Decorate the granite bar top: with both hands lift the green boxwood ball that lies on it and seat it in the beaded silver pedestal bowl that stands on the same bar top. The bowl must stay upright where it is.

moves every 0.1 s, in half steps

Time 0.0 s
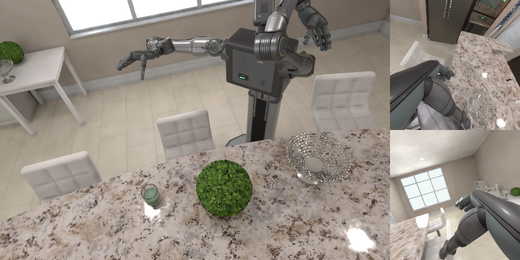C549 R390700533455548425412463530114t518487647i525624648m505625649r485625645l467623622e407724633 L616666506491564423413457474114t518513647i525376648m505376649r485375645l467377622e558643473

R505498501 L505500501
Lt508496502i500496499m500499500
Lt544469501i502482492m500489498r500495499l500499500
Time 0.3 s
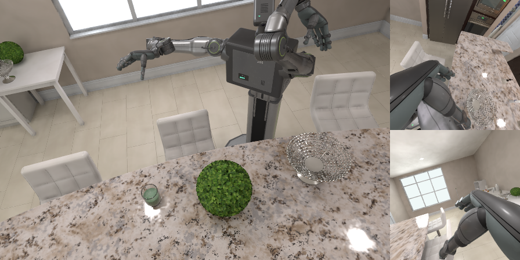C549 R391700533455548425412463530114t518487647i525624648m505625649r485625645l467623622e407724633 L616666506491564423413457474114t520512647i525375648m505375649r485375645l467377622e558643473

R503496501 Lt568433484i504466480m500473495r498486495l497495497
Lt557404460i506461471m500459486r496466483l492488492
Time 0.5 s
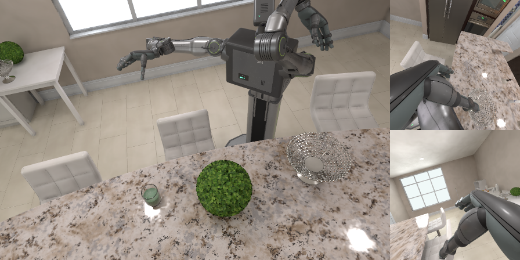C549 R391700533455548425412463530114t518487647i525624648m505625649r485625645l467623622e407724633 L616666506491564423413457474105t564482647i527358640m505362647r485368643l466376622e558643473

Lt510400445i505473477m501458476r495466480l488481484
Lt478429457m501478485r496473479l489481481
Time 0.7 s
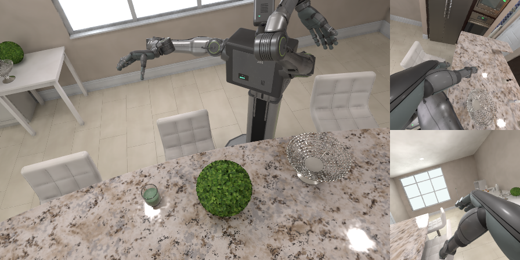C549 R390700533455548425412463530114t518487647i525624648m505625649r485625645l467623622e407724633 L616666506491564423413457474061t593412610i531337624m505331634r481342630l459365614e558643473

Lt480468479i501494494m500488489r498486486l494489488
Lt487489493i500496495m500494494l498496494
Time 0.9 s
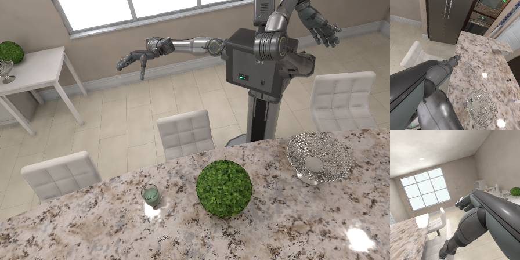C549 R390700533455548425412463530114t518487647i525624648m505625649r485625645l467623622e407723633 L616666506491564423413457474035t573381590i532333620m505322627r479331619l453354603e558643473

Lt493496498i500496496
Rt508504502i500504499m500501500 Li500497496m500498497
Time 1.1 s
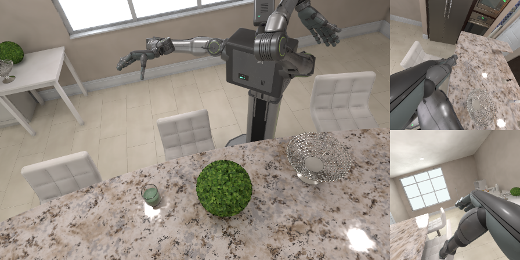C549 R390700533455548425412463530114t518487647i525624648m505625649r485625645l467623622e407723633 L616666506491564423413457474036t569378589i532330617m505318622r479328616l453355602e558643473

Rt544531501i502518492m500511498r500505499l500501500 Li500499498r500499500
Rt568567484i504534480m500527495r498514495l497505497
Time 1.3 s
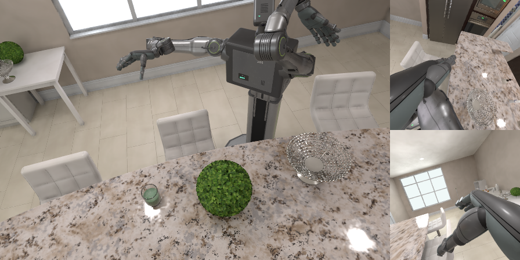C549 R390700533455548425412463530114t534495649i526630646m505628649r485626645l467623622e407724633 L616666506491564423413457474035t566377588i532329615m505318621r479328615l453354601e558643473

Rt558596460i506539471m500540486r496534483l492512492
Rt510600445i505527477m501542476r495538476l488519484
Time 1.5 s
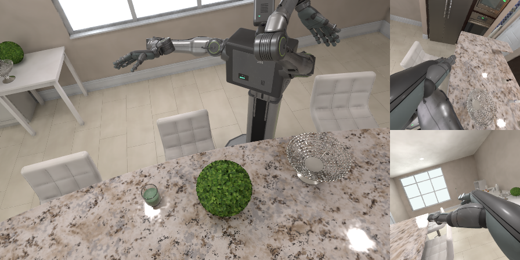C549 R390700533455548425412463530085t589552631i529655631m505654643r483643638l463628619e407724633 L616666506491564423413457474035t566377588i532329615m505318621r479327616l453354601e558643473

Rt478571457m501523484r497522484l489519481
Ri501506494m500512489r498511489l494511488
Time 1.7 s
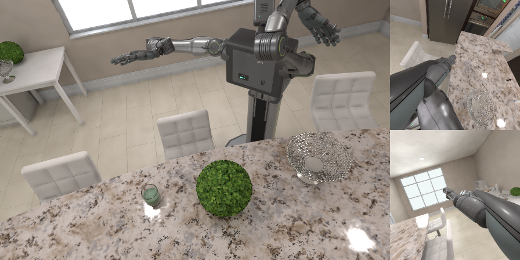C549 R390700533455548425412463530042t581611596i531666621m505676627r480666623l455642607e407723633 L616666506491564423413457474035t566377588i532329615m505318621r479327616l453354601e558643473

Rt490510494i500504495m500506494r499507493l498504494
Rt494503499i500504496r499505496
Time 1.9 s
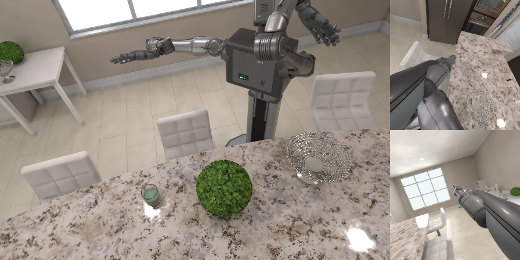C549 R390700533455548425412463530035t569622589i532669618m505680624r479670618l453646602e407723633 L616666506491564423413457474035t566377588i532329615m505318621r479327616l453354601e558643473

R506500494503496501500t497501501i500503496r500502498 L500498493500500496500
R510502485507492503500t497502499i500501498 L495496480503498489500
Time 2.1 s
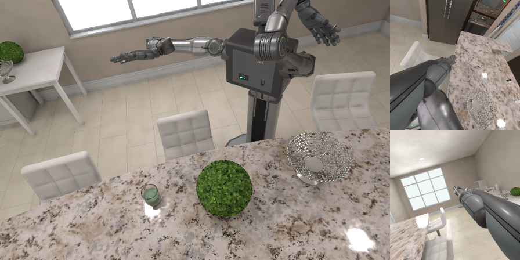C549 R390700533455549425412463529036t567623589i532671616m505682622r479672617l453646601e407724633 L616666506492564423413458474035t566377588i532329615m505318621r479327616l453354601e558643473

R513506471512486504500t499501499 L486492462504498479500
R514510458518480506500t501500499 L477490444505498469500
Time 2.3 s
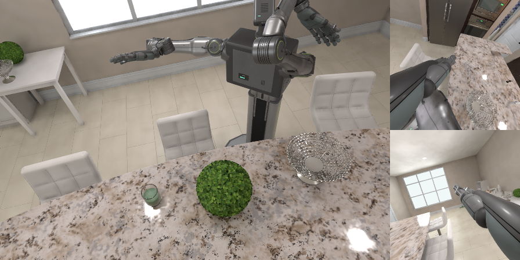C549 R391700531457550425411461525035t566624589i532671615m505682622r479672616l453646601e406725632 L615665504495565424412462473035t566377588i532329615m505318621r479327616l453354601e555648471

R514514447523474507500t501500500 L470488427505500462500
R518514442526470508500t499500500 L464488414506502456500
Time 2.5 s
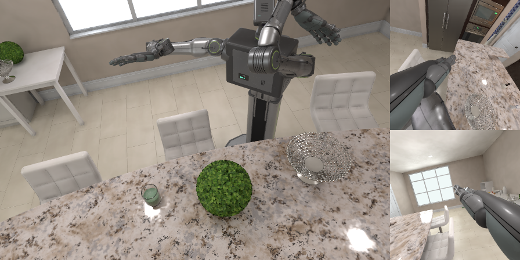C549 R392702527461554426411459517035t567623589i532671615m505682622r479672616l453646601e406728629 L613664498502566425408472472035t566377588i532329615m505318621r479327616l453354601e551656467

R522516440527468509500t499500500 L460486407504504453500
R526516442526468512500t497501500 L457486402504506453500
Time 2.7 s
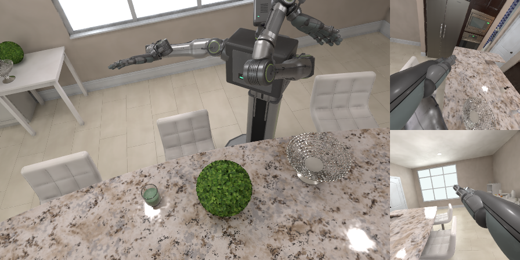C549 R394704522466559427411456506036t567623588i532671615m505682622r479672616l453646601e405731625 L610663491510567427405485472035t566377588i532329615m505318621r479327616l453354601e547668463

R526516442524468513500t500501500 L452488398502510454500
R526518442524466513500t500501500 L446490392502514454500
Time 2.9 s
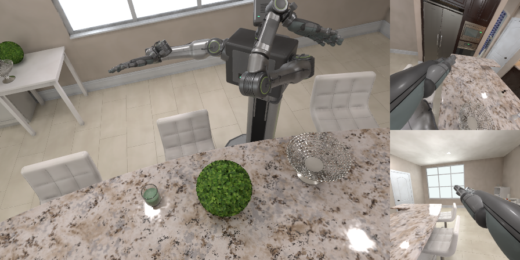C549 R396705517470563428412452494035t566624589i532671615m505682622r479672616l453646601e405734621 L606662482518566427403498474035t566377588i532329615m505318621r479327616l453354601e543679460

R526518442524466513500t502499500 L440492387502518454500
R526520442524466513500 L435492382501520455500
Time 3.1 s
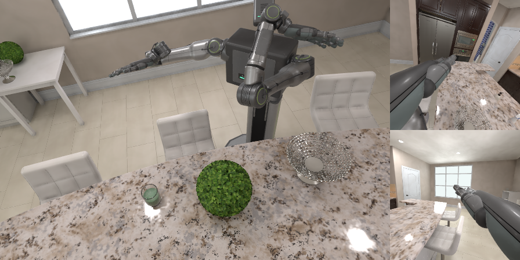C549 R398707513475567431415450482035t568623588i532671615m505682622r479672616l453646601e405737616 L602661473523565427403511478035t566377588i532329615m505318621r479327616l453354601e541691458

R527520444523466514500 L432494380500522458500
R527522444521466515500t498501500 L429496379501524460500
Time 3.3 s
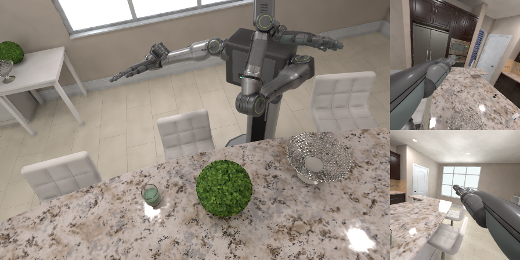C549 R400710508479571433419449471036t567623589i532671615m505682622r479672616l453646601e405740612 L596660463527562427404523484035t566377588i532329615m505318621r479327616l453354601e540702456

R529520445521466515500 L425498381501526464500
R528522446519466516500 L425500384501528467500
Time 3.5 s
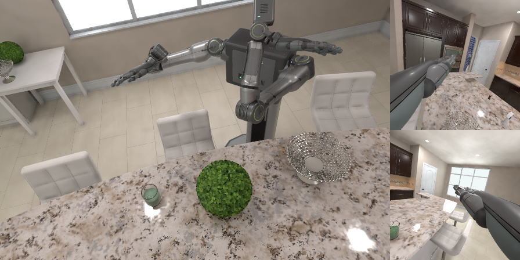C549 R402712504482575436425447460035t566624589i532671615m505682622r479672616l453646601e405743607 L590660453529560426406534491035t566377588i532329615m505318621r479327616l453354601e540711455

R528522446519464516500 L423504385501530471500
R528524446518464517500 L420506387502532473500
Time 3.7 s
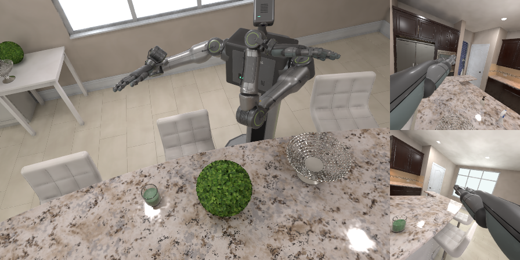C549 R404714499484577439432447450035t566624588i532671615m505682622r479672616l453646601e406746603 L584660444529558424409542498035t566377588i532329615m505318621r479327616l453354601e541718454

R529524447518464517500 L418508388503534475500
R531524446516464518500 L416510389504534476500
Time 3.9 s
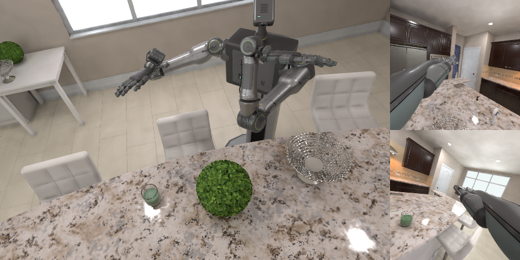C549 R406716495487580441440446440035t566624588i532671615m505682622r479672616l453646601e407749598 L577661434526557422413549507035t566377588i532329615m505318621r479327616l453354601e542723453

R529526447516464518500 L416512392505534478500
R529526447513462518500 L416514392506534480500
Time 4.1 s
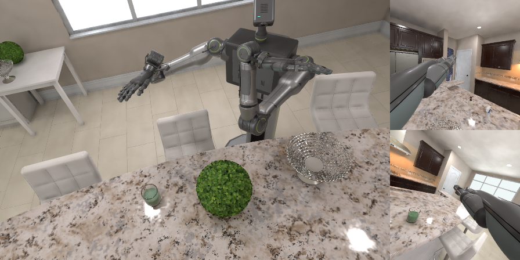C549 R408719491488582444449447432035t566624588i532671615m505682622r479672616l453646601e408752593 L569662425523557421418555516035t566377588i532329615m505318621r479327616l453354601e544727452

R530526449513462518500 L415518395508536483500
R530526449511462519500 L413522396510536485500
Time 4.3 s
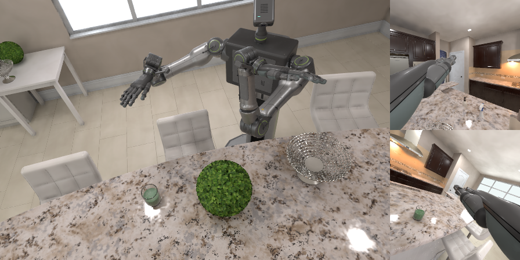C549 R410721486490584446460447425035t566624588i532671615m505682622r479672616l453646601e409754589 L562664416519558421423559525035t566377588i532329615m505318621r479327616l453354601e546729451

R532526448511462519500 L414526398512536486500
R532528448509462518500 L414530398513536487500
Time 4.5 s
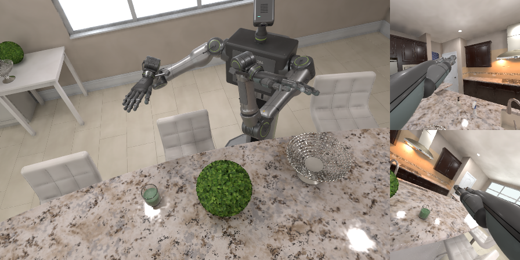C549 R413724482491585448471448420035t566624588i532671615m505682622r479672616l453646601e411756585 L554666408514561422428561534035t566377588i532329615m505318621r479327616l453354601e547731450

R532528448507462519500 L417534398517536490500
R532530448506462517500 L418540400520536490500
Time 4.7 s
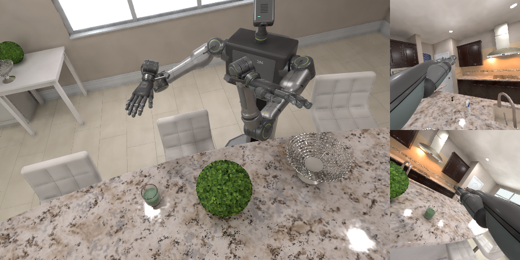C549 R415726478492586449483449416035t566624588i532671615m505682622r479672616l453646601e413758580 L547669399509564424434561544035t566377588i532329615m505318621r479327616l453354601e550732448

R532530448504462518500 L421544401524538493500
R532530448504460518500 L422552402526538496500
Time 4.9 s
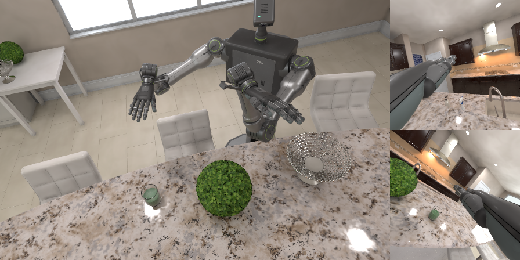C549 R417729474493586450495450414035t566624588i532671615m505682622r479672616l453646601e415761576 L540673391503569427441560554035t566377588i532329615m505318621r479327616l453354601e552732446

R532530448501460518500 L427556406529538498500
R532530448501460518500 L433562412532536499500
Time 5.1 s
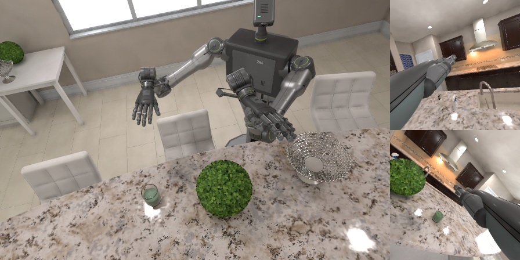C549 R420732469495587450507451413035t566624588i532671615m505682622r479672616l453646601e417762572 L533679383497575433448556565035t566377588i532329615m505318621r479327616l453354601e555731443

R532532448499460517500 L441564419534534503500
R532532448497460518500 L448568426537532503500
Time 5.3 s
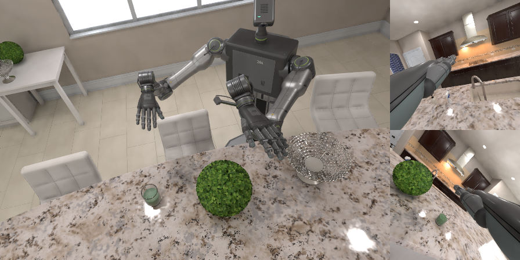C549 R422734465496587450520452415035t566624588i532671615m505682622r479672616l453646601e419764568 L527685376492581442455549575035t566377588i532329615m505318621r479327616l453354601e558729441

R533534447494462518500 L454570436539528507500
R533534447494462518500 L461570444540526508500
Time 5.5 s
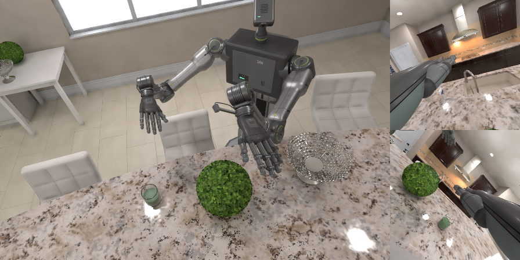C549 R424737461497586449532452418035t566624588i532671615m505682622r479672616l453646601e422766564 L522691371487587452461540583035t566377588i532329615m505318621r479327616l453354601e561727439

R533534447493462516500 L469570453541524510500
R533534447492462517500 L475570459541522513500
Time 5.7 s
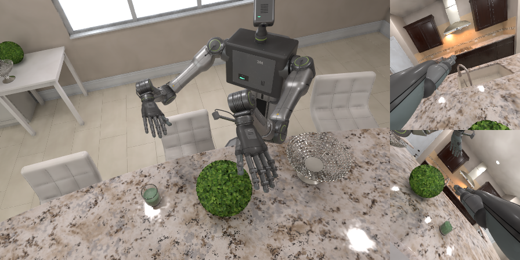C549 R427740456499585447542453423035t566624588i532671615m505682622r479672616l453646601e424767560 L519698367482591464466529590035t566377588i532329615m505318621r479327616l453354601e564725437

R534534449489462516500 L479570469542520514500
R534534449489464516500 L483570475543518516500
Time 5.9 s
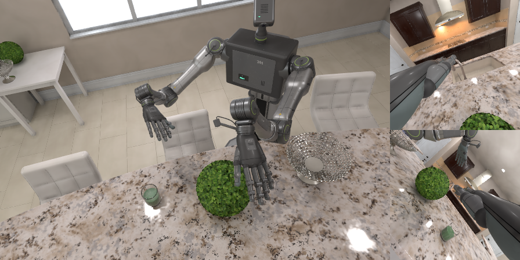C549 R430743452501583445553453429035t566624588i532671615m505682622r479672616l453646601e427768556 L516704365477594476471517594035t566377588i532329615m505318621r479327616l453354601e566723435

R533534450488464514500 L487568482544516515500
R533534450486464516500 L489566490544514515500
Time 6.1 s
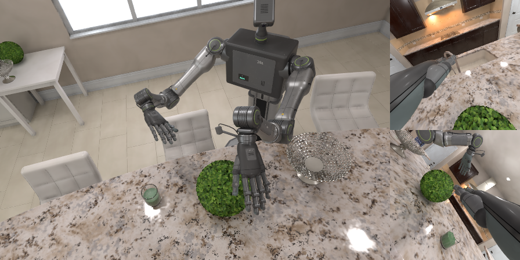C549 R432746447503582442562453437035t566624588i532671615m505682622r479672616l453646601e430769552 L514711363472596490475503597035t566377588i532329615m505318621r479327616l453354601e569722434

R534536449485466514500 L492564495544512518500
R533536450483466515500 L493562500544510518500
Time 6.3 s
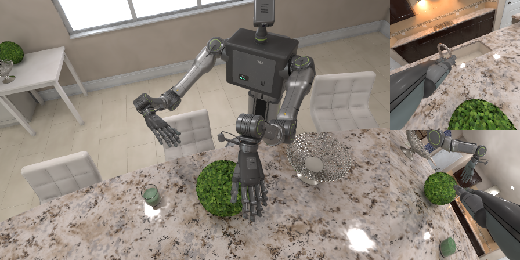C549 R435749443506579439570453445035t566624588i532671615m505682622r479672616l453646601e432769549 L513717363468595503479490597035t566377588i532329615m505318621r479327616l453354601e571720433

R534536449482468513500 L496562505544508518500
R534536451482468513500 L496560509544506518500
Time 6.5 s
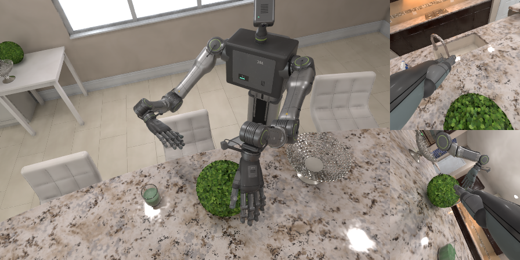C549 R438752438509577436576454455035t566624588i532671615m505682622r479672616l453646601e435769545 L512722364464592516482477596035t566377588i532329615m505318621r479327616l453354601e573719432

R535538453482470513500 L497560514545506520500
R535538453480470512500 L496560516545504520500
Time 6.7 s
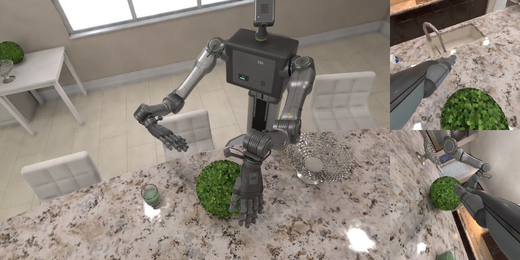C549 R440755434512574434581454464035t566624588i532671615m505682622r479672616l453646601e438769542 L511727365460587528485464592035t566377588i532329615m505318621r479327616l453354601e575719431

R533536454480474512500 L497556518544502518500
R532534460481476511500 L498552520541502517500
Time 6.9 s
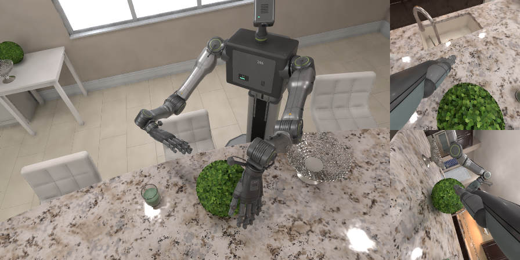C549 R443758430515570430585455473035t566624588i532671615m505682622r479672616l453646601e440769539 L511732367455581539489452587035t566377588i532329615m505318621r479327616l453354601e577719430

R527528467483480510500 L500542519535500516500
R522522475486484508500 L501534518526500512500
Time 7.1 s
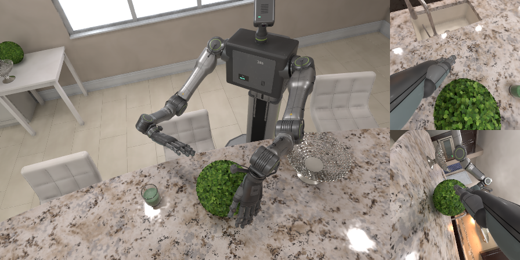C549 R446761426517567428588457481035t566624588i532671615m505682622r479672616l453646601e443769536 L510736368452574548491442581035t566377588i532329615m505318621r479327616l453354601e578718430

R514514484491490505500 L502522515517500508500
R510506494495494503500
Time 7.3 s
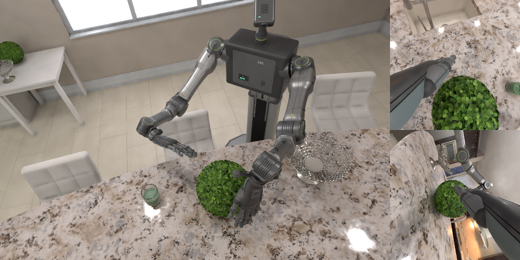C549 R447762424519565426590458486035t566624588i532671615m505682622r479672616l453646601e444768534 L510738369450569552493437577035t566377588i532329615m505318621r479327616l453354601e579719429

R504502500
hold
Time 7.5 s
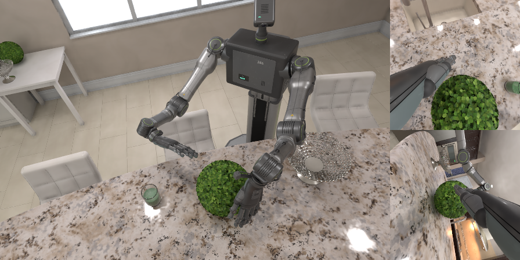C549 R448763424519565426590458487035t566624588i532671615m505682622r479672616l453646601e444768534 L510738370449568553494436577035t566377588i532329615m505318621r479327616l453354601e579720429

hold
hold
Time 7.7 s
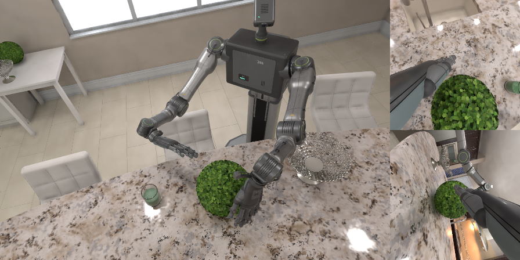C549 R448763424519565426590458487035t566624588i532671615m505682622r479672616l453646601e444768534 L510738370449568553494436577035t566377588i532329615m505318621r479327616l453354601e579720429

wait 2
R500496504 L502496508
R501494506 L502496511
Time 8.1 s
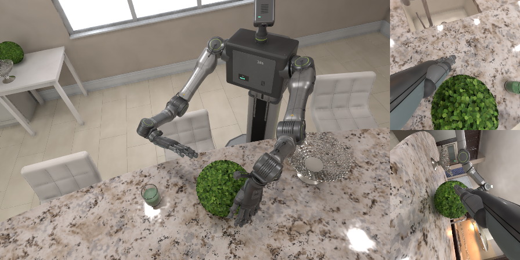C549 R448763424519565426590458487035t566624588i532671615m505682622r479672616l453646601e444768534 L510738370449568553494436577035t566377588i532329615m505318621r479327616l453354601e579720429

hold
R501496506
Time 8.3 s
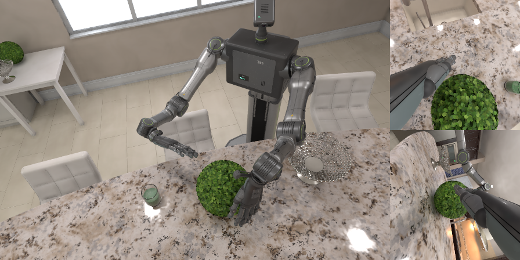C549 R448762424519565426590458487035t566624588i532671615m505682622r479672616l453646601e444768534 L510738370449568553494436577035t566377588i532329615m505318621r479327616l453354601e579720429

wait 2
R502498503 L501498506501500502500
R506504499497496502500 L502504508504500502500
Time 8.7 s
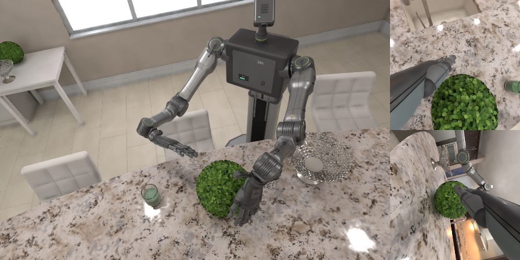C549 R448762424519565426590458487035t566624588i532671615m505682622r479672616l453646601e444768534 L510738370449568553494436576035t566377588i532329615m505318621r479327616l453354601e579720429

R512512493491492505500 L501510509509500504500
R520522483486486508500 L500518512515500505500
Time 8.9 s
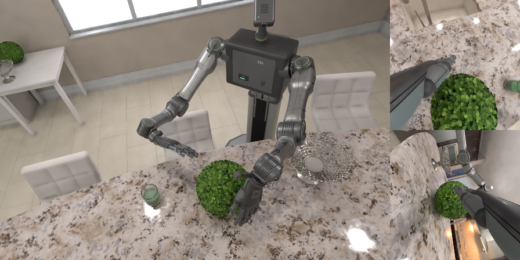C549 R448763424520564425591459489035t566624588i532671615m505682622r479672616l453646601e445768534 L510739371449567554494434575035t566377588i532329615m505318621r479327616l453354601e580721429

R526530477480482510500 L501524513519498507500
R530536472478480511500 L500528516522498510500
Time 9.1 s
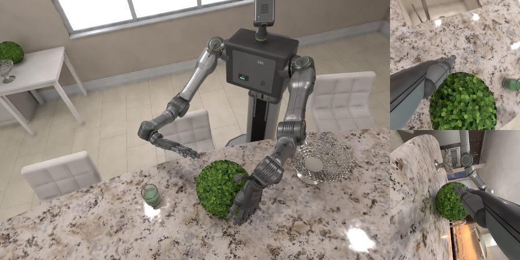C549 R450766422522560423592461495035t566624588i532671615m505682622r479672616l453646601e446768532 L510741372447563557496431572035t566377588i532329615m505318621r479327616l453354601e580720429

R533540470477478512500 L500534516523498512500
R533538470478480514500 L499532517522500510500
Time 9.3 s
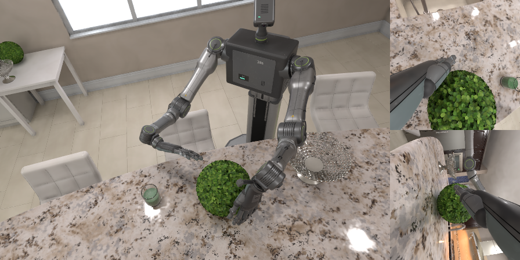C549 R453769419525556421593464504035t566624588i532671615m505682622r479672616l453646601e448767530 L509743373445557561497426567035t566377588i532329615m505318621r479327616l453354601e580721429

R533536473481482511500 L499530517521500508500
R529532475485486509500 L499526517519500507500
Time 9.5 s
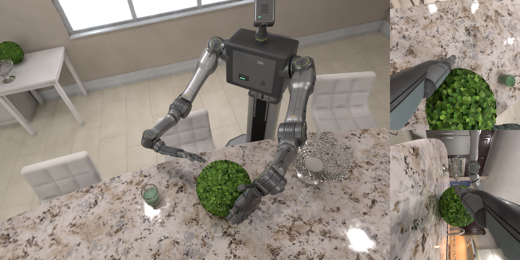C549 R456772416527552419594468511035t566624588i532671615m505682622r479672616l453646601e450766528 L509746373444552565499422562035t566377588i532329615m505318621r479327616l453354601e581721429

R526526477486488508500 L498522520516498507500
R525518475 L493514527
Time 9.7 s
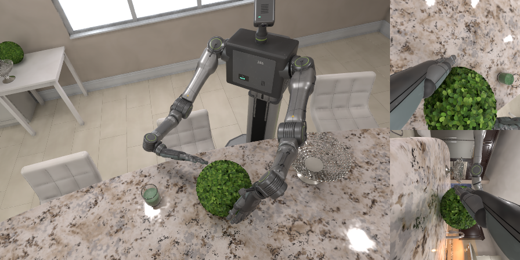C549 R458774414529549418594470516035t566624588i532671615m505682622r479672616l453646601e452764525 L509748374443547567501419558035t566377588i532329615m505318621r479327616l453354601e581721429

R526512473 L490506534
R525504471 L487498536501500502500
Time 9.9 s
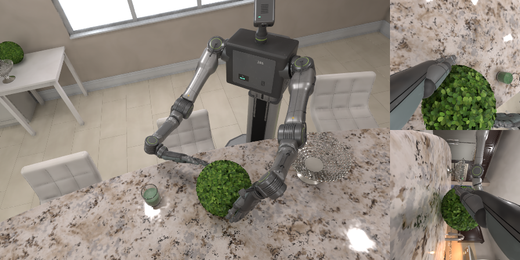C549 R460776411530548418594472518035t566624588i532671615m505682622r479672616l453646601e453762523 L508749376442546567501418557035t566377588i532329615m505318621r479327616l453354601e581725429

R522502475 L487494536
R517500482 L490494530
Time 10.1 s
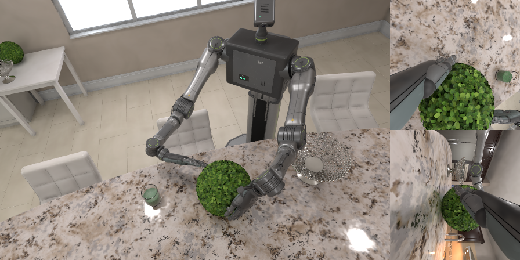C549 R461776409530548418594472518035t566624588i532671615m505683621r479672616l453646601e455760521 L507748379442546567501418557035t566377588i532329615m505318621r479327616l453354601e581729429

R513500487 L491494524
Rr499500501 Ll500500501
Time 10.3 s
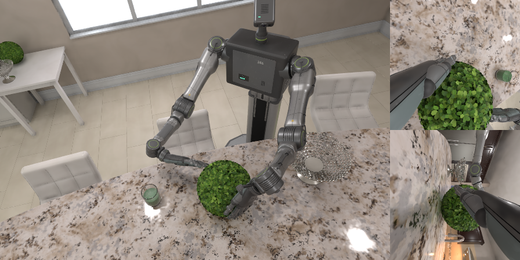C549 R462776408531547418594471519036t566624588i532671615m507685619r481673614l453646601e455758520 L506748380442546567501418558035t566377588i532329615m505318621r479325612l453352599e582730429

R508498493m497497503r498499502 Lr500504504
Rm497496505r497497503 Lr500505506l500502503
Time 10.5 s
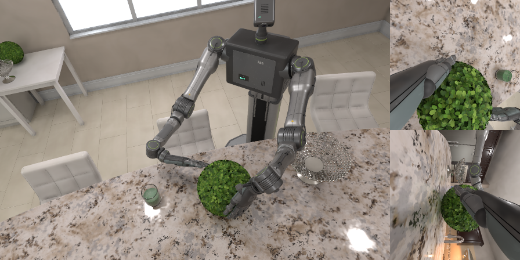C549 R463776407533547418594471521037t566624588i532671615m508686617r481675613l453646601e455757519 L506748380442547567501418558035t566377588i532329615m505318621r478324611l452351598e582730429

Rm496495506r496499501 Ll500504505
Rm496495506r496498502 Li500500501m500501501r501504505
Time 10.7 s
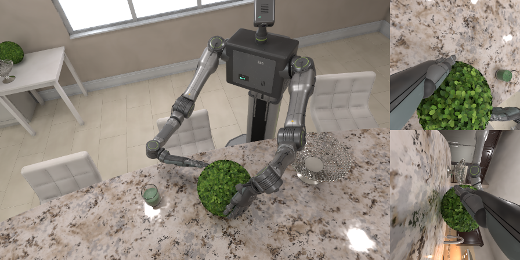C549 R463776407533546418593471521036t566624588i532671615m507685618r481674614l453646601e455756518 L506748380442547567501418558036t566377588i532329615m505318621r478325612l452351598e582730429

Rm495494507r496496504 Lm500500501r501505506l501504505
Lr501505507l501505505
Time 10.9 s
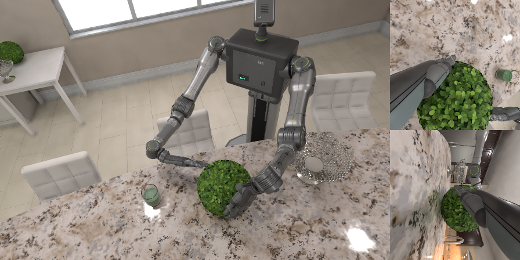C549 R463776407533546418593471522036t566624588i532671615m507685618r480674614l453646601e455756518 L506748380442547567501418558036t566377588i532328614m505318621r478326613l452352599e582730429

R505494497m495493507r496496504 L496494512r502505506l501505506
R507488496m495493507r497496504 L496488512i500502502m500501501r502506507
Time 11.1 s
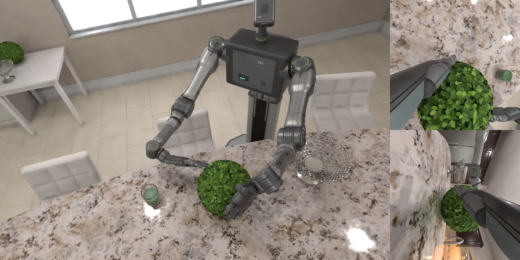C549 R463776407534546418593471522036t566624588i532671615m506684620r480673615l453646601e455756518 L506748380442547567501419558036t566377588i532329615m505317621r478325613l452353600e582730429

R511476491m495494507 L502476511m500500499
R514460484503508505500m495494507r497496504 L507460508505500504500m500500499r502506507
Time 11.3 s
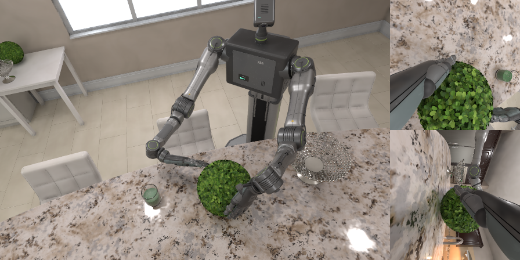C549 R463775407534546418593471522035t566624588i532671615m506683621r479672616l453646601e455756518 L507747380442547567501419558035t566377588i532330616m505318621r478327615l452353600e582730429

R522438482502508508500r497497504 L518442506504498507500i500500499m499500500
R529416478502506511500 L529424506502496511500m500500501
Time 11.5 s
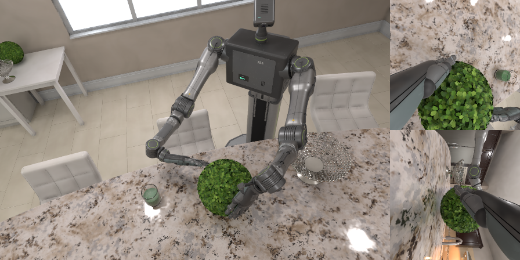C549 R464772406534546418593472523035t566624588i532671615m506682621r479672616l453646601e456754517 L508744379442546567501418558035t566377588i532330616m505317620r479327615l452353600e583727428

R537396475502504515500 L543412509500494516500r502506507
R544382476501502518500r496498503 L552404513500492519500l500504505
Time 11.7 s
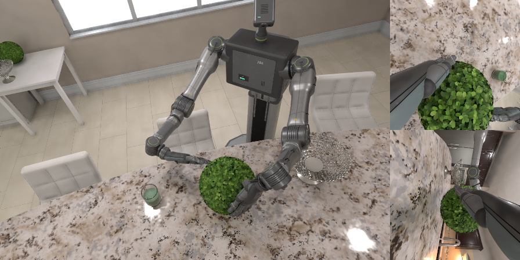C549 R466764405534546418594475524035t566624588i532671615m506682621r479672617l453646601e456752516 L511738378440546566503419559036t566377588i532330615m505317621r479327615l453353600e586726427

R549374480501502521500 L560400517501492521500m500500499r502507508
R554374481501500521500m495495506r496498501 L567398522500490523500m500499499l500504504
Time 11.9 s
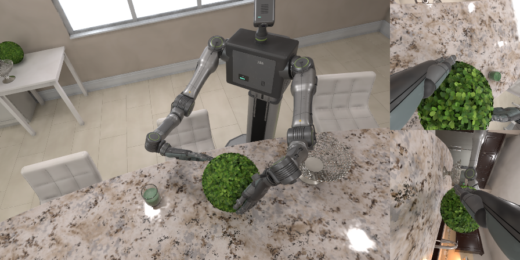C549 R469755403534547418594480527035t566624588i532671615m506682621r479672617l453646601e457747514 L516730378436544563505420560036t566377588i532330615m505317621r479327615l452353600e592727426

R556370485500500523500r497494506 L570400527500490523500m500501500
R560372487497500523500r498493506 L574402532498490524500m500501501
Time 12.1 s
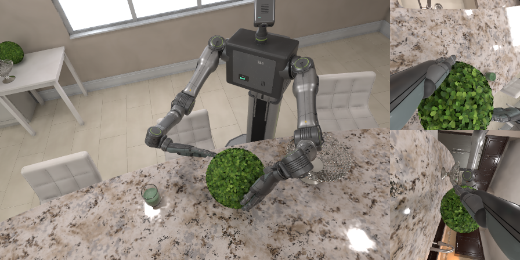C549 R473745402534548419594485530035t566624588i532671615m505682622r479670619l453646601e458741511 L523722379432541560507421561036t566377588i532330615m505316620r479327615l452353601e599728424

R564374487497498523500m495496504r497500499 L576402536498490524500l501505505
R568380489496498521500m495496504r497502496 L578402539498490524500
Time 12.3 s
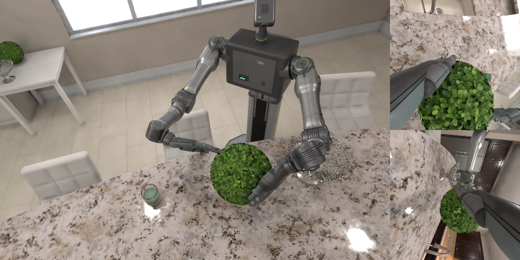C549 R478735402534548419594491534034t566624588i532671615m506680624r479668622l453646601e460735509 L529715380428539557509423563035t566377588i532330615m505317621r479327615l452354601e607728423

R572380491496498521500r496503495 L578404544497490523500r502507508
R576384494495498519500m495497503r497502496 L582404546496488521500
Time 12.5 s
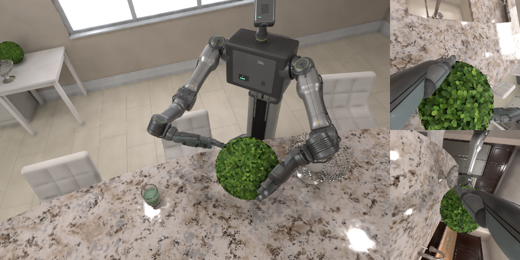C549 R483726401535548419593496537034t566624588i532671615m505681623r479670620l453646601e462728506 L536708382424536554511425565035t566377588i532330615m505317621r479327615l452354601e616728423

R580386496494498518500m495497503r497502495 L583404548496488521500r502507508l501505505
R584388500494498518500m494497502 L585404551495488519500
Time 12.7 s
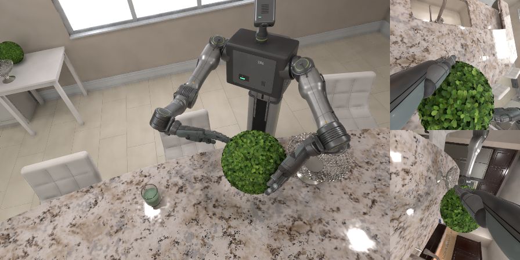C549 R489716401536547420591501541035t566624588i532671615m505683621r479672617l453646601e465722504 L543701385420534550512427567035t566377588i532330615m505317621r479328616l453354601e625726423

R588390503493498516500r497500497 L588406552496490516500l501505505
R591396508491500512500r497500498 L589406554497490514500l501504504
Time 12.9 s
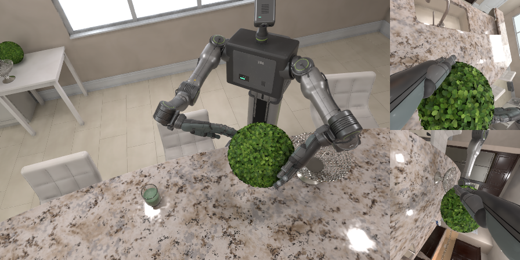C549 R495708402537547420590506544036t566624588i532671615m505685618r478673613l453646601e468716503 L550694388417532546512429570035t566377588i532330615m505317621r479328617l453355602e634724423

R593402511492500510500r498499501 L590408555496490512500
R594408513492500507500r498498502 L590408555495490510500
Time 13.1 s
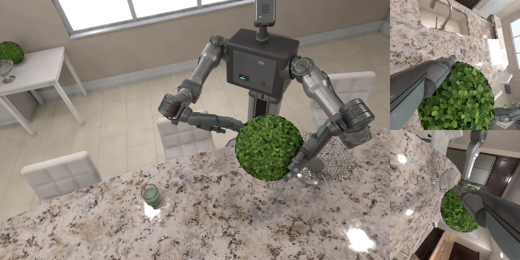C549 R502700403538546420588509547036t566624588i532671615m505685617r478674612l453646601e471711502 L558687391415531543511431571035t566377588i532330615m505317621r479328617l453355602e643720425

R597414513493500504500m495494507r498498503 L588410556495492508500
R598424515493500500500 L589412558496492505500r502506506
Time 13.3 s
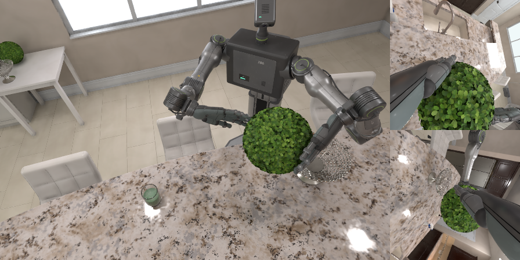C549 R510693404540545420586511549036t566624588i532671615m505685617r478674612l453646601e474707501 L566680394413531539509433573035t566377588i532330615m505317621r479328617l453355602e652715427

R600430519493502497500m495493508r499498504 L589414558497494502500
R601434520493502497500r499497504 L590416560496494500500r501505505l501503504
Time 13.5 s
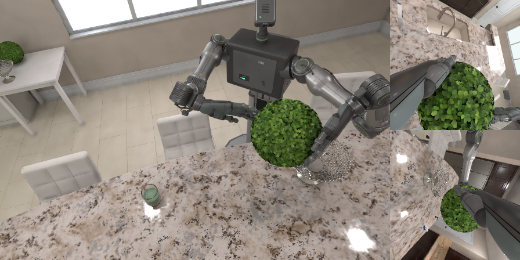C549 R517687406543543420585511552036t566624588i532671615m505685618r478674613l453646601e477706500 L574674398412532536507434575035t566377588i532330615m505317621r480329618l453355601e659710430

R605440527494504494500m495492509r499497504 L592420559497494499500
R608446528496504493500m495492509r499498502 L592422559498494497500r501504505
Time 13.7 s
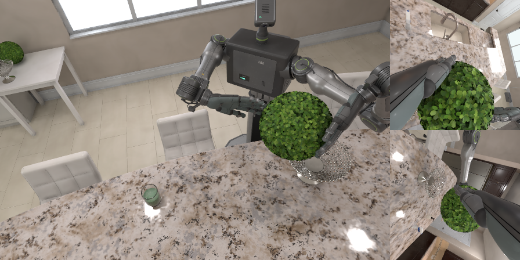C549 R525682408545541421584511553036t566624588i532671615m505684619r478673614l453646601e480705499 L581668402412534534504435576035t566377588i532330615m505317621r479328617l452353601e665704434

R611456528497504490500m495491510 L594428558500496496500l501505506
R612460530498504489500m495491510r499499502 L595432559499496494500
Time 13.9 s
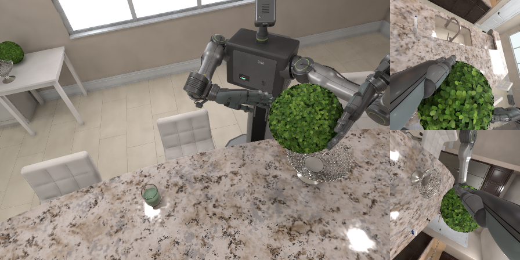C549 R533678410548539421583510555036t566624588i532671615m505684619r479673614l453646601e483706498 L590663406412536531501436577035t566377588i532330615m505317621r479327615l453354601e671699437

R611468533498506489500r499499502 L591440557500498493500l501505506
R609476532498508489500m495490510r499498503 L587448555501498495500
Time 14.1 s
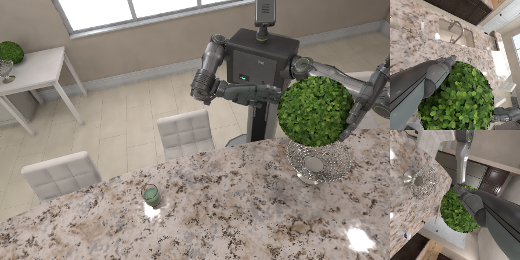C549 R542675413550537422582508556036t566624588i532671615m506684620r479673615l453646601e487707497 L598658409413540530498437577035t566377588i532330615m505317621r479327615l453354601e675695441

R599482529499508491500r499497504 L577458549502500496500
R586488525500510493500m494490510 L565470545r501506507l501504505
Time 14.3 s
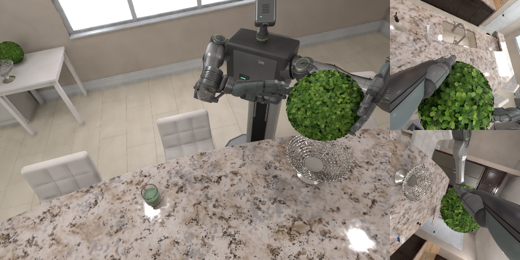C549 R550674416552535422582506557035t566624588i532671615m506682621r479672616l453646601e490710496 L605655413414542529495437577035t566377588i532330615m505317621r479327615l453353601e679691445

R569492521 L549480538503502501500l501505505
R553494514 L535486530l501506506
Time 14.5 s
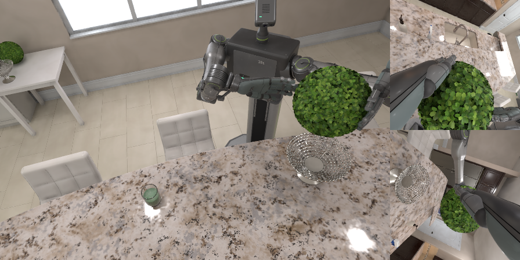C549 R556673418553534423581505558035t566624588i532671615m506682621r479672616l453646601e493711496 L611654415414543529494437577035t566377588i532330615m505317621r479326615l453353601e683689448

R537494510r498498502 L519490524l501506506
R522498505502514499500m493491509 Lr502507507l501505505
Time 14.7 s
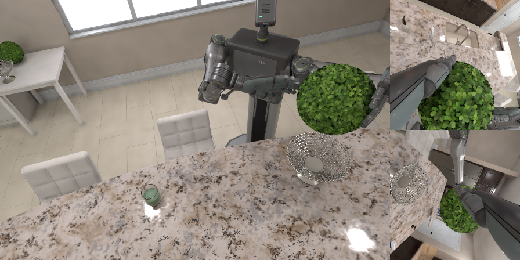C549 R559673419554534423581504558035t566624588i532671615m506682621r479672617l453646601e494712495 L614653416415544529494437577035t566377588i532330615m505317621r479327615l453354602e685688450

R514500501 L496494512
Rm493492509 Lr502507507
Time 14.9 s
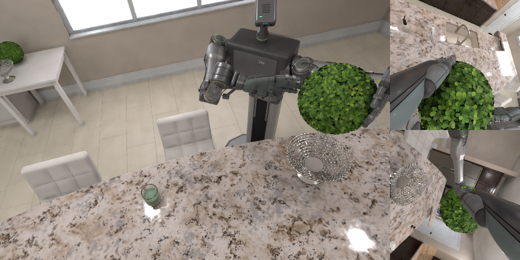C549 R560673420554533423581504558035t566624588i532671615m506682622r479672617l453646601e495713495 L614653417415544529494437577035t566377588i532330615m505317621r479328616l452353601e686688451

Ll501505506
Rr498499501
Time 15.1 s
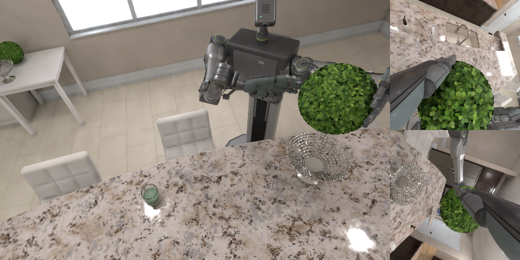C549 R560673420554533423581503558035t566624588i532671615m506682622r479672617l453646601e495713495 L614653417415544529494437577035t566377588i532330615m505317621r479328616l452353600e686688451

Rm493492508
R505498497m493493507
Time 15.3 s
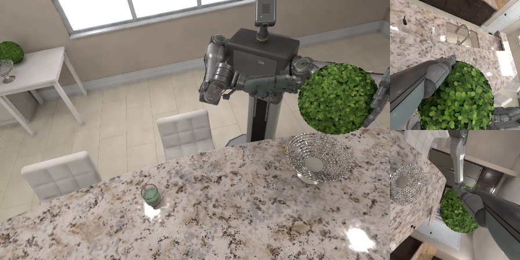C549 R560673420554534423581504558035t566624588i532671615m506682622r479672617l453646601e495713495 L614653417415544529494437577035t566377588i532330615m505317621r479328616l452353600e686688451

R505502497 L490498511e498510497
R505510497m493493507r499499501e512512497 L488506512r502506507e498518497
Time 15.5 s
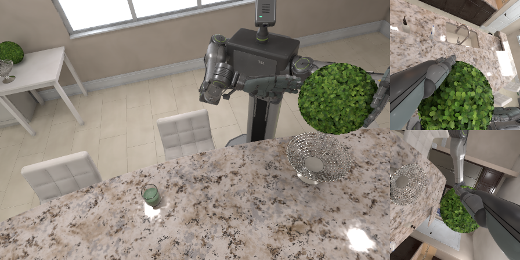C549 R560673420554534423581504558035t566624588i532671615m506682622r478672616l453646601e495713495 L615653417415544529494437577035t566377588i532330615m505317621r479328616l452353601e686688451

R505522497e512524497 L490518511l501506506e499528498
R505534497r499499501e512536497 L490528511e499540498
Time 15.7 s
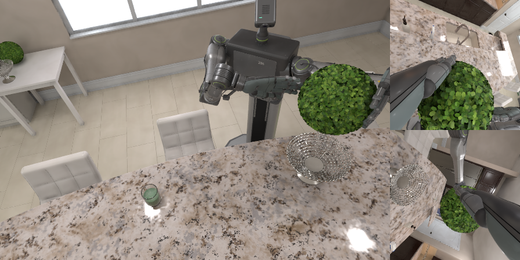C549 R560675420554533423581504558035t566624588i532671615m506683621r479672616l453646601e495715495 L614655417415544529494437577035t566377588i532330615m505317621r479328616l452353601e686690451

R505544497m492492508e512546497 L490540511r502506507l501506506e499550498
R507554496e513556499 L490550511l501506506e504558502
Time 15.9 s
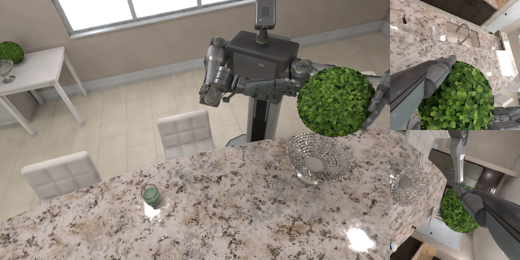C549 R560678420554533423581504558035t566624588i532671615m506683621r479672616l453646601e495718495 L614658417415544529494437577035t566377588i532330615m505317621r479328616l452354601e686693451

R507564496e513566499 L490560511e512562509
R507568496e515570498 L490562511e514562512
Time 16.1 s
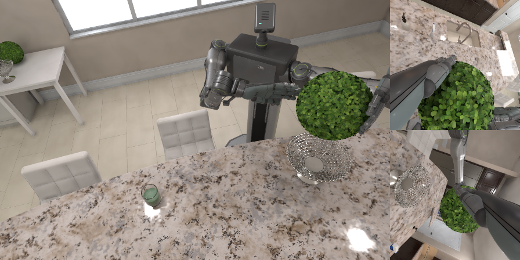C549 R560683420554533423581504558035t566624588i532671615m505683621r479672616l453646601e495723495 L614663417415544529494437577035t566377588i532330615m505317621r479327616l452354602e687698452

R505566497e513570499 L490562511l501506506e513562511
R505560497e513564499 L490556511e507562503
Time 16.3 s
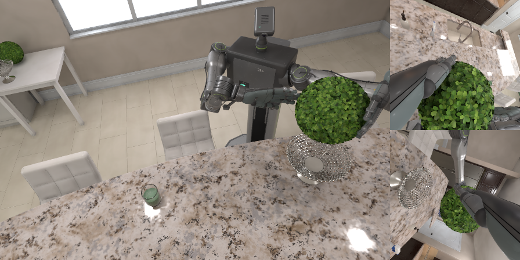C549 R560689420554533423581504558035t566624588i532671615m505683621r479672616l453646601e495729495 L615669417415544529494437577035t566377588i532330615m505317621r479327616l452354602e688702453

R505556497m492491509e513560499 L490552511e502562499
R506556499e513558499 L490552511l501506507e500562500
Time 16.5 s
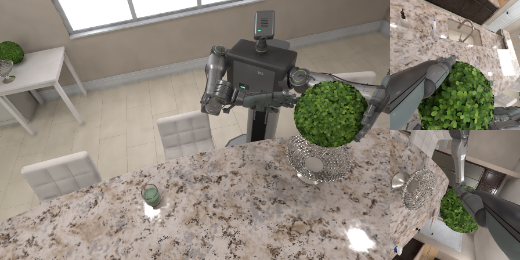C549 R560694420554533423581504558035t566624588i532671615m505683621r479672616l453646601e495734495 L615674417415544529494437577035t566377588i532330615m505317621r479328616l452355602e688707453

R507556496r500499501e513558499 L490552511l501505506e502562499
R507554496m492491509e513556499 L490550511e498562497
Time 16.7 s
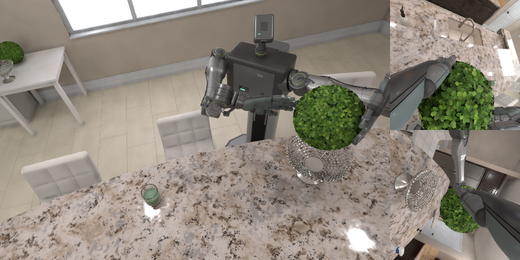C549 R559699420554533423581504558035t566624588i532671615m505683621r479672616l453646601e495739495 L614678417415544529494437577035t566377588i532330615m505317621r479328616l452354602e688712453

R507554496e513558499 L490552511e499562498
R508556498e513560499 L489552509e499562498
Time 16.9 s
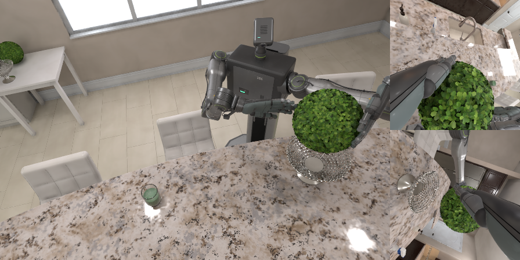C549 R560703420554533423581504558035t566624588i532671615m505683621r479672616l453646601e495743495 L615683417415544529494437578035t566377588i532330615m505317621r479328616l453354602e688716453

R505554497e513558499 L489552509l501505505e499562498
R505552497r500499502e513556499 L490548511e497560495
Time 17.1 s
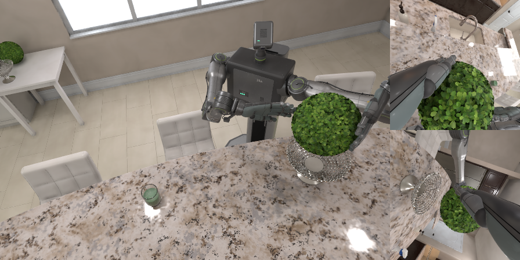C549 R560708420554533423581504558035t566624588i532671615m505683621r479672616l453646601e495748495 L615688417415544529494437578035t566377588i532330615m505317621r479328616l453354602e688721453

R505552497m492490509e513556499 L490550511e498560497
R507554496e513558499 L490550511e499562498
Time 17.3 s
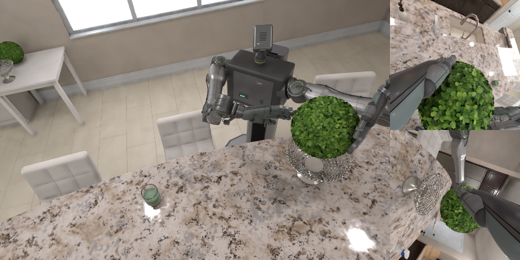C549 R560712420554533423581504558035t566624588i532671615m505683621r479673616l453646601e495752495 L615692417415544529494437577035t566377588i532330615m505317621r479328616l453354602e688726453

R508556498r499500500e513560499 L490552511r502506506e502562499
R507556496r500499501e513560499 L490552511l501504505e499562498
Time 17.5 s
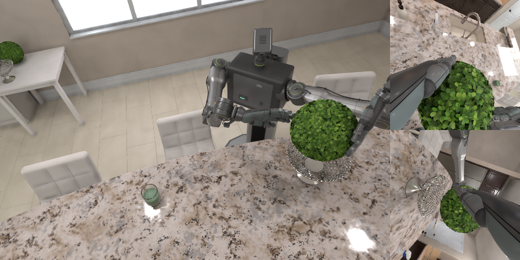C549 R560717420554533423581503558035t566624588i532671615m505682621r479672616l453646601e495757495 L615697417415544529494437578035t566377588i532330615m505317621r479328616l453354602e688730453

R507554496m492490510e513558499 L490552511e498562497
R505556497m492491509e512558497 L489552509e498562497
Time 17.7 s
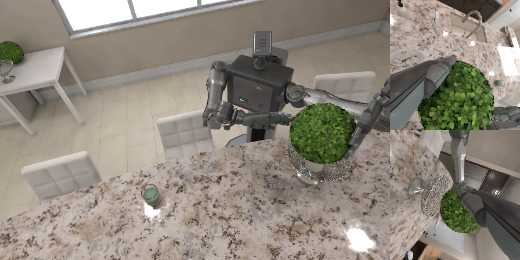C549 R560722419554533423581503558035t566624588i532671615m505682621r479672616l453646601e495762495 L614702417415544529494437577036t566377588i532329615m505317621r479328616l453353600e688735453

R505552497m492490510r500500499e512556497 L489550509i500501502l501505506e497562495
R505554497m492490509e512558497 L489550509r501506507l501506506e499560498
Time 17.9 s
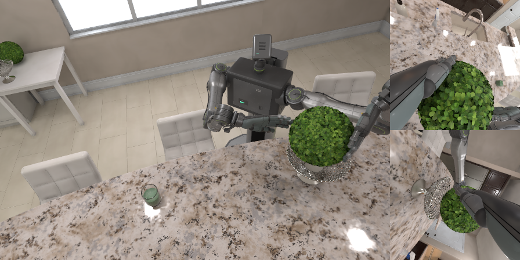C549 R560726420554533423581503558035t566624588i532671615m505682622r479672616l453646601e495766495 L614706417415544529494437577036t566377588i532329615m505317621r479328616l453353600e688740453

R505552497m492491509r500499500e512556497 L490548511i500501501e499560498
R505554497r500499501e512556497 L492550510i499500500e499560498
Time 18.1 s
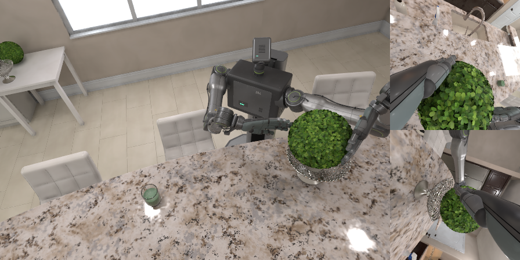C549 R560731420554533423581504558035t566624588i532671615m505682622r479672616l453646601e495771495 L614711417415544529494437577035t566377588i532330616m505317621r479328616l453353601e688744453

R507552496m492490510r500498502e512556497 L492548510r501506506l501506506e497562495
R507548496m492491509e512552497 L492544510e491562489
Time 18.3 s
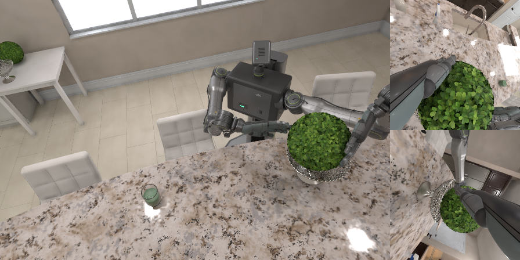C549 R560735420554534423581504558035t566624588i532671615m505682622r479672616l453646601e495775495 L614715417415544529494437577036t566377588i532329615m505317621r479328616l452354601e688749453

R507540496m492491509r501498503e511544498 L489536509e482558483
R505530497e511534498 L489526509r502506507l501506507e484546486
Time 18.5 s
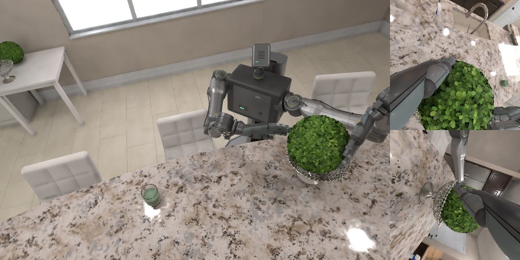C549 R560739420554533423581504558035t566624588i532671615m505682622r479672616l453646601e495779495 L615719417415544529494437577036t566377588i531329615m505317621r479328616l452353600e687753452

R505518497 L489514509i500500501e492530491
Rm492492508r500500501 L490504511r502506507e498516497
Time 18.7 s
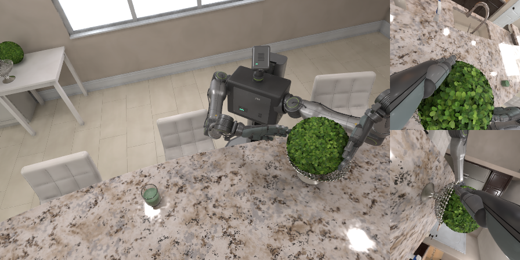C549 R560741419554533423581504558035t566624588i532671615m505682622r479671617l453646601e495781495 L614721417415544529494437577036t566377588i531329615m505317621r479328616l452353601e685756451

Rr500501500 Li501500500r502505506l502506507
Li500503503
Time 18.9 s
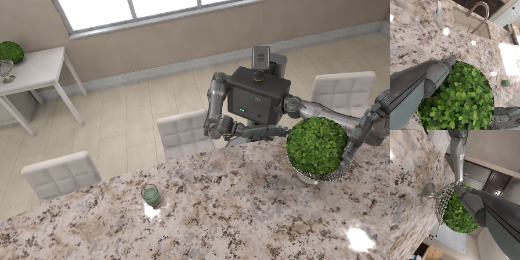C549 R560741420554533423581504558035t566624588i532671615m505683621r479673616l453646601e495781495 L614721417415544529494437577036t566377588i532328615m505317621r479328617l452354601e685756451

Rr500498502
Rr501496504 Li500501500
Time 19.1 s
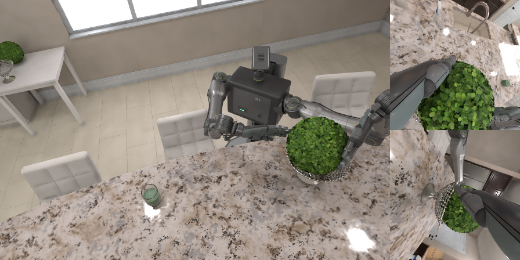C549 R560741420554533423581504558035t566624588i532671615m505683621r479673616l453646601e495781495 L615721417415544529494437577035t566377588i532330616m505317621r479327616l453354602e685756451

Rr501497503 Li500499499l501505505
Rr500499500 Li500499499
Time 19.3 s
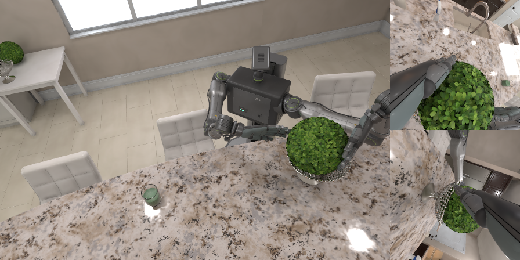C549 R560741420554533423581504558035t566624588i532671615m505682622r479672617l453646601e495781495 L615721417415544529494437577035t566377588i532330616m505317621r479327616l453354602e685756451

Rr500500499
R507500496
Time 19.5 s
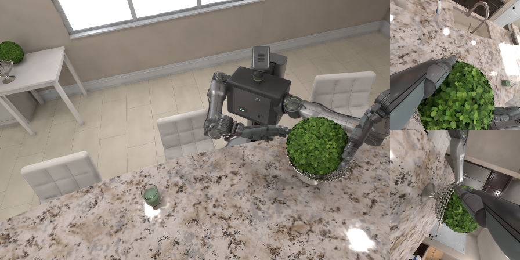C549 R560741420554533423581504558035t566624588i532671615m505682622r479672616l453646601e495781495 L615721417415544529494437577036t566377588i532329615m505317621r479327615l453354602e685756451

R510504497r500499501 L496498505
R511508495r500500501 L502504503r501506507
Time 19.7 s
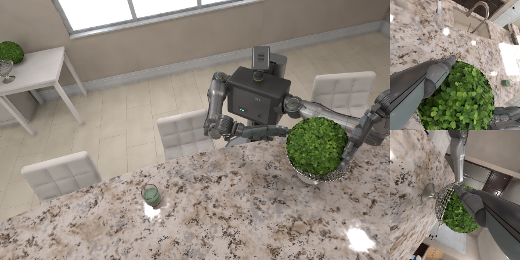C549 R560741420554533423581504558035t566624588i532671615m505682621r479672616l453646601e495781495 L615721417415544529494437577036t566377588i532329615m505317621r479327616l453354602e686756451

R513512494 L509508499
R513516494m492492508 L512512500r501506507
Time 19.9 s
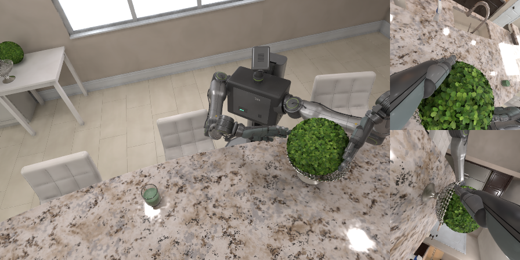C549 R560743419554534422581504558035t566624588i532671615m505682622r479672616l453646601e496782495 L616722416415543529494437577036t566377588i532329615m505317621r479327616l453354602e688756453

R511518495 L509512499
R508518498 L504512502r501505505
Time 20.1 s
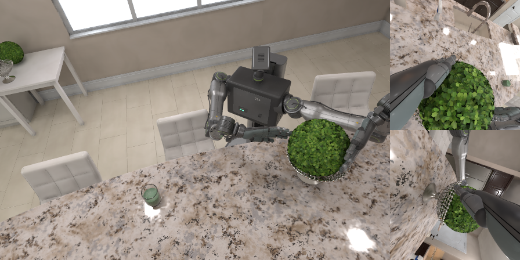C549 R561744419553534422582504557035t566624588i532671615m505682622r479672617l453646601e496784495 L617724416415543529495437577036t566377588i532329615m505317621r479329618l453355603e690756456

R506514499m492493507 L499510503r501505505
R504510500 L496506505
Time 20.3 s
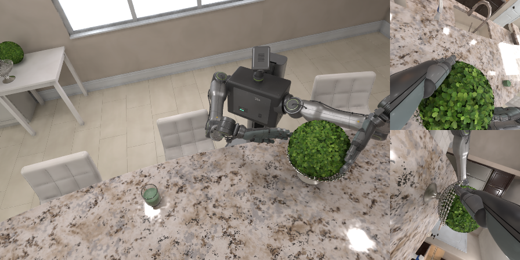C549 R561746419552534422582504557034t566624588i532671615m504681623r479672617l453646601e497785495 L618725415415543530495437577036t566377588i532329615m505317621r479329618l453355603e693756458

Rm493494506r501500499 L497504507r501503503l501503503
hold
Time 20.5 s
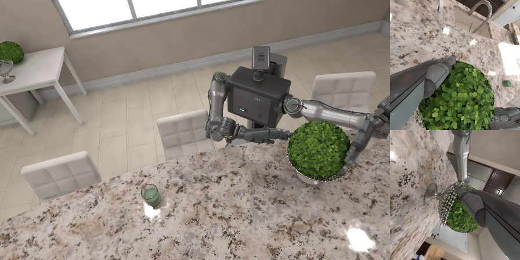C549 R561746419552534422582504556034t566624588i532671615m504681623r479672616l453646601e497786495 L618726415415543529495436577036t566377588i532329615m505317621r479329618l453355603e694755460

Rm494495505r501501499
Lr501503503
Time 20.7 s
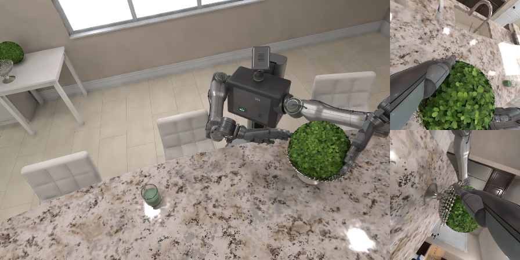C549 R562746419552534422583504556034t566624588i532671615m503681623r479672616l453646601e497786495 L618726415414543529495436577036t566377588i532329615m505317621r479329617l453355602e695755461

Rm495496504
Rm496496504r499499501 Lr501502503
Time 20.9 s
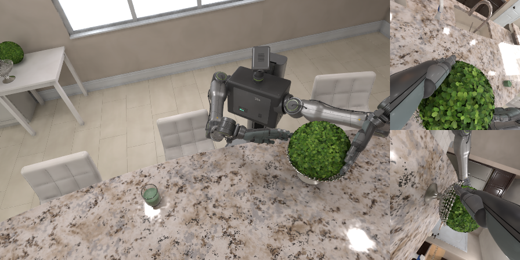C549 R562747419552534421583504556034t566624588i532671615m503681623r479673616l453646601e497786495 L618726415414543529495436577036t566377588i532329615m505317621r479328617l453355602e695755461

Lr501503503l501503503
R503498501m497496504 Lr501503503
Lr501502502
R501498502m498496504 L496494505r501502503l501503504
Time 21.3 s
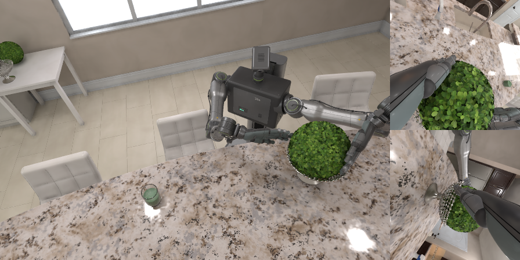C549 R562747419551534421583504556034t566624588i532671615m503682622r479672616l453646601e497786495 L618726415414543529495436577036t566377588i532329615m505317621r479328616l453354601e695755461

R496496505m498497504 L500494500
R489496509m498497503 L508490493499500503500r501502503
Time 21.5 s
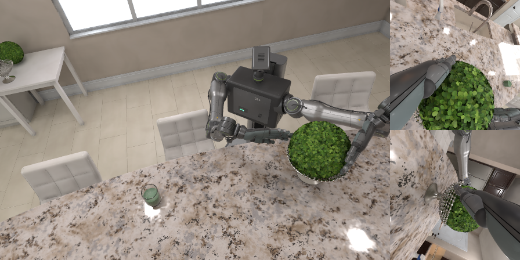C549 R561746419551534421583504555035t566624588i532671615m504682623r479672616l453646601e497787495 L618726415414543529495436577036t566377588i532329615m505317621r479329617l453355602e695755461

R479494515503504501500m498497503 L515486486498500504500l500503503
R466490521503500501500 L525478475491498505500r500501501
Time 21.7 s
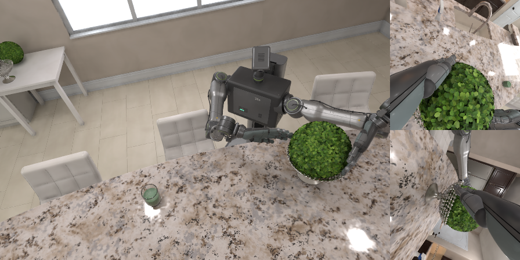C549 R560746420550535421584504555033t566624588i532671615m502679625r479672616l453646601e497787495 L620725414414542529495437577036t566377588i532329615m505317621r480330619l453357604e694755460

R452486529502496503500m500499500 L538468465487496506500r500501501l500500501
R444482534502490503500m503503497 L546460456482494504500r499498498l500499499
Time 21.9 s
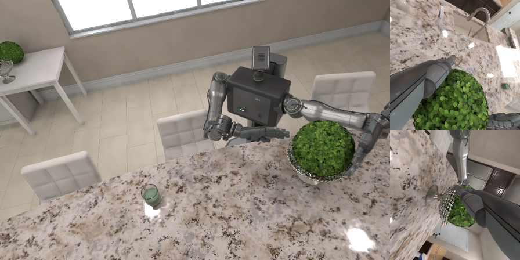C549 R556745422551536422583504556033t566624588i532671615m502679625r479672616l453646601e494786496 L623723410413542526495440580036t566377588i532329615m505317621r480330619l453356604e693755459

R437478538502488503500m503504496 L550454451477494505500r499498497l500498498
R439480537505488504500 L546456449477494505500l501500500
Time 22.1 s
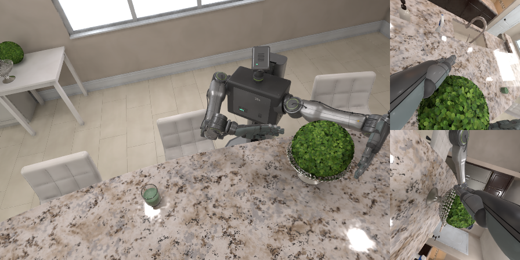C549 R551744425554537424581504559035t566624588i532671615m504682622r479672616l453646601e490785496 L627719406412543522494445583036t566377588i532329615m505317621r479329617l453357606e691755457

R445482533504490502500 L539460453478494506500r500499498l500497496
R457486529504492502500 L530470461483494506500r500499499l499497496
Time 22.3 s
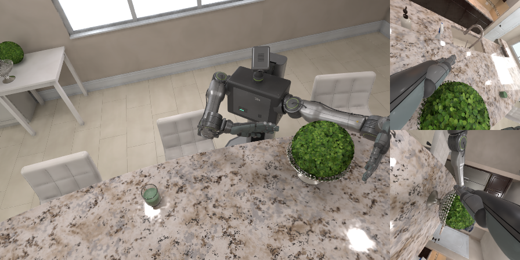C549 R547743427555538426579504561035t566624588i532671615m505682622r479672616l453646601e486783497 L630716401411543519494450586036t566377588i532329615m505317621r479328616l454357605e690755455

R469492521 L520480471
R479494515 L512488481
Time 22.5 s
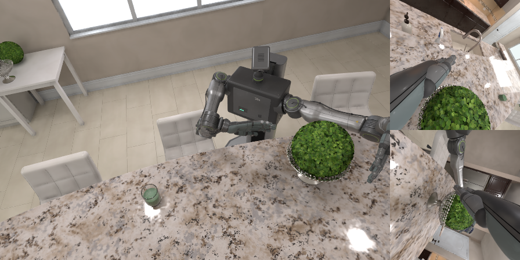C549 R544742429556539427578504562035t566624588i532671615m505682622r479672616l453646601e484782498 L632715399411542516493452588036t566377588i532329615m505317621r479328616l453357605e689755455

R490496511500498500500 L504492491496498500500
R494498506
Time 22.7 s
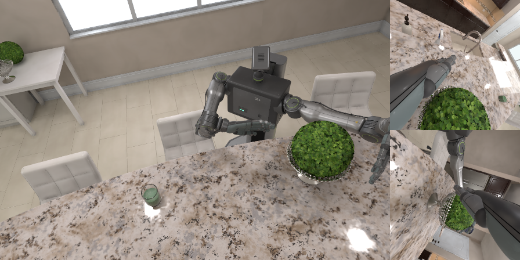C549 R543742429557539427578504563035t566624588i532671615m505682622r479672616l453646601e483782498 L632715398411542516493453588036t566377588i532329615m505317621r479328616l453357605e688755453

hold
hold
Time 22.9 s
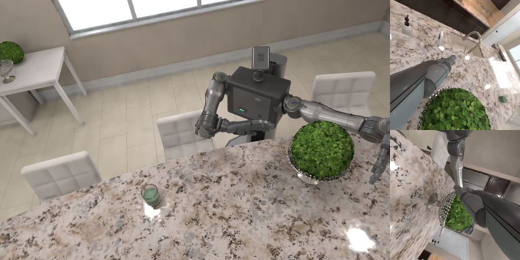C549 R543742429557539427578504563035t566624588i532671615m505682622r479672616l453646601e483782498 L632715398411542515493454588036t566377588i532329615m505317621r479328616l453357605e688755453

L500498504
hold
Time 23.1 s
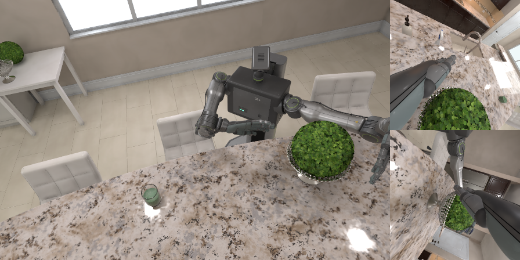C549 R543742429557539427578504563035t566624588i532671615m505682622r479672616l453646601e483782498 L632715398411542515493454588036t566377588i532329615m505317621r479328616l453357605e688755454

hold
hold
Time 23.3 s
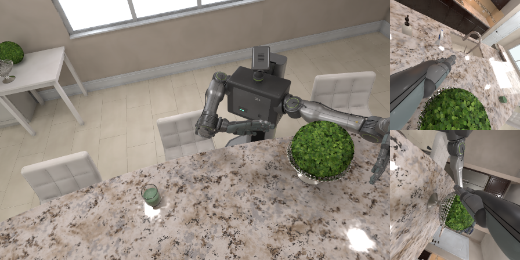C549 R543742429557539427578504563035t566624588i532671615m505682622r479672616l453646601e483782498 L632715397411542515493454588036t566377588i532329615m505317621r479328616l453356605e688755454

R499498505
hold
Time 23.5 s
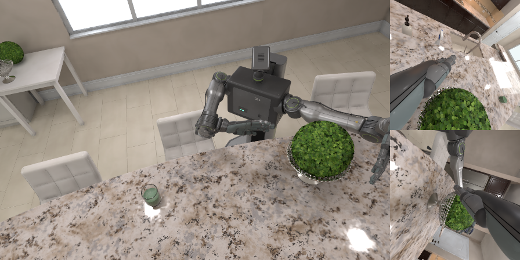C549 R543742429557539427578504563035t566624588i532671615m505682622r479672616l453646601e483782498 L632715398411542515493454588036t566377588i532329615m505317621r479328616l453356605e688755454

hold
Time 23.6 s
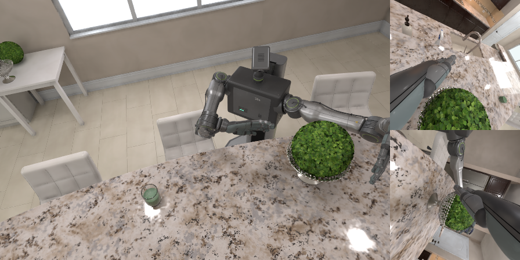C549 R543742429557539427578504563035t566624588i532671615m505682622r479672616l453646601e483782498 L632715398411542515493454588036t566377588i532329615m505317621r479328616l453356605e688755454

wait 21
Ll500501501
Ll500498497
done
